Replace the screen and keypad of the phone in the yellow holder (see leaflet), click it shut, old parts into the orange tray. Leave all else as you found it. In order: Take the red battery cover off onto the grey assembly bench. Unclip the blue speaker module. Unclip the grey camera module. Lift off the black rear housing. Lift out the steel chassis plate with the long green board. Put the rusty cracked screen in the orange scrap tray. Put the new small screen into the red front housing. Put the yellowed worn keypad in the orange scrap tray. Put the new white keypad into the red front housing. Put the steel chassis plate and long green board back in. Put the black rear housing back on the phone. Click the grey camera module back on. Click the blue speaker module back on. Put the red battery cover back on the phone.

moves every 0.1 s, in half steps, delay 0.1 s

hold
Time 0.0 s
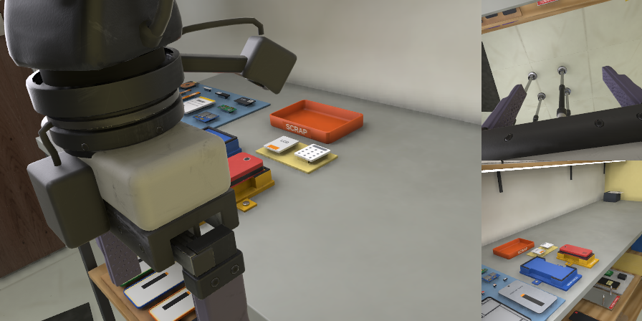C527 R483550303500600501565500424110e428507231

Re506510497
Re514528495
hold
hold
hold
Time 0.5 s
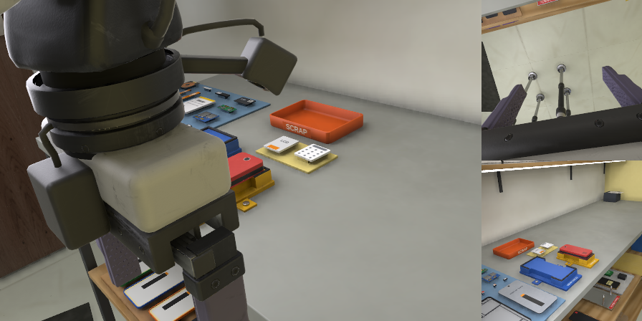C527 R483550303500600501565501424110e430510231

hold
hold
B507503508
B519509523
B533517539
B542522550
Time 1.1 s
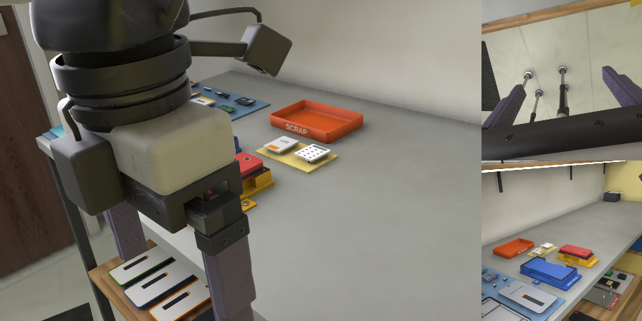C527 R484550318500600501570501428110e436510243

B544523552
B539520546
B527514532
B511506514
hold
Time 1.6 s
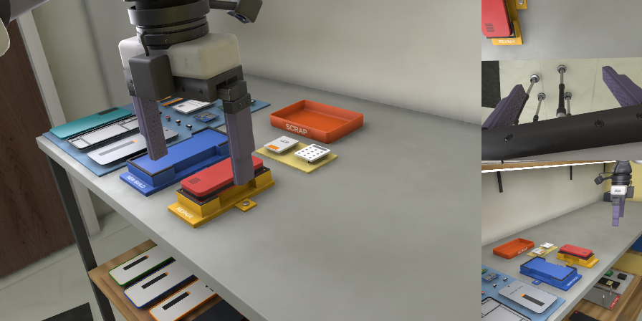C527 R482551356500600500579500439110e445510275

hold
hold
hold
hold
hold
R499502511
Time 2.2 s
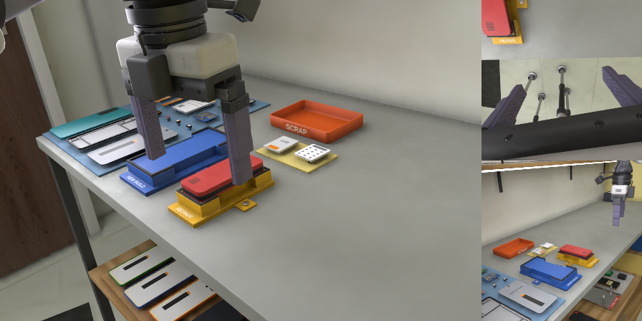C527 R482550354500600501579500439110e445510273

R499506525500502500493
R499512547500506500500
R498518566500512500485
R497522586500516500500e548474562
R496524600500516500477e560486576
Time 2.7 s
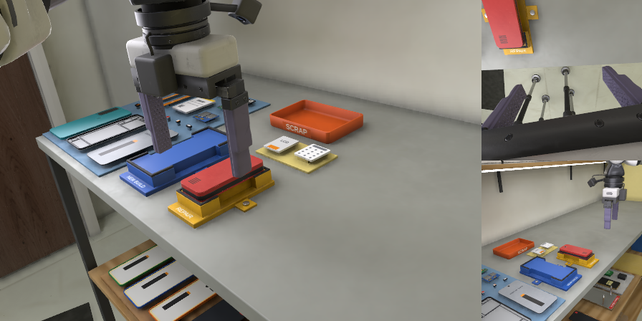C527 R482553364500600501576501435110e451508280

R496524603500516500500e566502583
R494524599501516499493e568526584
R495520585500514497500e554524575
R496518568500514500500e535508560
R499510547
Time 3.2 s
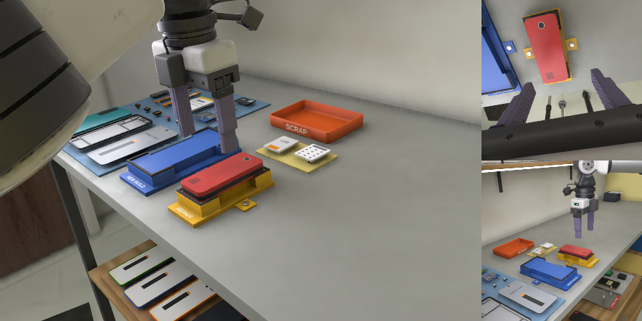C527 R481559390500600500566500425080e468509301

R498506528
R499504511501500499500
R500502503
hold
hold
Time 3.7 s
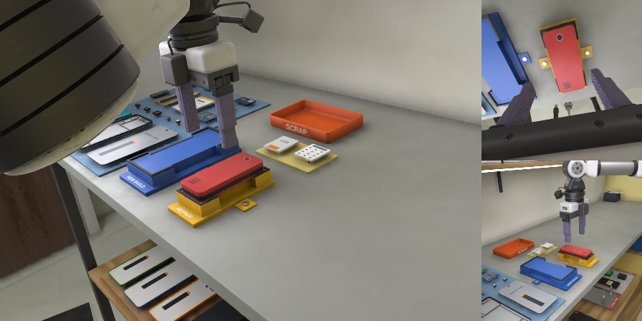C527 R481561397500600500562500422080e471509307

R501506499500500500496
R504516499500498500492
R507528496
R509536495500498500488
R509536498
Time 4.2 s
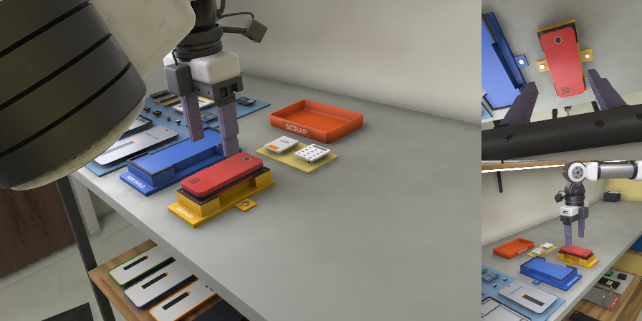C527 R482566396500600500564500423068e472512306

R506530497500498500496
R504520499
R503510497e499500499
R501504499e499496499
Re499498499
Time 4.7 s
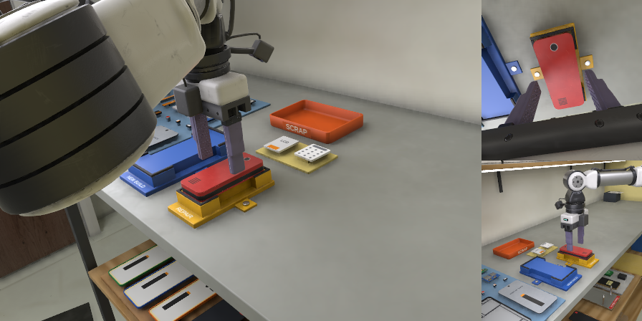C527 R483571396500600500564500423064e472515306

hold
hold
hold
hold
R500506500
R500512500
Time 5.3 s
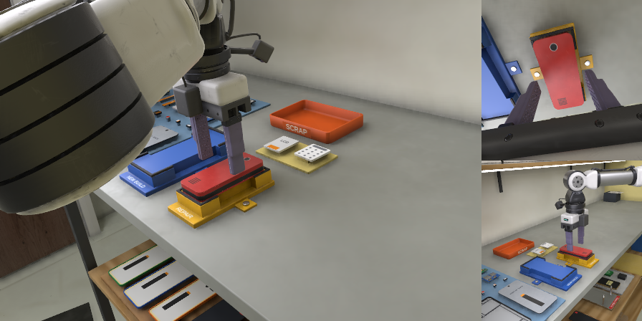C527 R483572396500600500564500423064e472515306

R500512500
R500510500
R500510500
R500508500
hold
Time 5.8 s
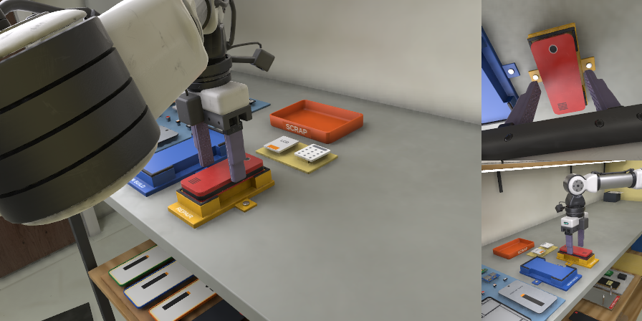C527 R483574396500600500564500423064e473516306

hold
R500500500500498500476
hold
R500500500500500500500
hold
hold
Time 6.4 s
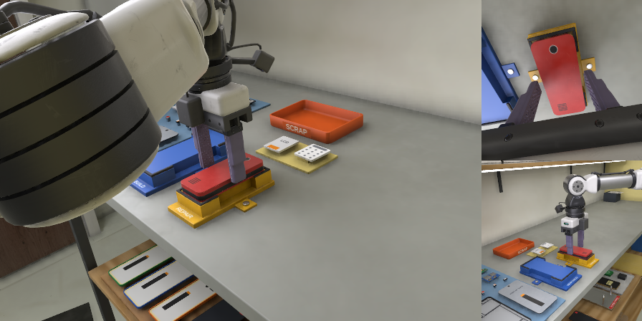C527 R483575396500600500565500424052e473516306

R500500500
R500498500
R500490500
R501480499
R508478491
R518484481
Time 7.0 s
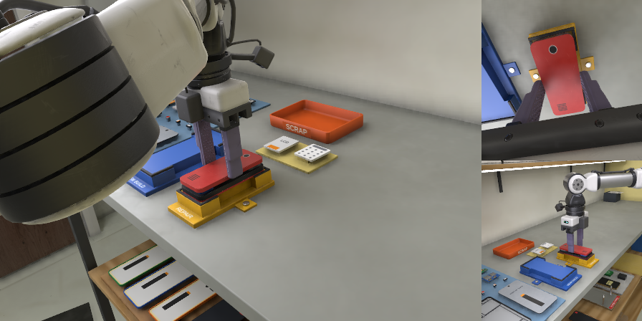C527 R483572395500600500565500424051e472515305

R533492462e486498469
R547498445e480502456
R562498428e476510449
R571500420e475516448
R571500420e476512455
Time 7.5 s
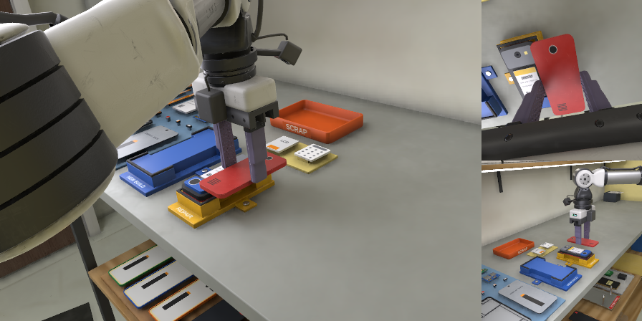C527 R493570384500600500565500424051e468516296

R567502424e478512461
R557512435e485514471
R547524447e488516478
R532536464
R520544477
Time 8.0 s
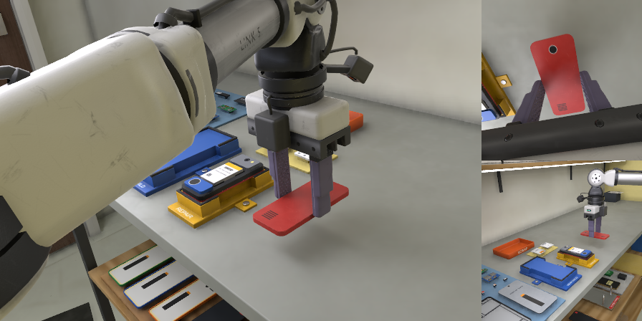C527 R510573365500600500565500424051e463520287

R509542489
R504536496
R500526500
R500516500500500500513
hold
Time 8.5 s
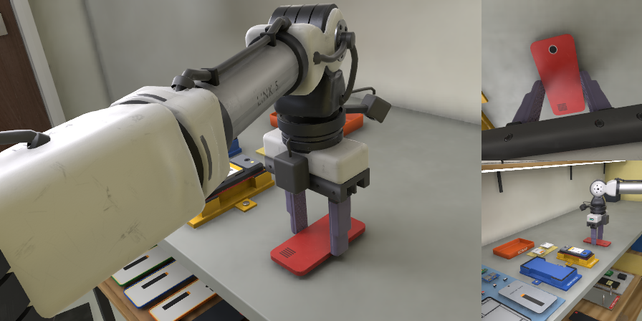C527 R512583361501600500565500424051e463526285

R500502500
hold
hold
hold
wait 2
R500488500
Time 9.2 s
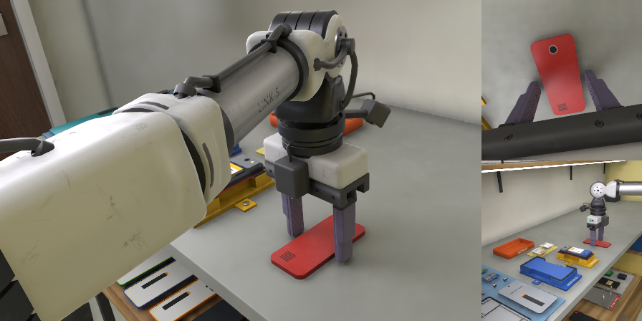C527 R512584361500600500565500424064e463527285

R499474501500500500497e497484500
R490460507e497474503
R481450515e498470507
R463458528e500474508
R447472540e502480511
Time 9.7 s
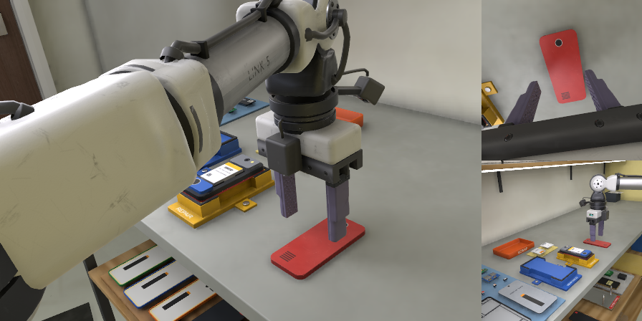C527 R510576363501600500565500424064e462522286

R429486553500500500496e508482517
R416496562500500500493e513486523
R414500563e515486529
R422502557e515488529
R432500550e515486532
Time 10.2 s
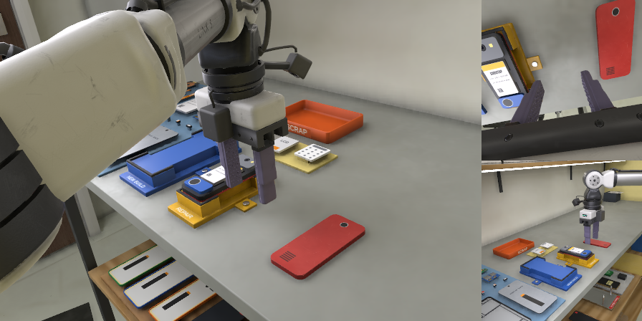C527 R489572379501600500565499424054e465516292

R442500544501500501495
R454500536
R465500526
R479504516
R490508507
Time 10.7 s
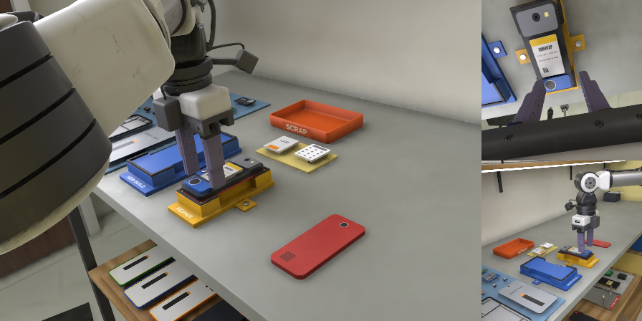C527 R477572389501600500564500424049e469515299

hold
hold
hold
hold
R500506500
R501510501499500501500
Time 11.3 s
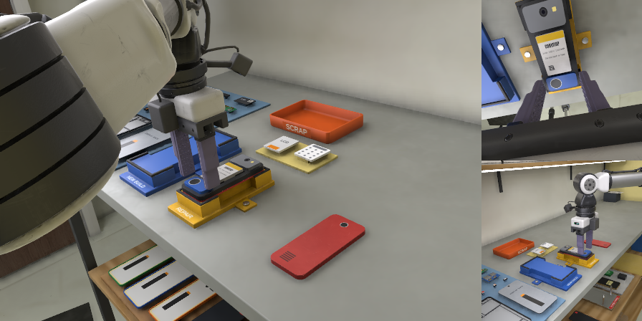C527 R476573389500600500564500424049e469515299

R501510501
R500506500
hold
R500502500
R500502500500500500489
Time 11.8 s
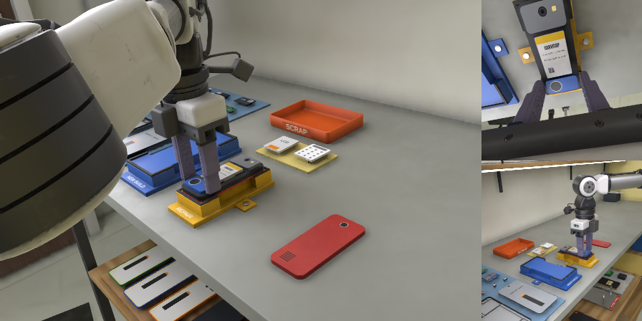C527 R476575389500600500565500424049e470516299

hold
hold
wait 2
R500496500500500500492
R500492500
R500492500
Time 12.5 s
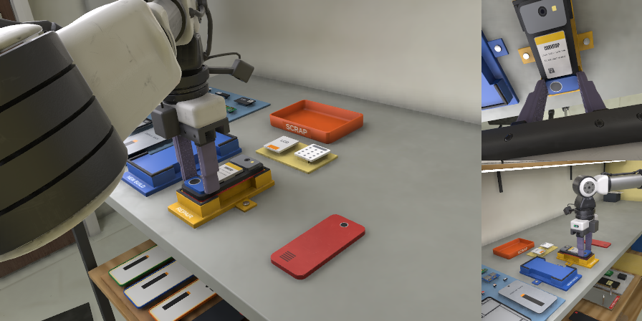C527 R476575389500600500565500424043e470516299

R500494500
hold
hold
R500504500
R500508500500500500510
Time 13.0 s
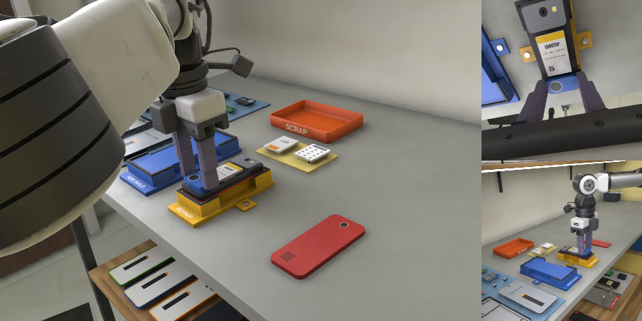C527 R476574389500600500564500424043e469516299

R500508500500500500507
hold
hold
hold
hold
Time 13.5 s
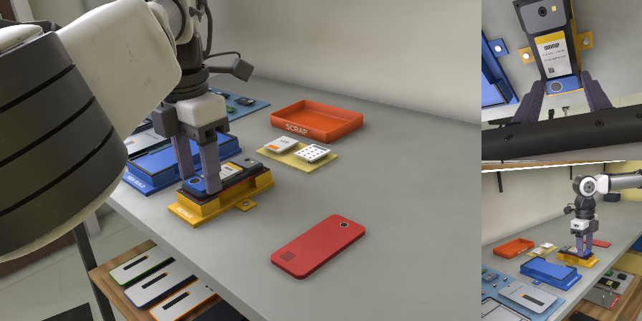C527 R476575389500600500565500424050e470516299

hold
hold
R501492501e497488503
R505484506
R519486518
R534492532
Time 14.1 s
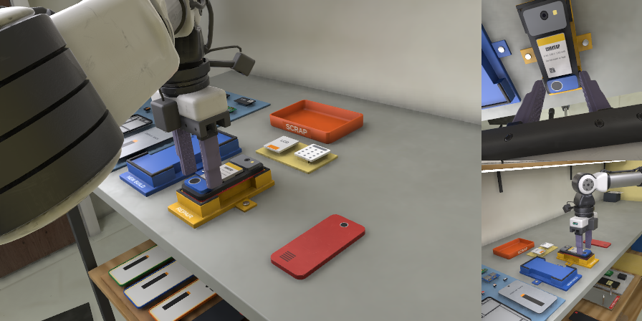C527 R477573390500600500564500424050e469514300

R547496541
R550498544
R543500539e516500542
R534500529e510496529
R520502517
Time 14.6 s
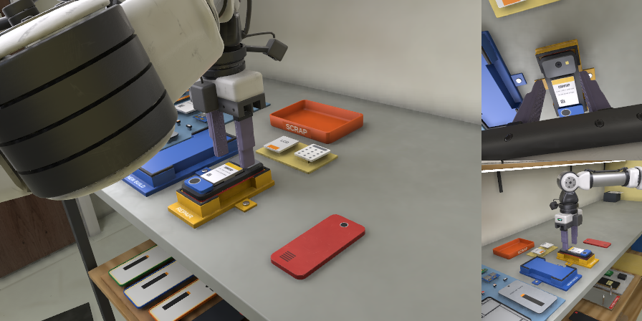C527 R489572400499600499565500424050e475515310

R509506508
R503506503
hold
hold
hold
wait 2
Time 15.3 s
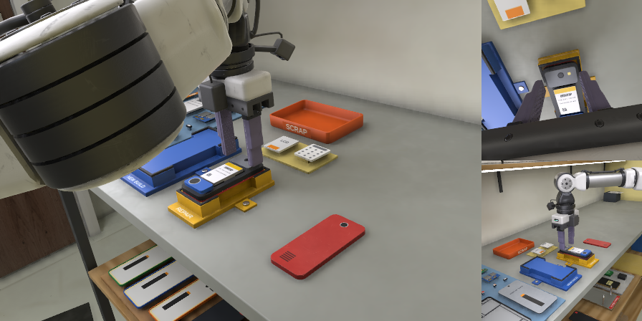C527 R491573402500600500564500424050e476516313

R499500499
hold
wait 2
R500506500501500499500
R501510499
R501510499
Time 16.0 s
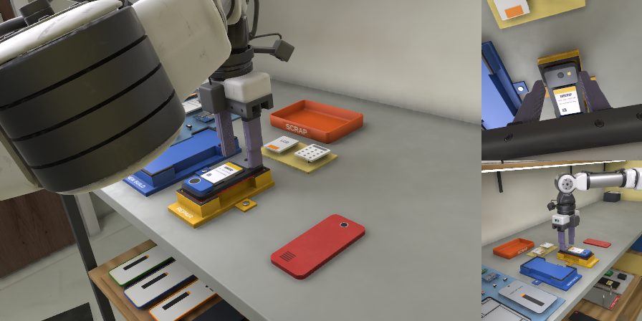C527 R490574402500600500565500424050e475516312

R501506501
R501504501
R500502500
hold
R500500500500500500488
hold
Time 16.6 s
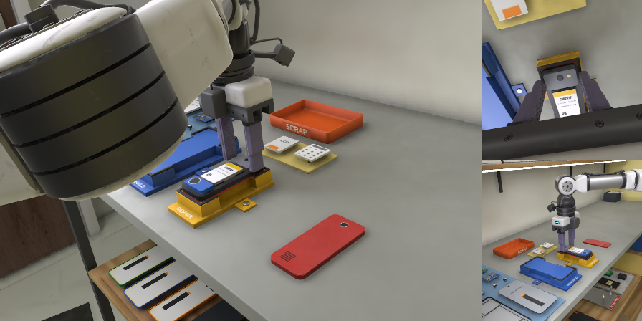C527 R491575402500600500564500424050e476517312

hold
hold
hold
R500496500
R500492500500500500492
R500492500
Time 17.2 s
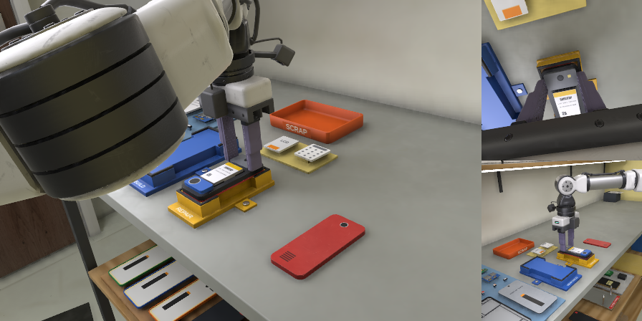C527 R491575402500600500565500424043e476517312

R500494500
hold
hold
R500504500
R500508500500500500510
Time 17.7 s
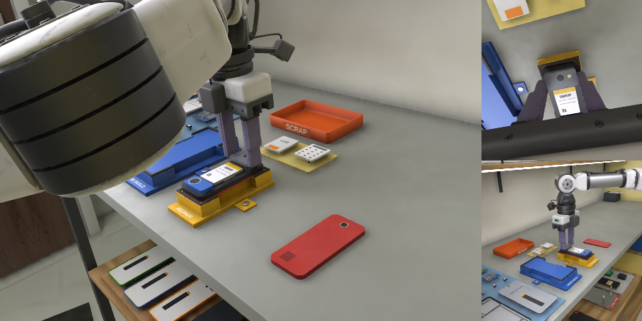C527 R491573402500600500564500424043e476516312

R500508500500500500507
hold
hold
hold
hold
R499492499500500500503
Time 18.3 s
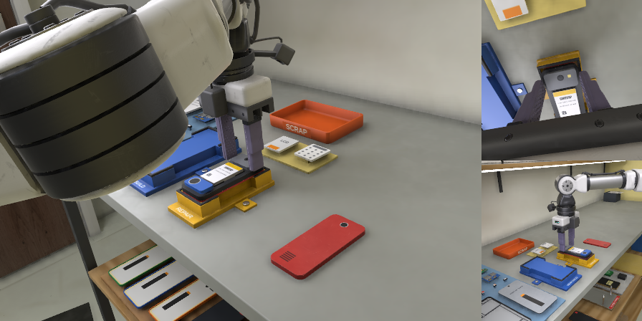C527 R491575402500600500565500424050e476517312

R496486496500500500507
R485486486
R474490477500500500505e487488477
R470496476e486488472
R473500476500500500504
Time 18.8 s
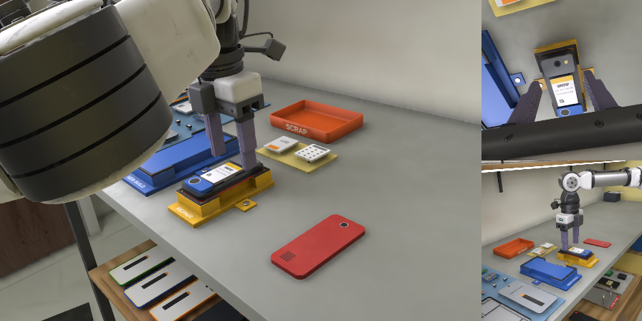C527 R487572398501600500564500424061e474515309

R483504483
R491504492
hold
R500502500
hold
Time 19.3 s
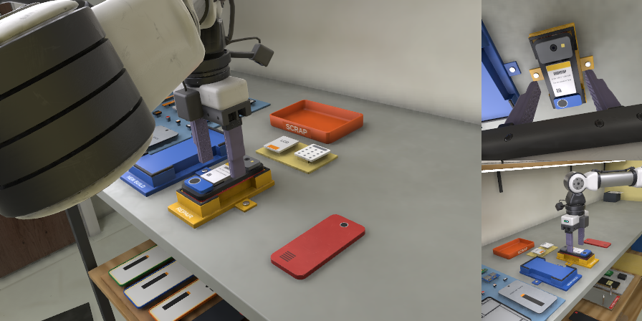C527 R483573396501600500564500424065e472515305

hold
R500506500
R500512500
R500514500
R500514500
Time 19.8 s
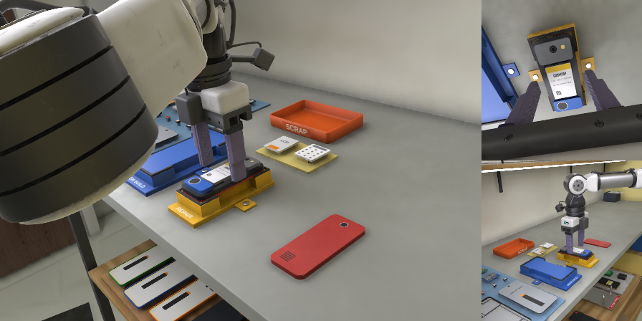C527 R483574396500600500564500424065e473516305

R500512500
R500510500
hold
hold
R500500500500500500476
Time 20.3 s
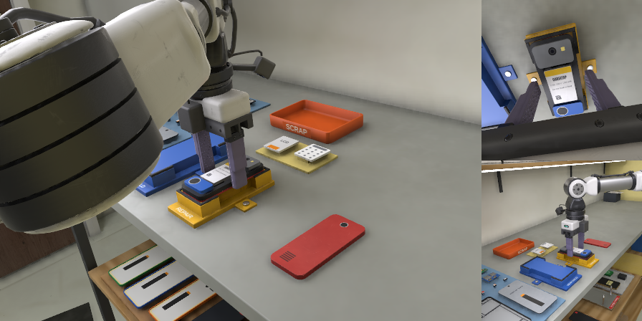C527 R483577396500600500564500424065e473517305

hold
hold
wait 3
R500498500
R500488500
R500476500
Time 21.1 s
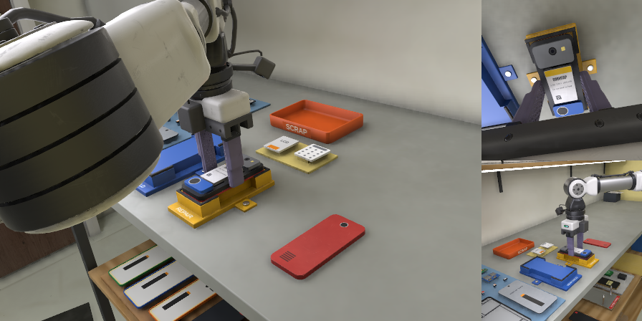C527 R483577396500600500564500424051e473517305

R503470497
R508472491
R520480477e490492482
R535490461e485496471
R550498445e481506458
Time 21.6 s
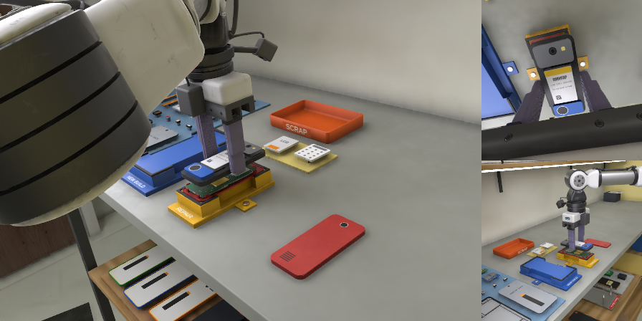C527 R485570393501600500564500424051e471515303

R557502435e480514454
R553514439e482516459
R542528451e487518471
R527540468e494522481
R517546480e498526486
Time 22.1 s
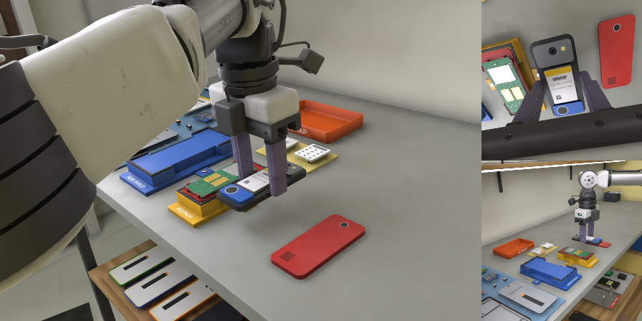C527 R498573378500600500565500424051e467518293

R509544489e500522492
R503536497e502516496
R500524500
R500514500500500500513
R500506500
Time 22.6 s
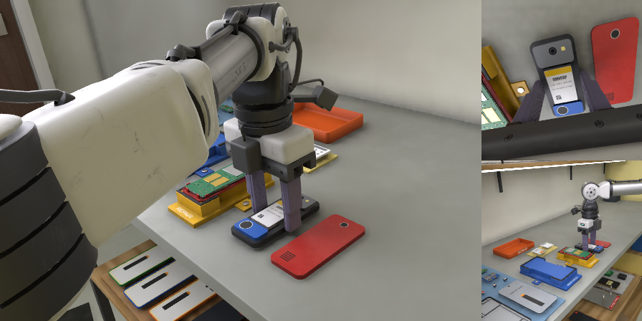C527 R501583375501600500564500424051e466523291

hold
hold
hold
hold
R500492500
R499478501
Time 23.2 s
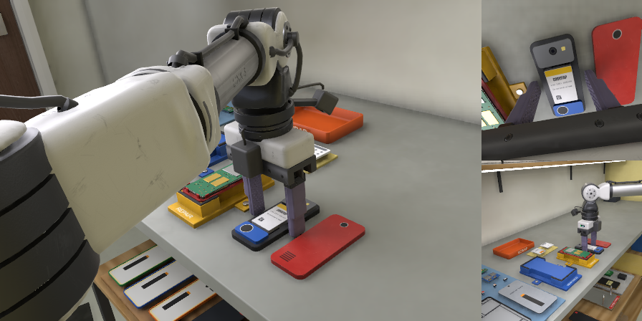C527 R501584375500600500564500424064e467524291

R494462505499500501497
R488452513499500501496
R477456526500500500500e502472514
R465466536e506474522
R456482547e512480532
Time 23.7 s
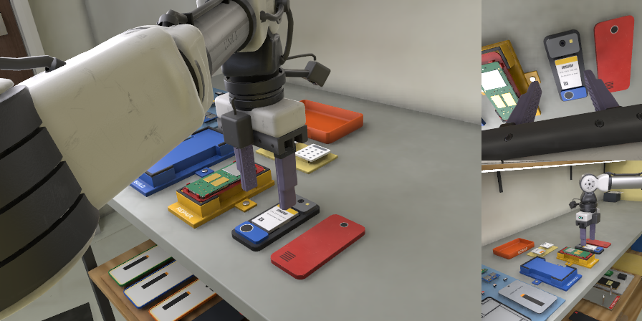C527 R497574379500600500564500423060e467518294

R450492555500500500496e516486536
R450500552e518492538
R458504546e515494535
R468508534
R477510526
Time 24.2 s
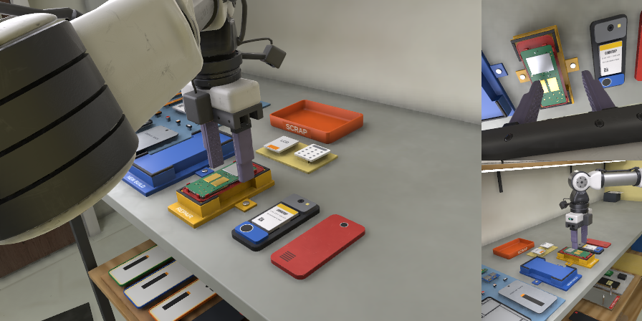C527 R486572392500600500564499423056e471515302

R486510515
R494510505500500500497
R500508500
hold
hold
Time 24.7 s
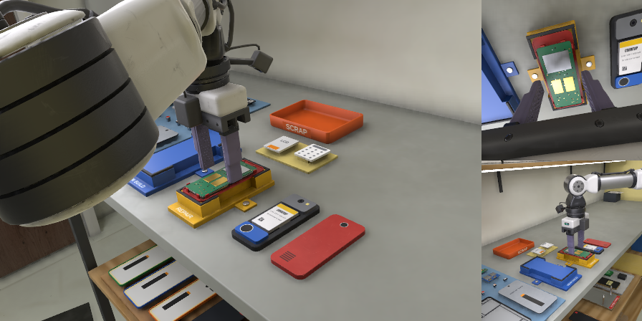C527 R483575395500600500564500423053e473516305

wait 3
R500506500
R500510500
R500510500
R500506500
hold
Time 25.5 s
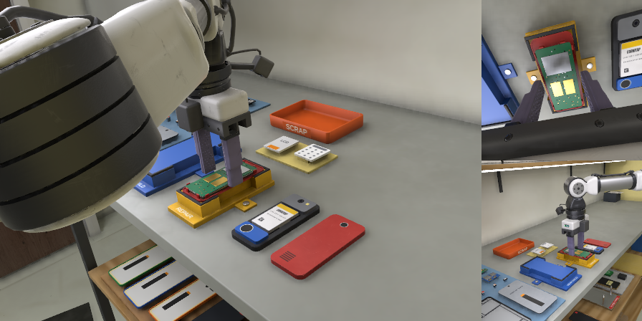C527 R483576395500600500564500423053e473517305

hold
R500500500501500501485
hold
hold
hold
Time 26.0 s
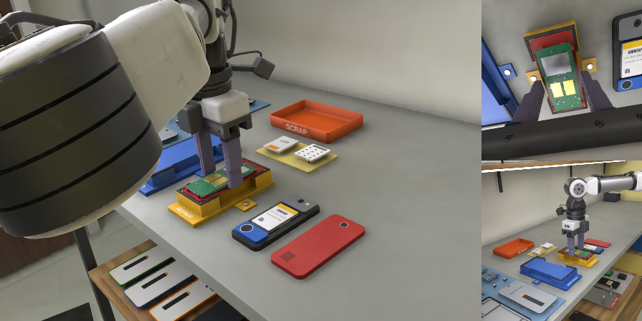C527 R483577395500600500564500423053e473517305

hold
hold
hold
R500490500500500500491
R503482497
R512478487
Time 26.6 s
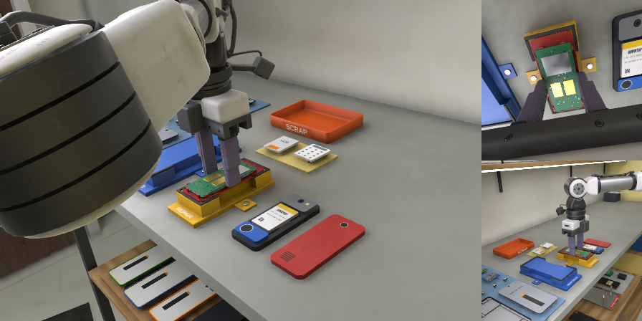C527 R483576395500600500564500424043e473517305

R523480472e487490477
R539486454e482496465
R551494441e478506455
R554504438e478512455
R551510443e482512462
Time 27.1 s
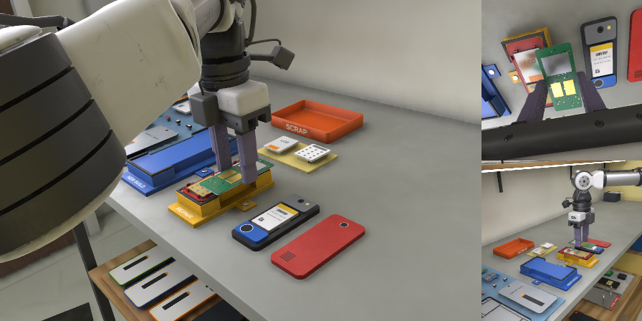C527 R491572386499600500564501423043e469517298

R541522456
R527532468
R515534481
R506530495
R501522499
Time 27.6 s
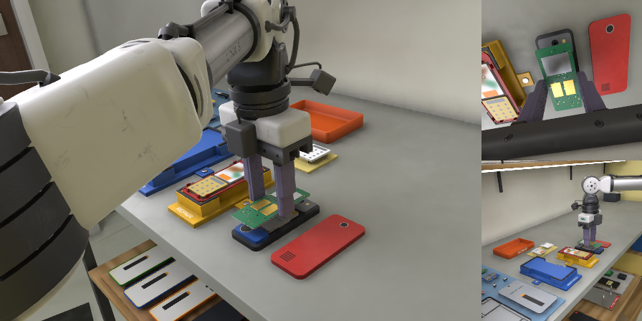C527 R500578375499600500564501424043e466522291

R500516500500500500511
hold
hold
R500502500
hold
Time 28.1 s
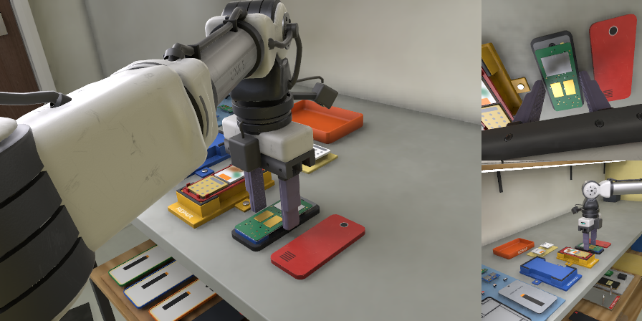C527 R500582375500600500564500424054e466524290

hold
hold
R500490500
R499478501
R495466507e498476507
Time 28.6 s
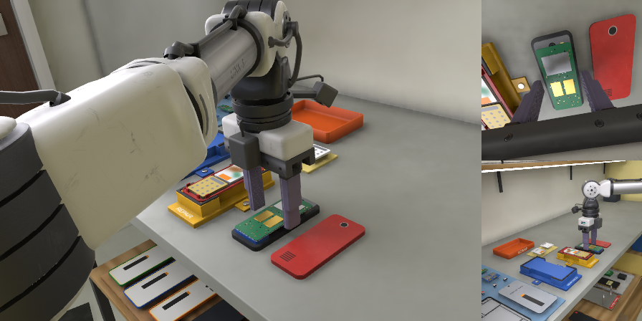C527 R500580375500600500564500424054e466523290

R492460515500500500497
R481464533
R472476549
R467488562
R464496567500500500497e523484552
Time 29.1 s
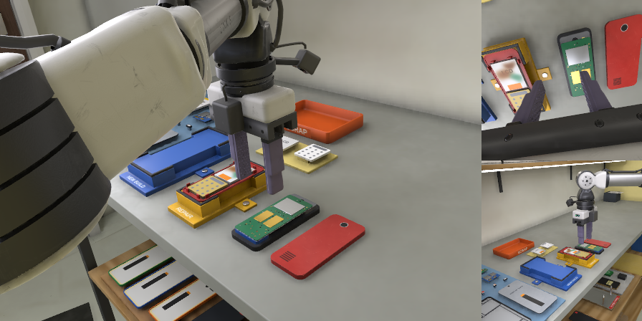C527 R495572383500600500564500423051e468518295

R464500565
R467504553
R477510540
R484514527
R492514515
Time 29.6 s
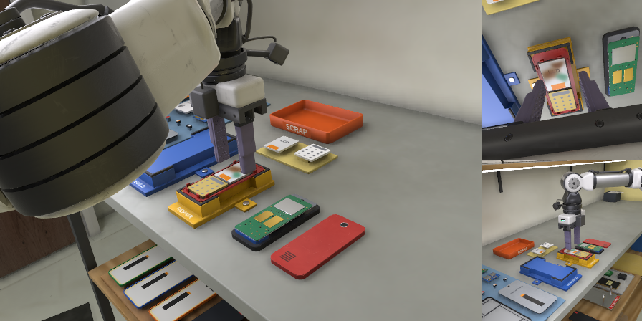C527 R488573398500600500564500423048e474516307

R497512505
hold
hold
hold
R501506501500500497500
R503510500
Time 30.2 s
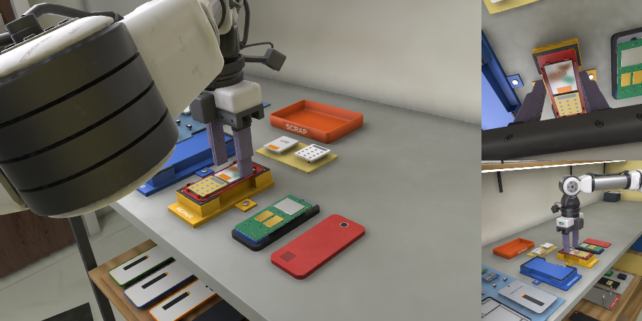C527 R487575399500600500564500423048e475517309

R501510499
R500508500
hold
hold
R500502500500500500485
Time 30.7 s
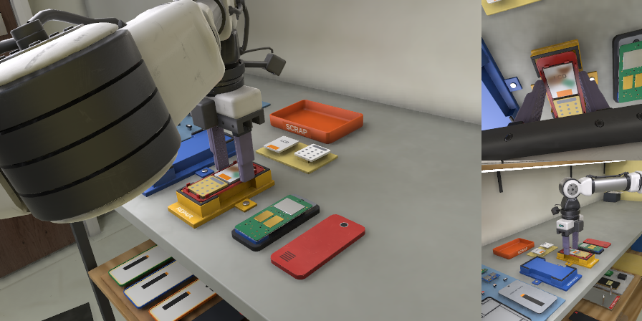C527 R487577399501600500564500424048e475518309

hold
hold
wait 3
R500500500
R500492500500500500493
R501482501500500500504
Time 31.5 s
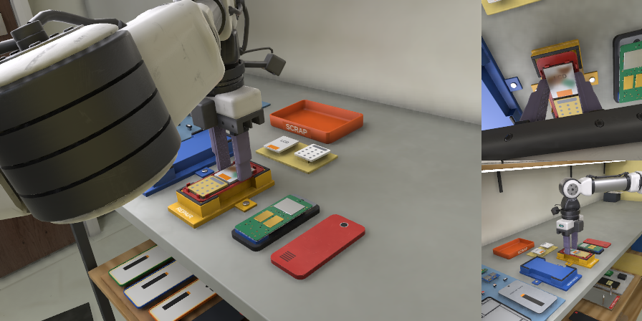C527 R487577399501600500564500423037e475518309

R508478512e501484513
R514480528e505484530
R523488549e513492550
R533494567e519500569
R539500580e521506583
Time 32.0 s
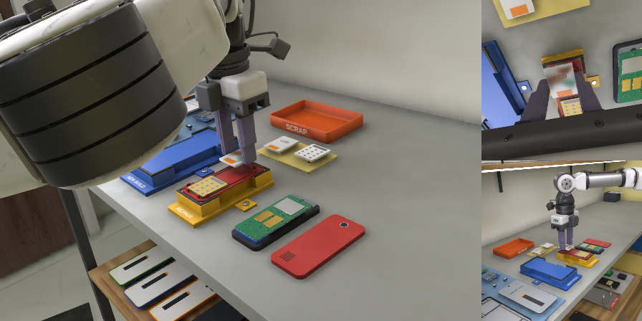C527 R490573405500600500564500423037e476516315

R545504589e519512590
R546504593e513510596
R546504593e507510598
R546504593e501514601
R544506592e496516603
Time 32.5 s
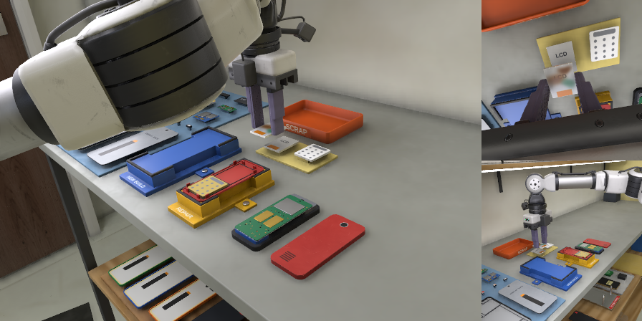C527 R502573428500600500564500423037e481518340

R542504586e489516596
R538504579e484516590
R532504566e480510577
R527504551
R519500534
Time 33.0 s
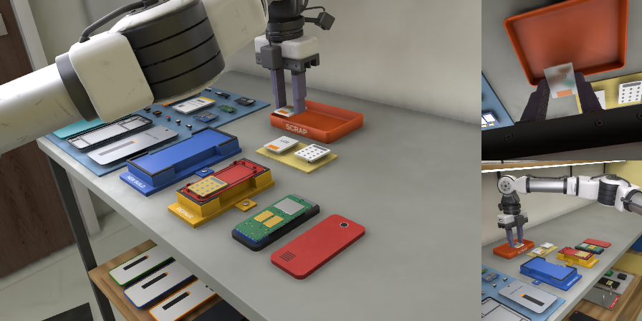C527 R513575449500600499564500423037e478522366

R510500520501500499500
R505500509
hold
hold
hold
R503502497500498500500
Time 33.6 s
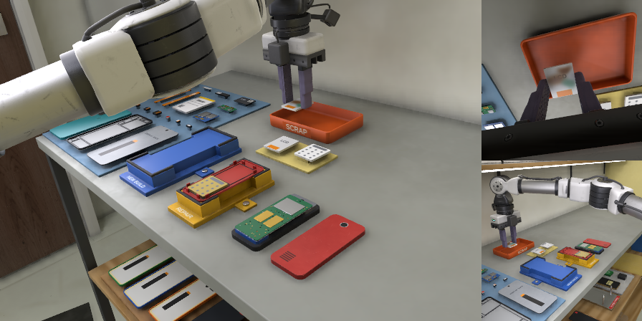C527 R516575454501600500564500423037e476523373

R506506497
R506516497
R501524499
R500530500
R500530500
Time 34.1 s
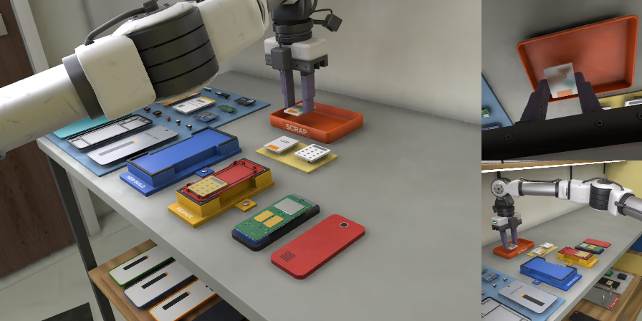C527 R517579454501600500565500424037e477526372

R501526499
R501520499501500501510
R500512500501500501505
hold
hold
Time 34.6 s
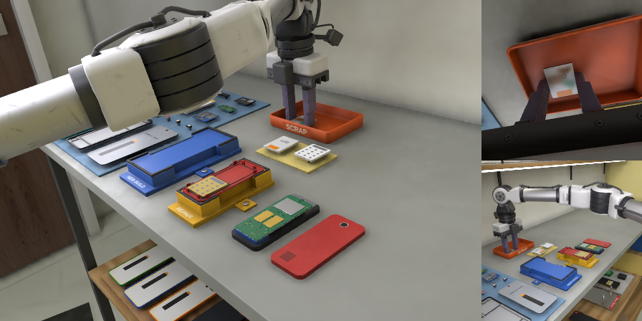C527 R517584454500600501565500424037e478528372

hold
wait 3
R500492500
R499480499
R496468493
R492462483500500500503e504472483
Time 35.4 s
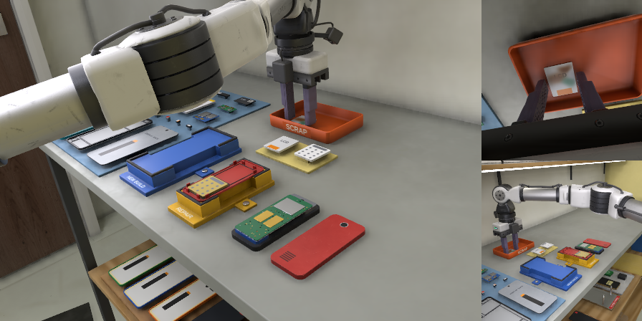C527 R517581454500600501565500424042e478526371

R485468462e511470455
R479478441e518476427
R474490429
R473498428499500501500
R474502432
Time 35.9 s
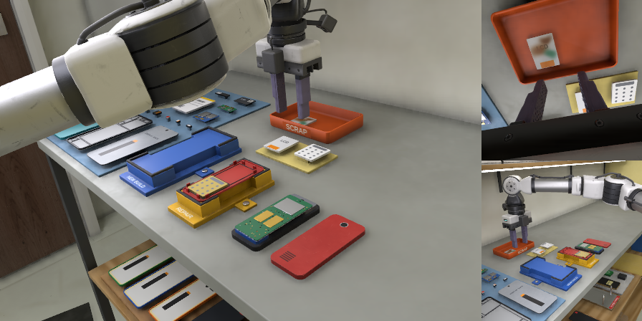C527 R511575440501600501565500424045e481521352

R478504442e505492437
R483506457500502500503
R488510468
R494512481
R497510494
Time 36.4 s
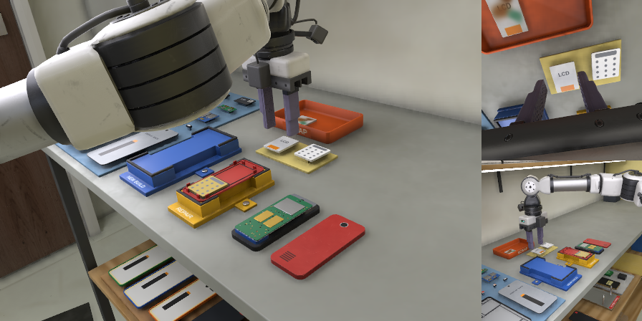C527 R506576429501600501564500424047e481520341

R499506499
hold
hold
hold
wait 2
R500506500499498501500
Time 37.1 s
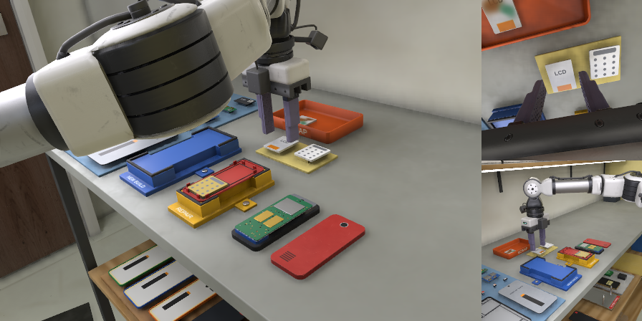C527 R506578428500600500564500424048e482521340

R500514500
R500516500
R500514500
R500512500
R500508500
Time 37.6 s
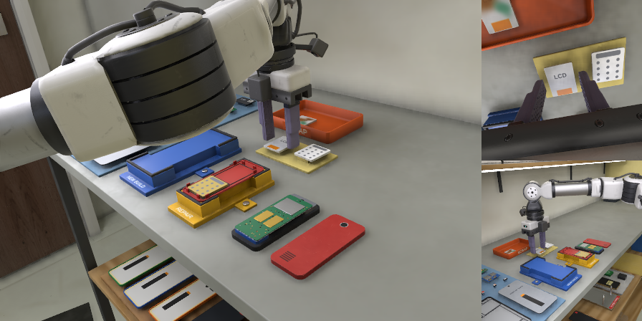C527 R506581428500600500565500424048e482522340

R500504500
hold
R500500500500500500485
hold
hold
hold
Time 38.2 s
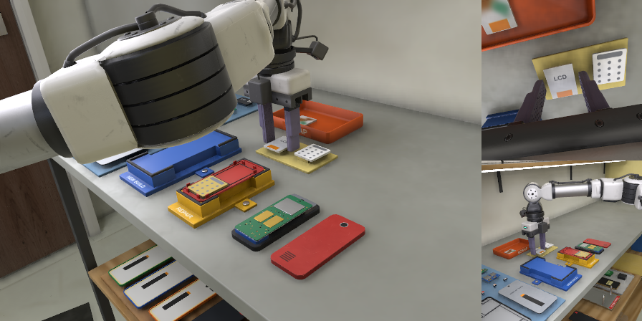C527 R506582428500600500565500424043e482523340

hold
hold
R500494500500500500493
R500484500500500500504
R493474493e496480493
R486470478
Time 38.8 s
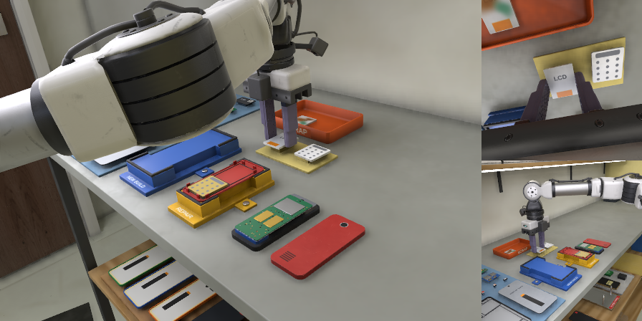C527 R506579427500600500565500424037e482523340

R474472456
R460478434
R452484422e486482418
R449490419e481482415
R453496427e480488427
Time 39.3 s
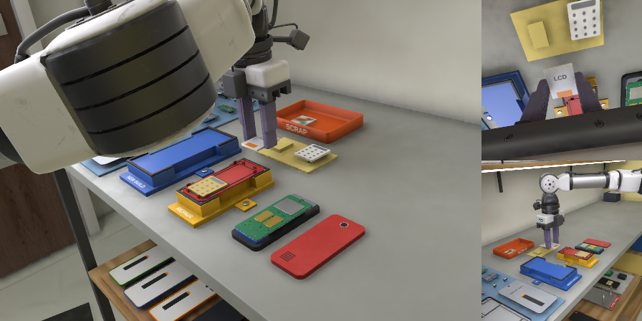C527 R496573412501600500565500424037e479517326

R461498438e482494438
R470502452e486498454
R479510468499502501500
R488514484
R496516493
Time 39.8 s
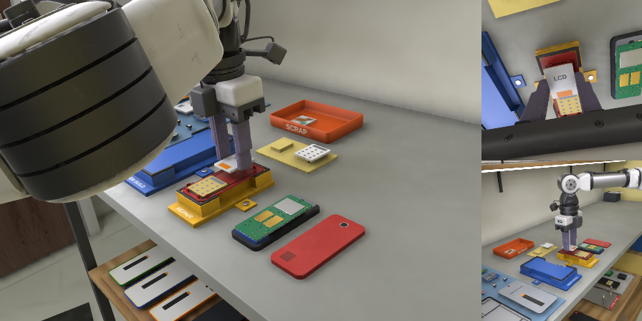C527 R487574399500600500565500424037e475516310

R500512497
hold
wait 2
R499502501
R499506501
R500506500
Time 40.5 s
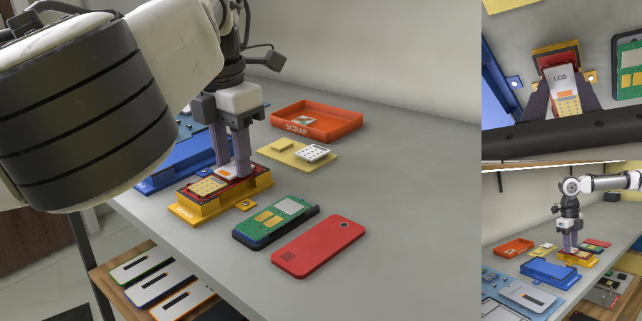C527 R487576399500600500564500424037e475517309

R500506500
R500504500
R500504500500500500510
hold
R500504500
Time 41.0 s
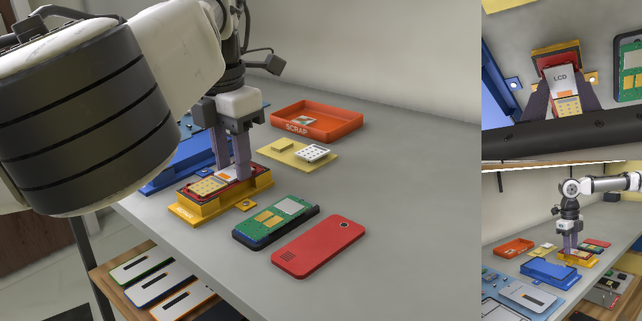C527 R487577399500600500565500424037e475518309

hold
hold
hold
R499494501
R497484500
R492476494
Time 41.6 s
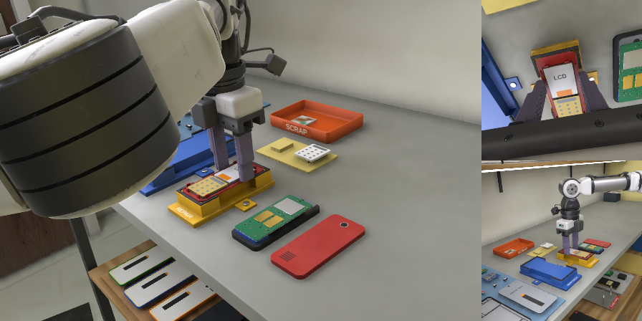C527 R487577399500600500565500424047e475518309

R483476483
R470484473e483484472
R462496467e481488464
R468506473
R477514480500500500500
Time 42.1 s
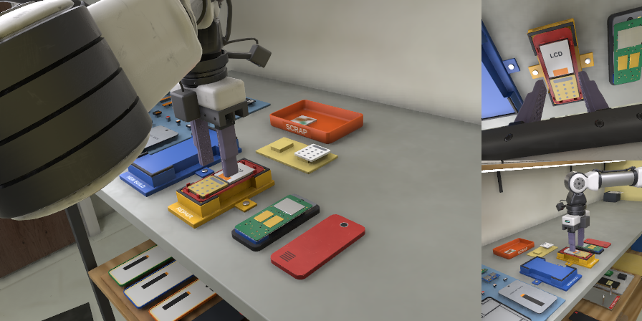C527 R481572394500600500564500424047e471514304

R488516489
R496512496
hold
R500502500
hold
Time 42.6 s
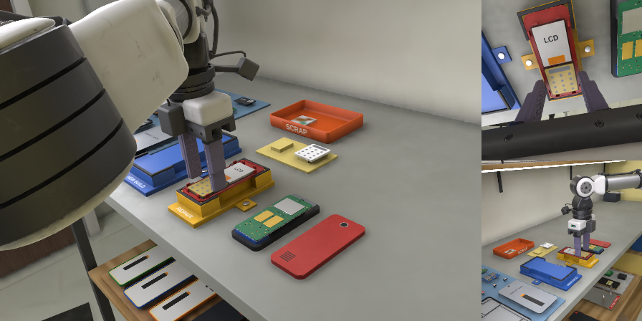C527 R478575391500600500564500424047e470516301

hold
R503506500
R503510500
R500510500
R500506500
R500504500
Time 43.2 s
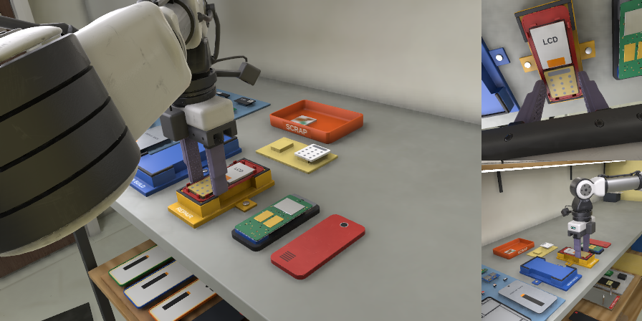C527 R478577391500600500565500424047e471517301

R500502500500500500488
hold
hold
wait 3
R500500500500500500493
R500492500500500500504
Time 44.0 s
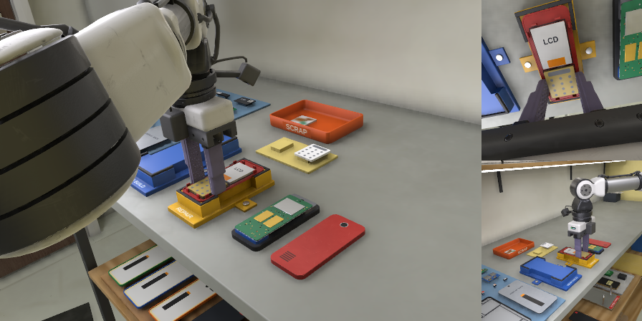C527 R478577391500600500565500424039e471517301

R503482503
R512478513
R525480528e510486529
R544488549e518490551
R560496567e526500568
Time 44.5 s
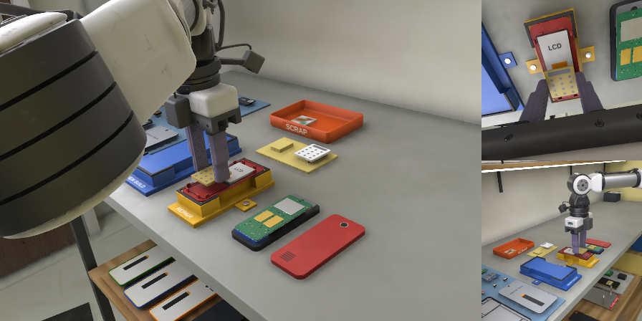C527 R481573394500600500565500424039e472515304

R569502578e529510581
R575504581e527512584
R576504582e522512588
R575504583503498497500e518514592
R575504583e513516596
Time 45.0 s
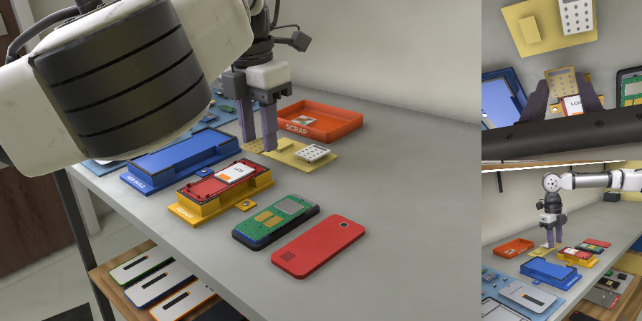C527 R499573414499600499565500424039e479517326

R575504583e507516601
R572504580e500514602
R567504575e494516602
R556504563e491516592
R544504549e487512576
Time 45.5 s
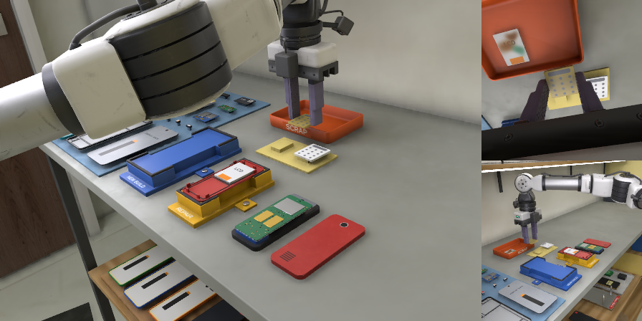C527 R519574435500600500565500424039e481521353

R532502533
R520502520
R511500509
R503500503
hold
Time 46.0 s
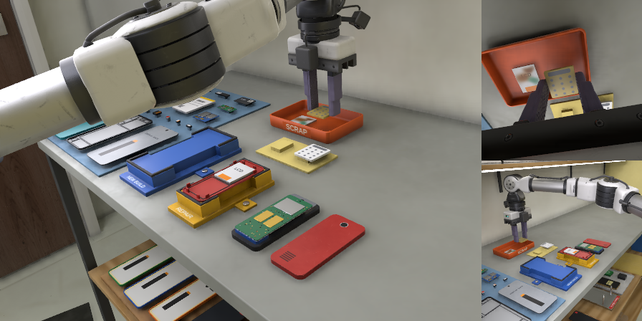C527 R527575443501600500565500424039e479524366

hold
R499514501
R497528503500502503500
R499534501
R501530501
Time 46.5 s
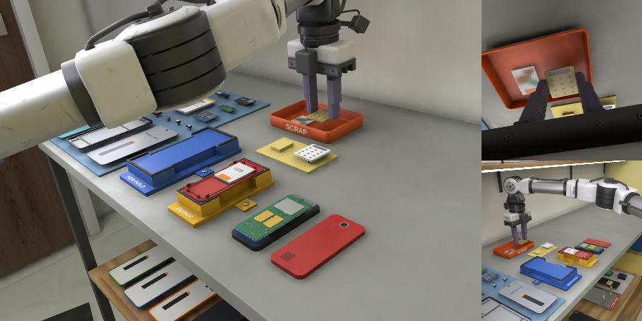C527 R526578443500600500565500424039e479525366

R500524500
R500520500500500500510
R500512500500500500506
R500504500
hold
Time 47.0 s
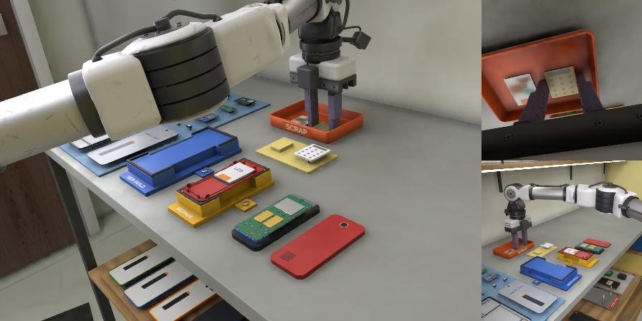C527 R526584443500600500565500424040e480528366

hold
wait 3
R500492500
R499480499
R498468491e500476494
R495462483500502500500
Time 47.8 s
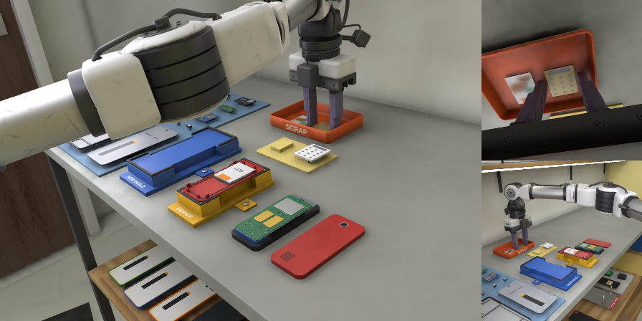C527 R526582443500600500565500424045e480528366

R489468461500504500500
R483478442500504500500
R481490431
R479496428500502500503e508486413
R480502432499504501500e503488422
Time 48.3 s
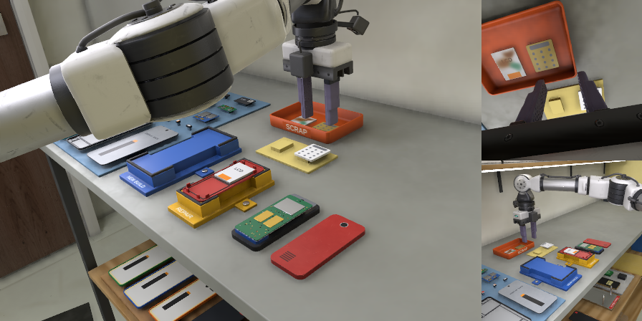C527 R523575432500600500563500422045e482522351

R483504442499504501500e501492438
R488506457
R490508468500502500500
R494512481
R499512493
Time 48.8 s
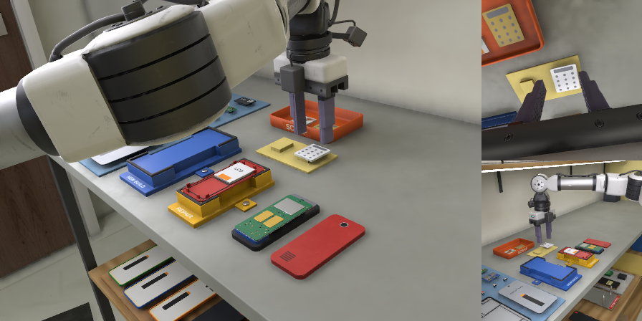C527 R518576418500600500561500421048e481521335

hold
R500502500
hold
hold
R499506499
R500512497499498501500
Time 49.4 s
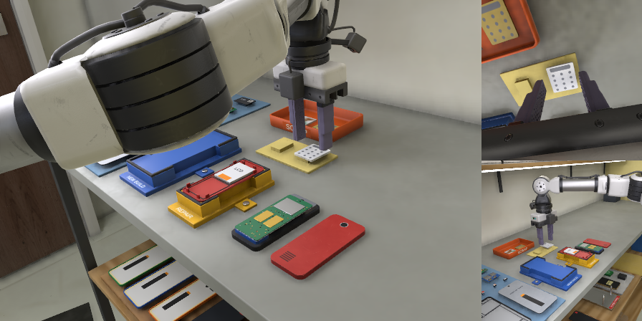C527 R518578417500600500561500420048e482522334

R500514497
R500514500
R500510500
R500508500
hold
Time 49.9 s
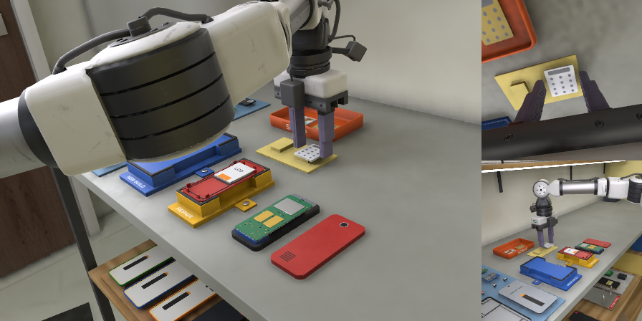C527 R518581417500600500561500421048e482523334

hold
R500500500500500500487
hold
hold
hold
hold
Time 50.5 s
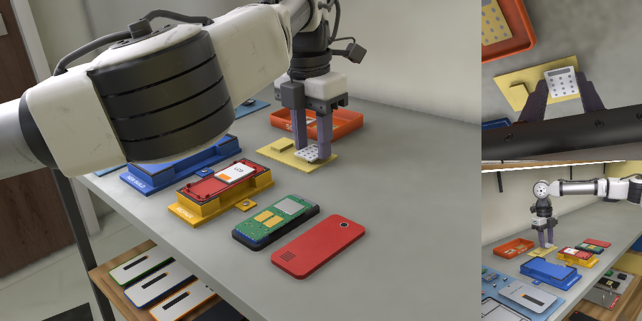C527 R518581417500600499561500421040e482523334

hold
R500498500500500500493
R500488500500500500504
R496478498
R485472489
R469472477500498500500e492476470
R445478463e487474447
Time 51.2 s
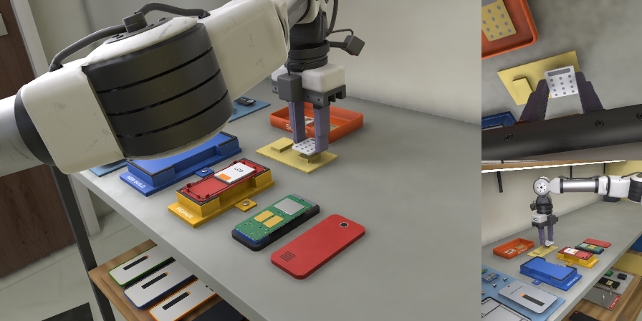C527 R517578416500600500561500421039e481522333

R423486450e484480431
R413490441500498500500e480482424
R408494440e477486424
R413494441500498503500e477490432
R419496446e476490441
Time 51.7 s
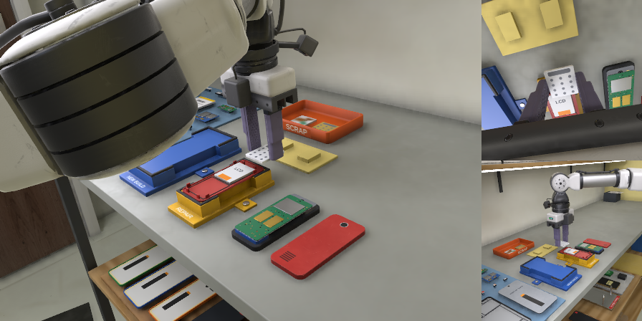C527 R494573402501600500563500422039e475515311

R432498454499498501500
R444498461499498501500
R460506474
R474512483499498501500
R488514492
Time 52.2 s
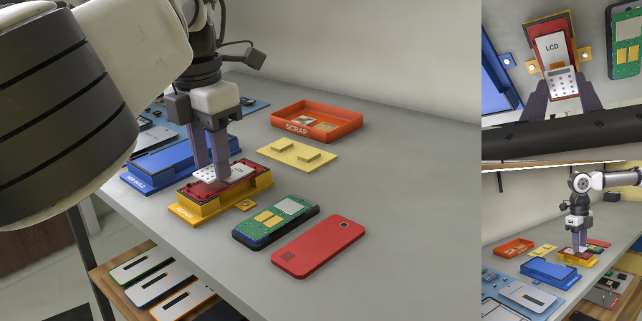C527 R479573392500600500564500423039e470515301

R496512498
R500508500
hold
R500500500
hold
hold
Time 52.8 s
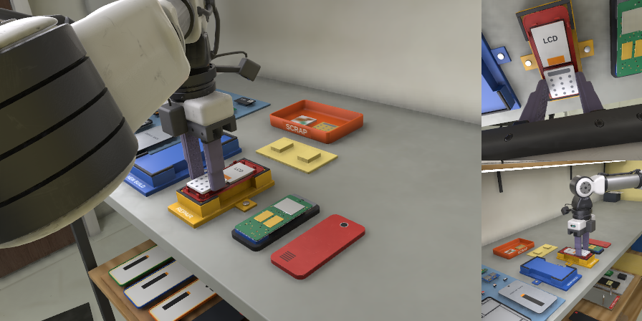C527 R478575391500600499564500423039e471516301

R500502500
R500506500
R499508501
R499506501
R500504500
R500504500500500500510
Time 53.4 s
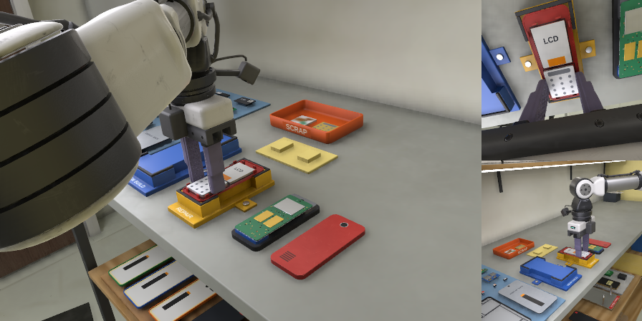C527 R478577391500600499564500423039e471516301

R500504500500500500509
hold
hold
hold
hold
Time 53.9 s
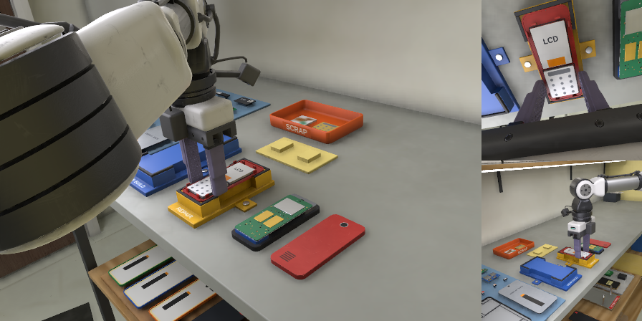C527 R478577391500600499564500423048e471517301

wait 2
R500492500e496490498
R501484499e495486497
R512478492
R525478483500500500503
R543484470
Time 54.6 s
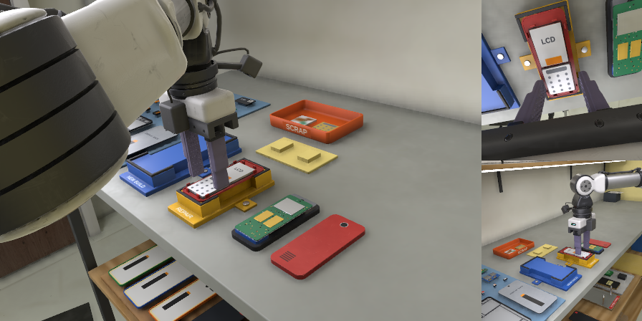C527 R480573389500600500564500423048e469515300

R556492458e485506468
R562498455e485508468
R562502455501500499504e486510472
R556508461
R544516468
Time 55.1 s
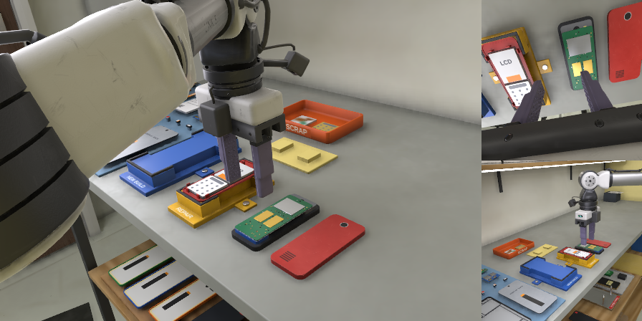C527 R496573378500600500564500423053e466518292

R529522479
R516526488
R507522496
R503514500
R500506500
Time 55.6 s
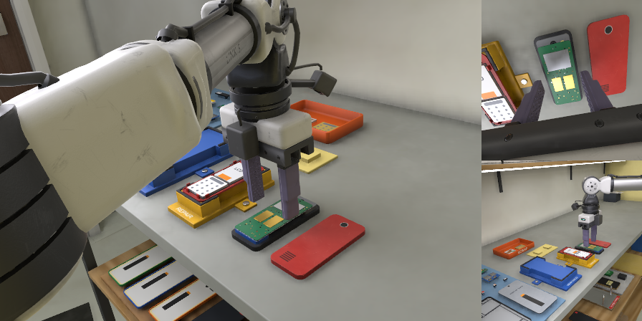C527 R500578375500600500564500424053e466521291

hold
hold
hold
R500504500
R500510500
R500512500
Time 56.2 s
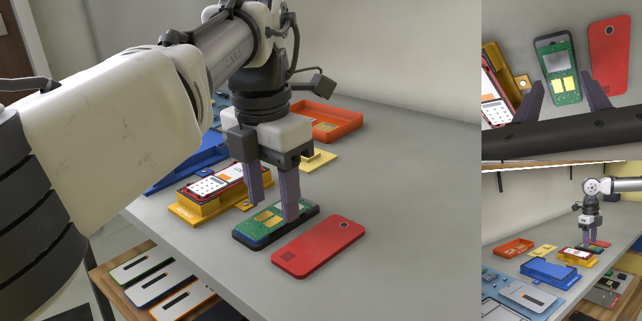C527 R500580375500600500564500423053e466522290

R500512500
R500510500
R500506500e499496499
R500504500
hold
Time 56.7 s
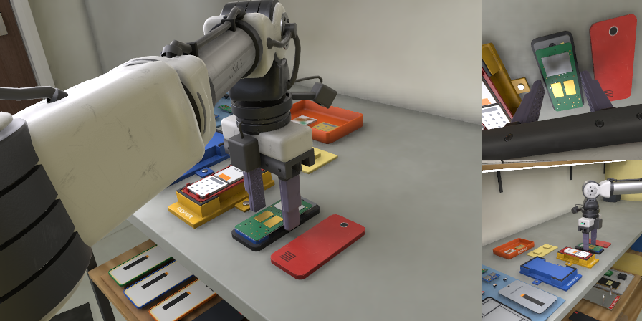C527 R500582375500600500564500424053e466523290

hold
R500500500500500500485
hold
hold
hold
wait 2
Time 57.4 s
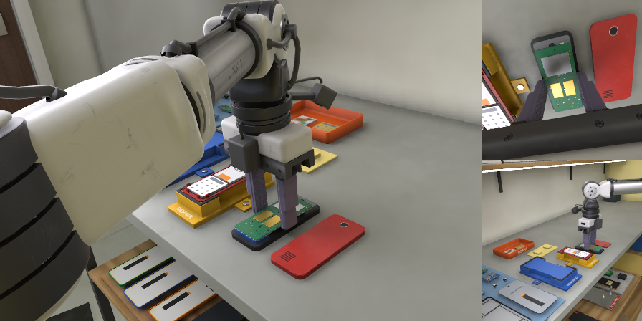C527 R500582375500600500564500424044e466522290

R500498500
R500488500500500500491
R499478501
R494466505
R488460513
R474466531
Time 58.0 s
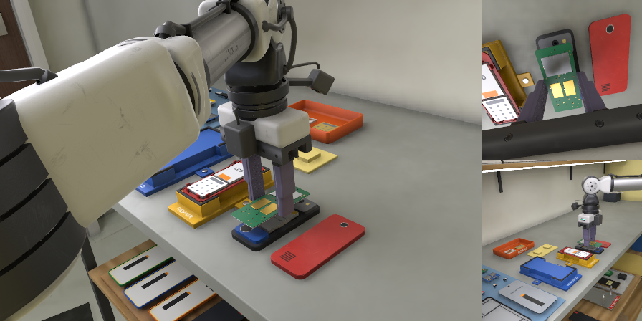C527 R499576375500600500564500423043e466521291

R461476546e512476532
R450488555e516480539
R449496559e519486542
R453502555e519492542
R461504546e515494535
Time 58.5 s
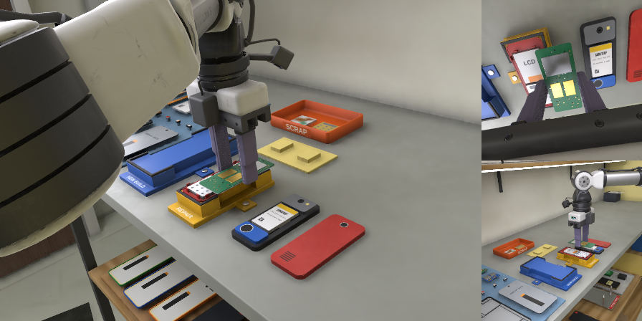C527 R488572389500600500564500423043e469516299

R471510531e511500525
R483514517
R494514508
R497512503
R500508500
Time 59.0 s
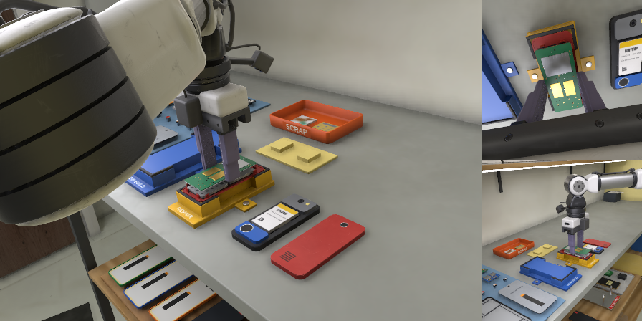C527 R483575395500600500564500423043e472516305

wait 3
R500500500
R500502500
R500504500
R500506500
R500506500
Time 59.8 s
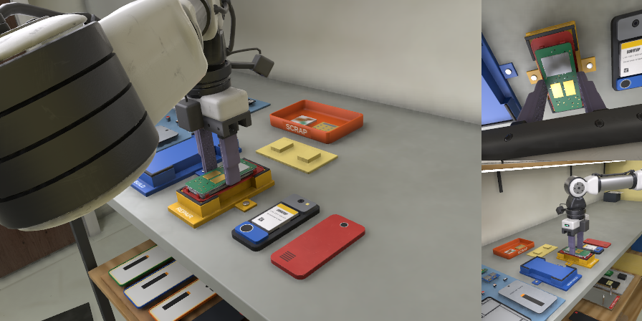C527 R483576395500600500564500424043e473516305

R500504500
R500502500
hold
hold
R500500500500498500511
hold
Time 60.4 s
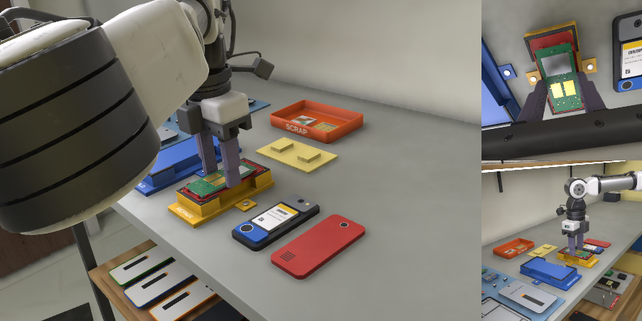C527 R483577395500600500565500424043e473517305

hold
hold
hold
hold
R500496500
R500488500
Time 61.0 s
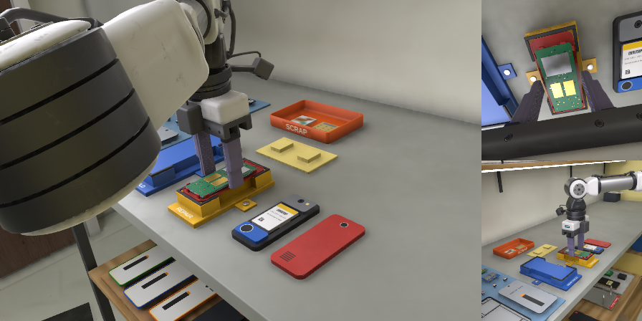C527 R483577395500600500565500424054e473517305

R506480495
R514478485500502500503
R526482472500502500504e487492477
R541488456e482496465
R551494443e480504459
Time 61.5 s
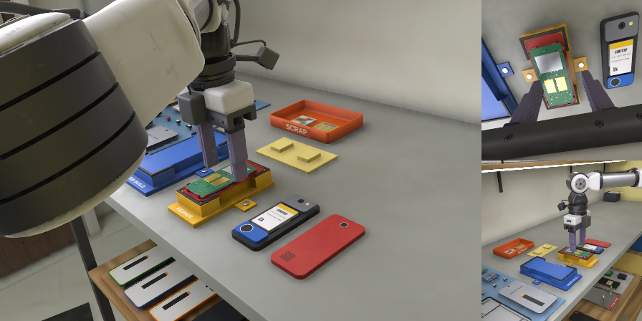C527 R486573392500600500565500424058e471515302

R553500442e481510461
R548508449499500501504e485512468
R539516457
R529524469
R517528480
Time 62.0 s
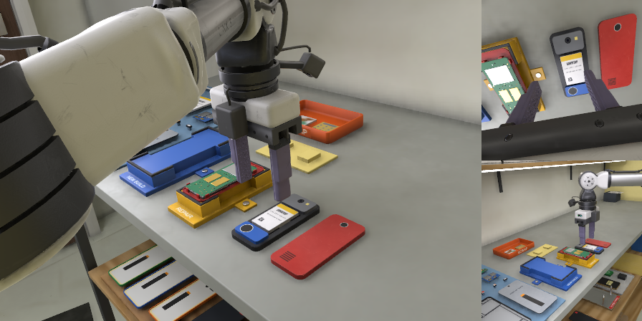C527 R498574378500600500565500424062e466518293

R508526491
R503518497
R501510501500500500503
hold
hold
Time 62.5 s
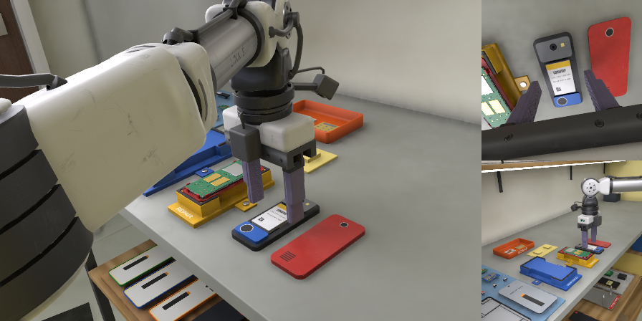C527 R501579375499600500565500424062e466522291

R500500500
hold
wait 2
R500508500500500497500
R500514500
R500516500
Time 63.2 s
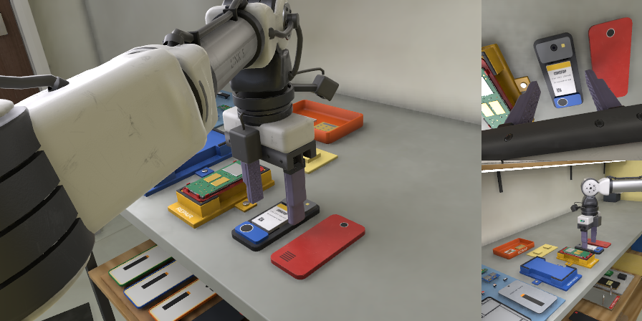C527 R501580375501600500565500424065e466522291

R500516500
R500514500
R500510500
hold
hold
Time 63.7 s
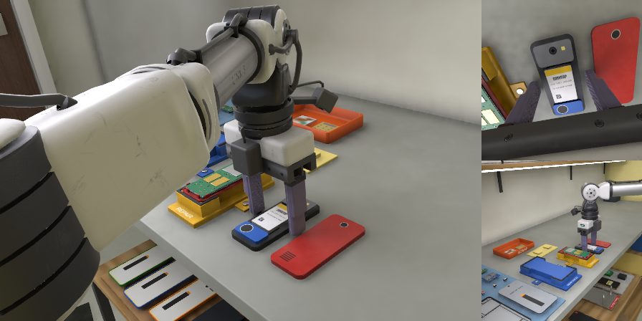C527 R501584375501600500565499424065e467524291

R500500500500500500475
hold
hold
hold
hold
hold
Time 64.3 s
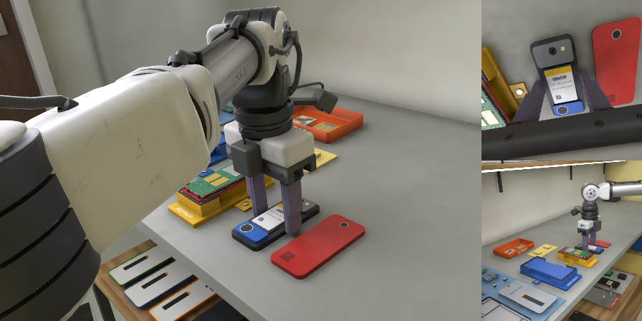C527 R501584375501600500565499424051e467524291

R500498500
R500490500e497486500
R499478501
R494462505
R488452513
R476456527
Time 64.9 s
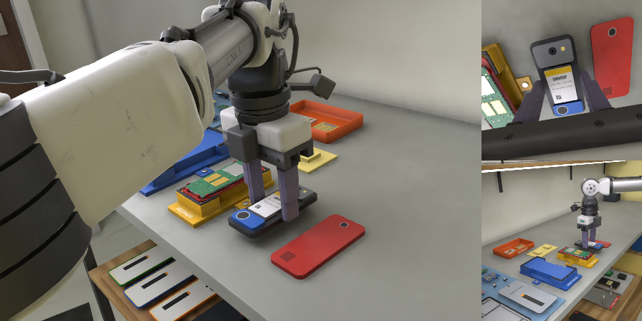C527 R500578376501600500564499424051e466521291

R464468540
R453484553e515480535
R447494561e518482541
R450500555e518488541
R459502547e515492535
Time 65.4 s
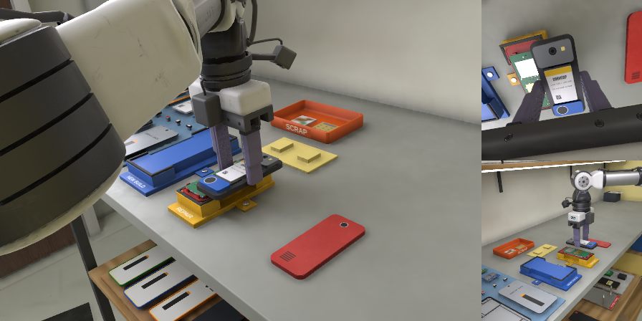C527 R488572390501600500565499424051e470515301

R471506534
R480510520
R492512509
R497512503
R500506500
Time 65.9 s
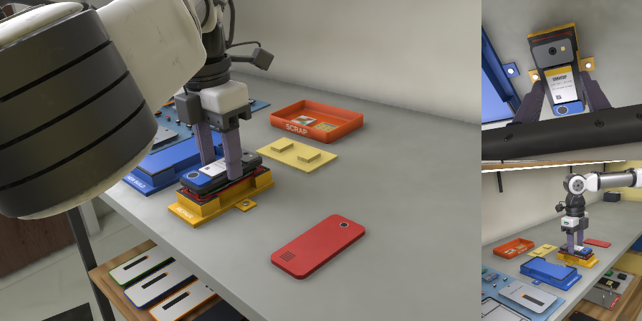C527 R483574396501600500564499424051e473515306

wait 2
R500500500
hold
R500502500
R501504499
R503506500
R501506501
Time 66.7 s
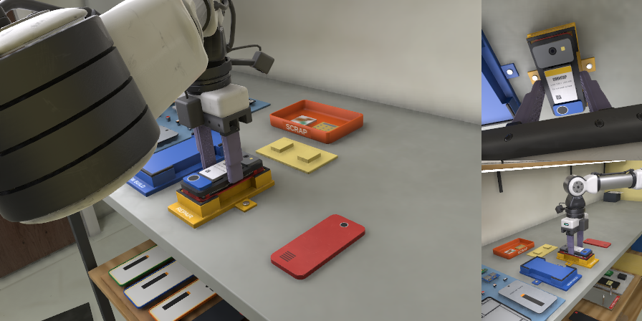C527 R483575396501600500564500424051e473516306

R500506500
R500506500
R500504500
R500504500
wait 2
R500510500
R500516500
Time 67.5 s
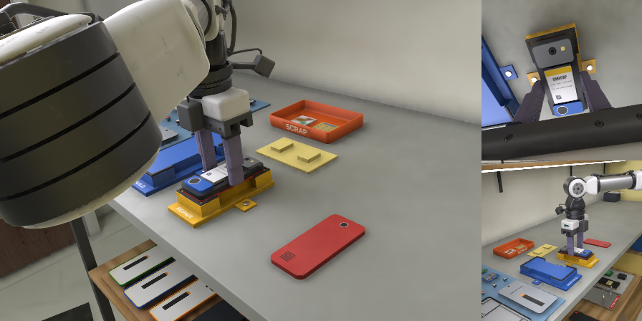C527 R483576396501600500564500424051e473516306

R500522500
R500526500
R500526500
hold
R500516500
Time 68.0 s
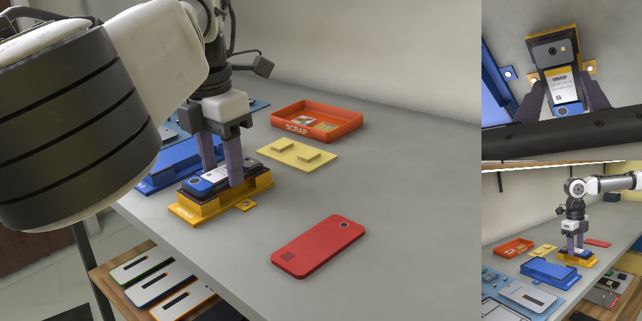C527 R483577396501600500564500424051e473517306

R500508500
R500500500
R500496500
hold
R500500500
Re499492501
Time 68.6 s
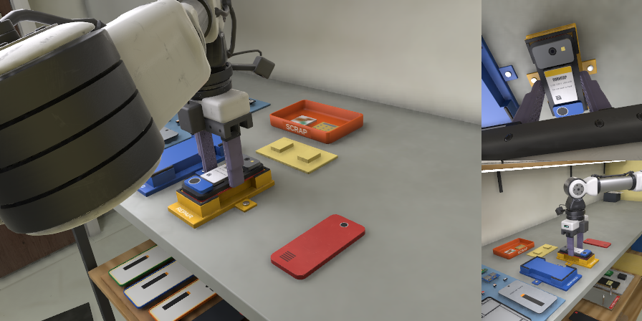C527 R483577396501600500564500424051e473517305

hold
hold
hold
R500500500500500500513
hold
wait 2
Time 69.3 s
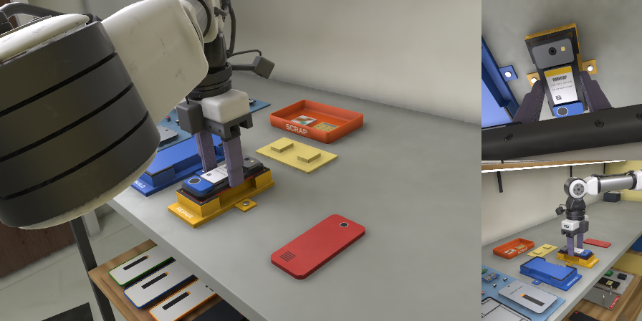C527 R483577396501600500564500424051e473516305

hold
hold
R500496500
R501486501
R507478505499500501486
R515478514
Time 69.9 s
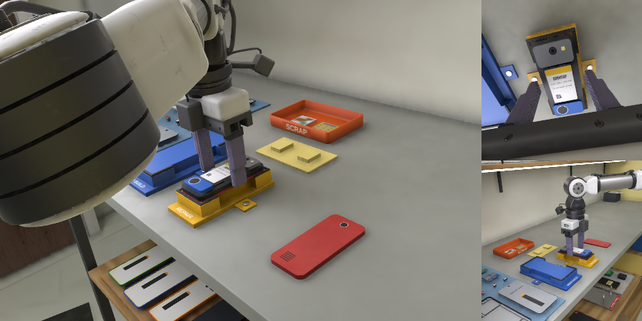C527 R483576396501600500564500424064e473516305

R521486521500500500460
R528492526500500500460
R527496524500502500460
R520502520500500500464
R513506512
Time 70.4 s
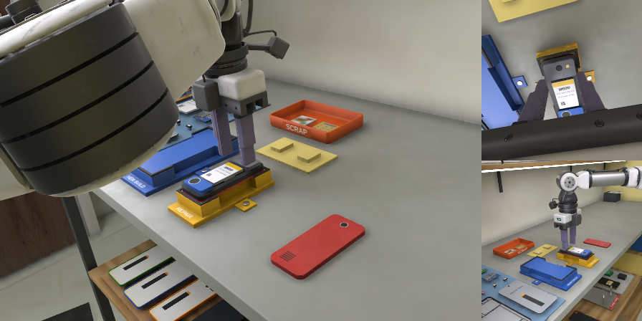C527 R489572401500600500564500423034e475515312

R507508505e501498504
R504508502
R500508500
R500512500
R500516500
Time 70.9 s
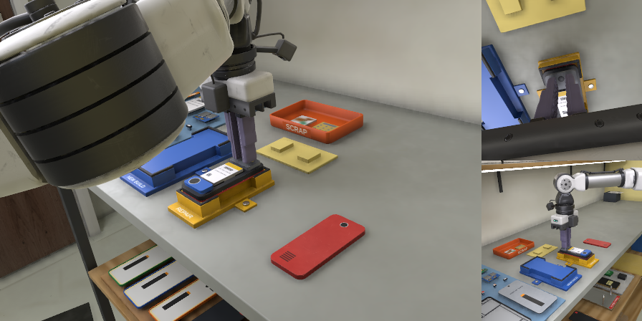C527 R491574403500600500564500424013e476516313

R500518500
R500518500
R501512499
R501502499
R493492493
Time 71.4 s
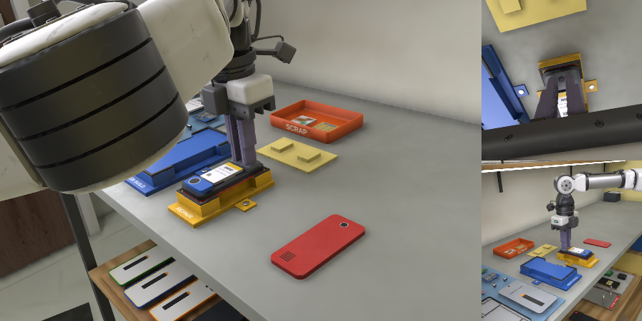C527 R491574403500600500564500424013e476517313

R480486480
R458486462e481486458
R437494444e472486442
R435500443e471492437
R450504456e477498453
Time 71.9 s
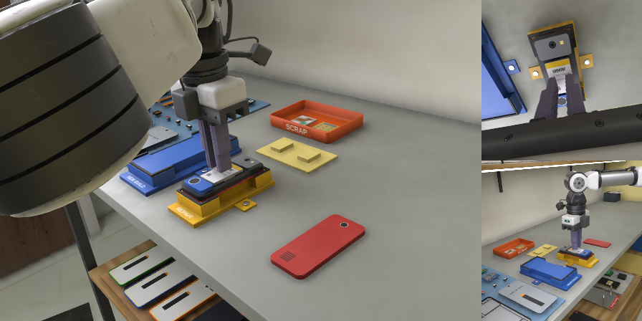C527 R481572393501600500564499424013e472514305

R470508476
R488512489
R497516497
R499518499
R500520500
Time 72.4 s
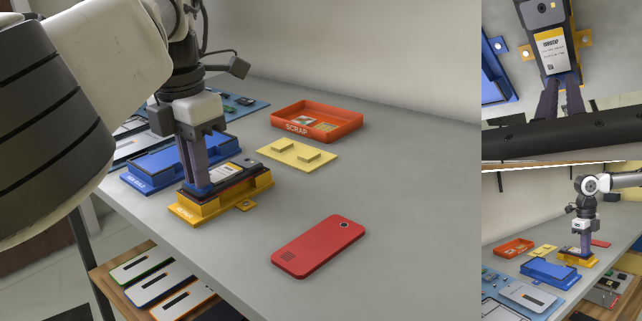C527 R475574389501600500564500424013e469515298

hold
R500512500
R500502500
R499498499
hold
R500498500
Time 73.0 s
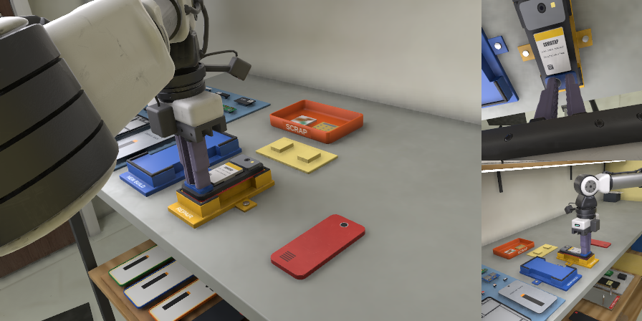C527 R475574389500600500564500424013e469515298

hold
hold
hold
R503494497
R510490493500500500508
R527490482e491498484
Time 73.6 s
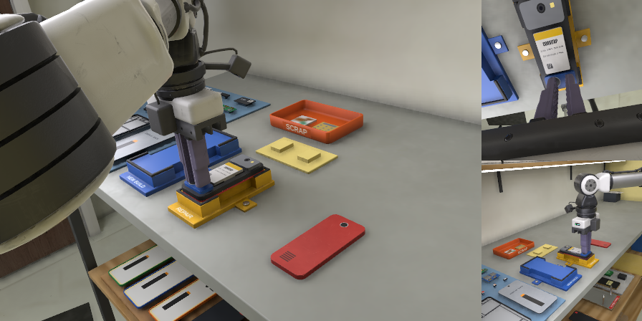C527 R476573388500600500564500424013e469515298

R544494468500500500517e486502472
R563498454e483510467
R578500446500500500513e482516462
R584500441e482516465
R586500440500500500508e486512475
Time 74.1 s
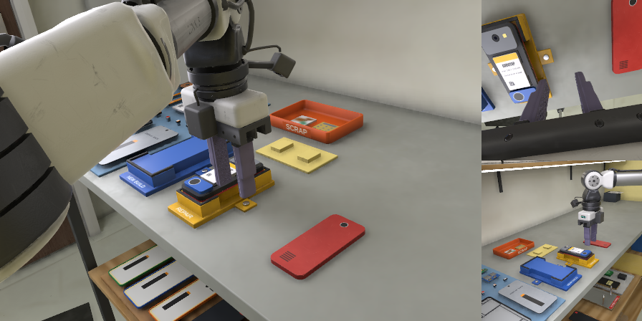C527 R493572375500600500564500424038e464518290

R580502445e490514480
R571506450500500500509e492510485
R559516458
R546526467499500499509
R528532480
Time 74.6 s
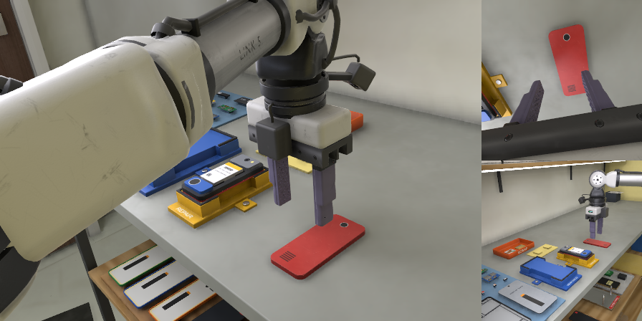C527 R511575362500600500565500424064e462522286

R513532491
R506526497
R501518499
hold
hold
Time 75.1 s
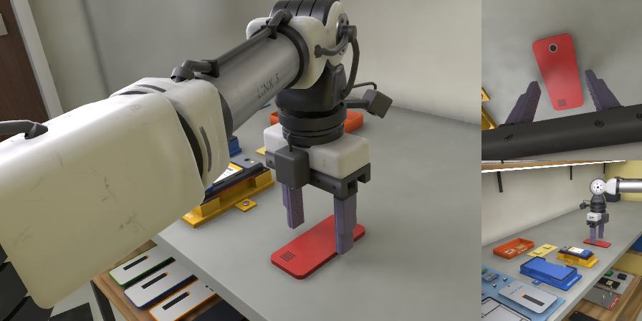C527 R512581361500600500565500424064e463525285

hold
R499506501
R499514501
R499514501
R500510500
hold
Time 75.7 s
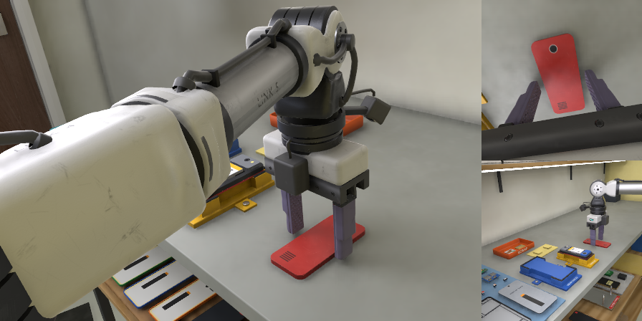C527 R512583361500600500565500424064e463526285

hold
R500500500500502500476
hold
hold
hold
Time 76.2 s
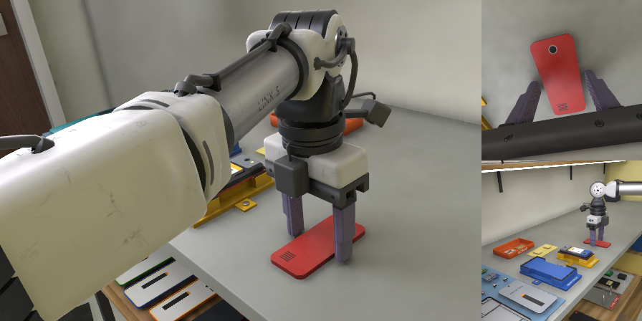C527 R512584361500600500564500423064e463526285

hold
hold
R500498500
R500490500
R499478501e497486500
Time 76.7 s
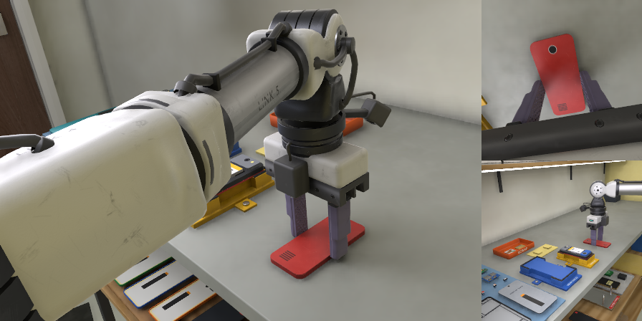C527 R512583361500600500564500423051e463526285

R496460504e497476503
R492448509e497470505
R482450522e501474510
R470462535e505478514
R453478553e510482520
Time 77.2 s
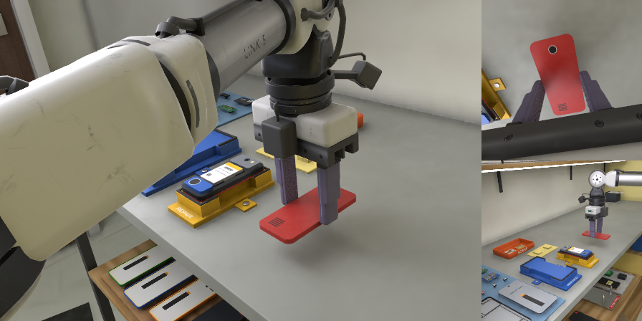C527 R508571366500600500564500423051e463519288

R444490566e515484529
R436498573e521486538
R435500574e522488539
R438500569e522490542
R446500562e519490539
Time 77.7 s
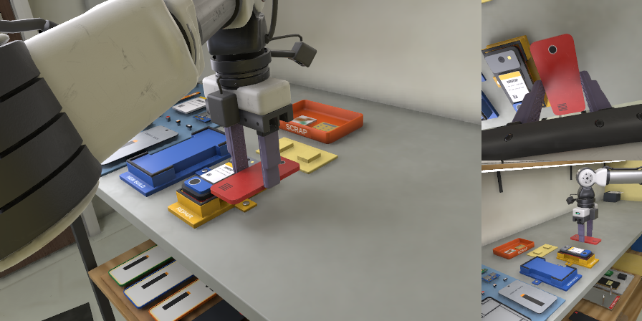C527 R494570383500600500564499423051e467516295

R454502554e516492536
R461502543e514494533
R471506531e510498523
R483510520
R492512509
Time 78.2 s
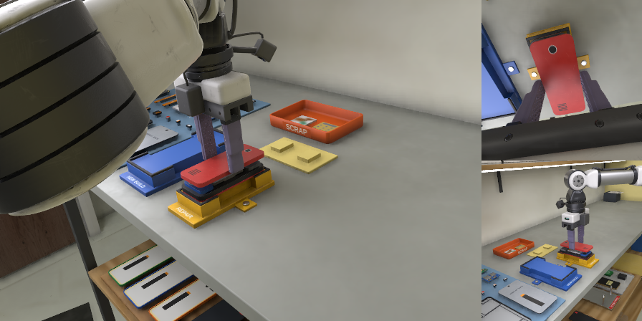C527 R484571395500600500564500423051e472514305

R499512501
hold
R500502500501500499500
hold
hold
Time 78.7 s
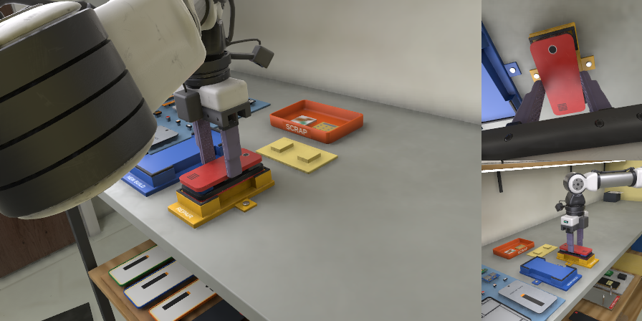C527 R483573396501600500564500423051e472515306

R504502499
R504504499
R501504499
R500504500
R500506500
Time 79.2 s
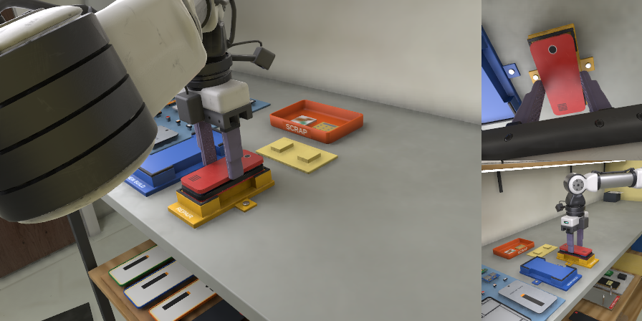C527 R483574396501600500564500423051e472515305

R500506500
R500504500
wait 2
R500508500
R501512499
R501516499
R501522499
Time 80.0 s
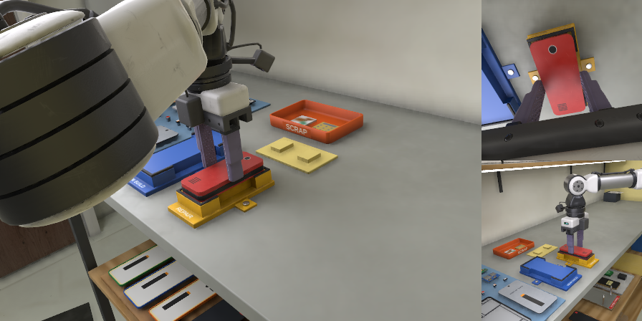C527 R483575396501600501564500423051e473516305

hold
hold
R501512499
R501504499
R501500499
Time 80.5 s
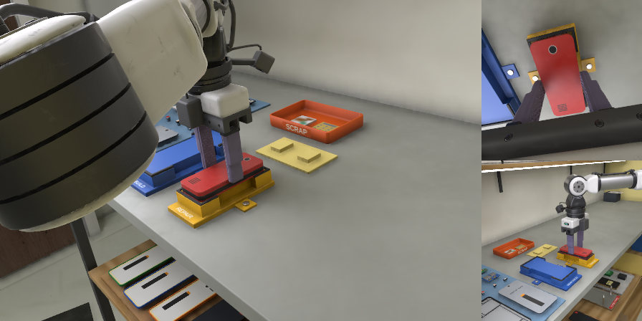C527 R483575396501600501564500423051e473517305

R501496499
hold
R501498499
hold
hold
R501500499499500501513
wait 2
R500500500
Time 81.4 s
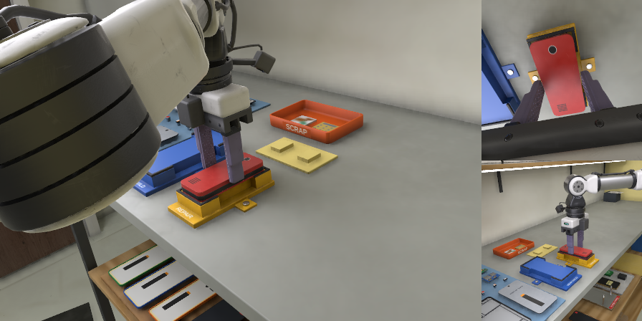C527 R483575396500600501564500423061e473517305

R500494500
R500486500
R500470500e494478500
R497450500
R493440495
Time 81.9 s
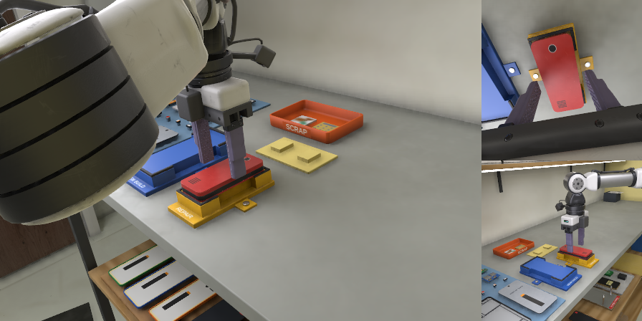C527 R484572396500600500564500423064e472515305

R489442491
R488454489
R489472491
R493486495
R497494497
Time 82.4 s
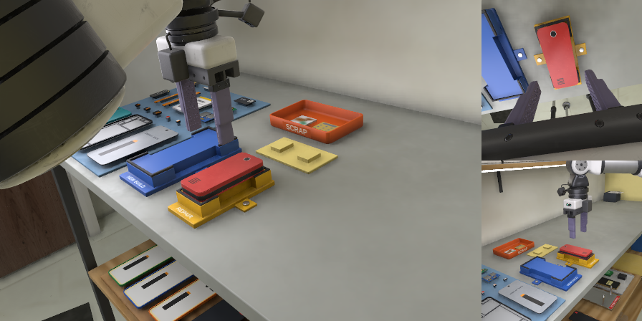C527 R481558394500600500564500423064e470509304

hold
hold
hold
hold
hold
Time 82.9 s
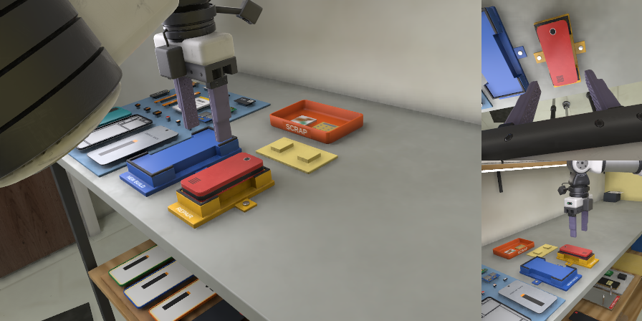C527 R481558393500600500564500423064e469509304

hold
hold
hold
hold
hold
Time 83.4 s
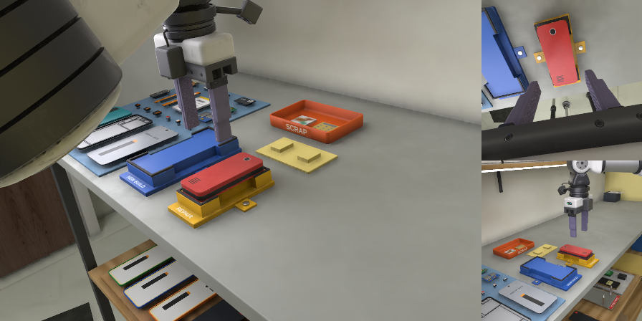C527 R481558393500600500564500423064e469509304

done
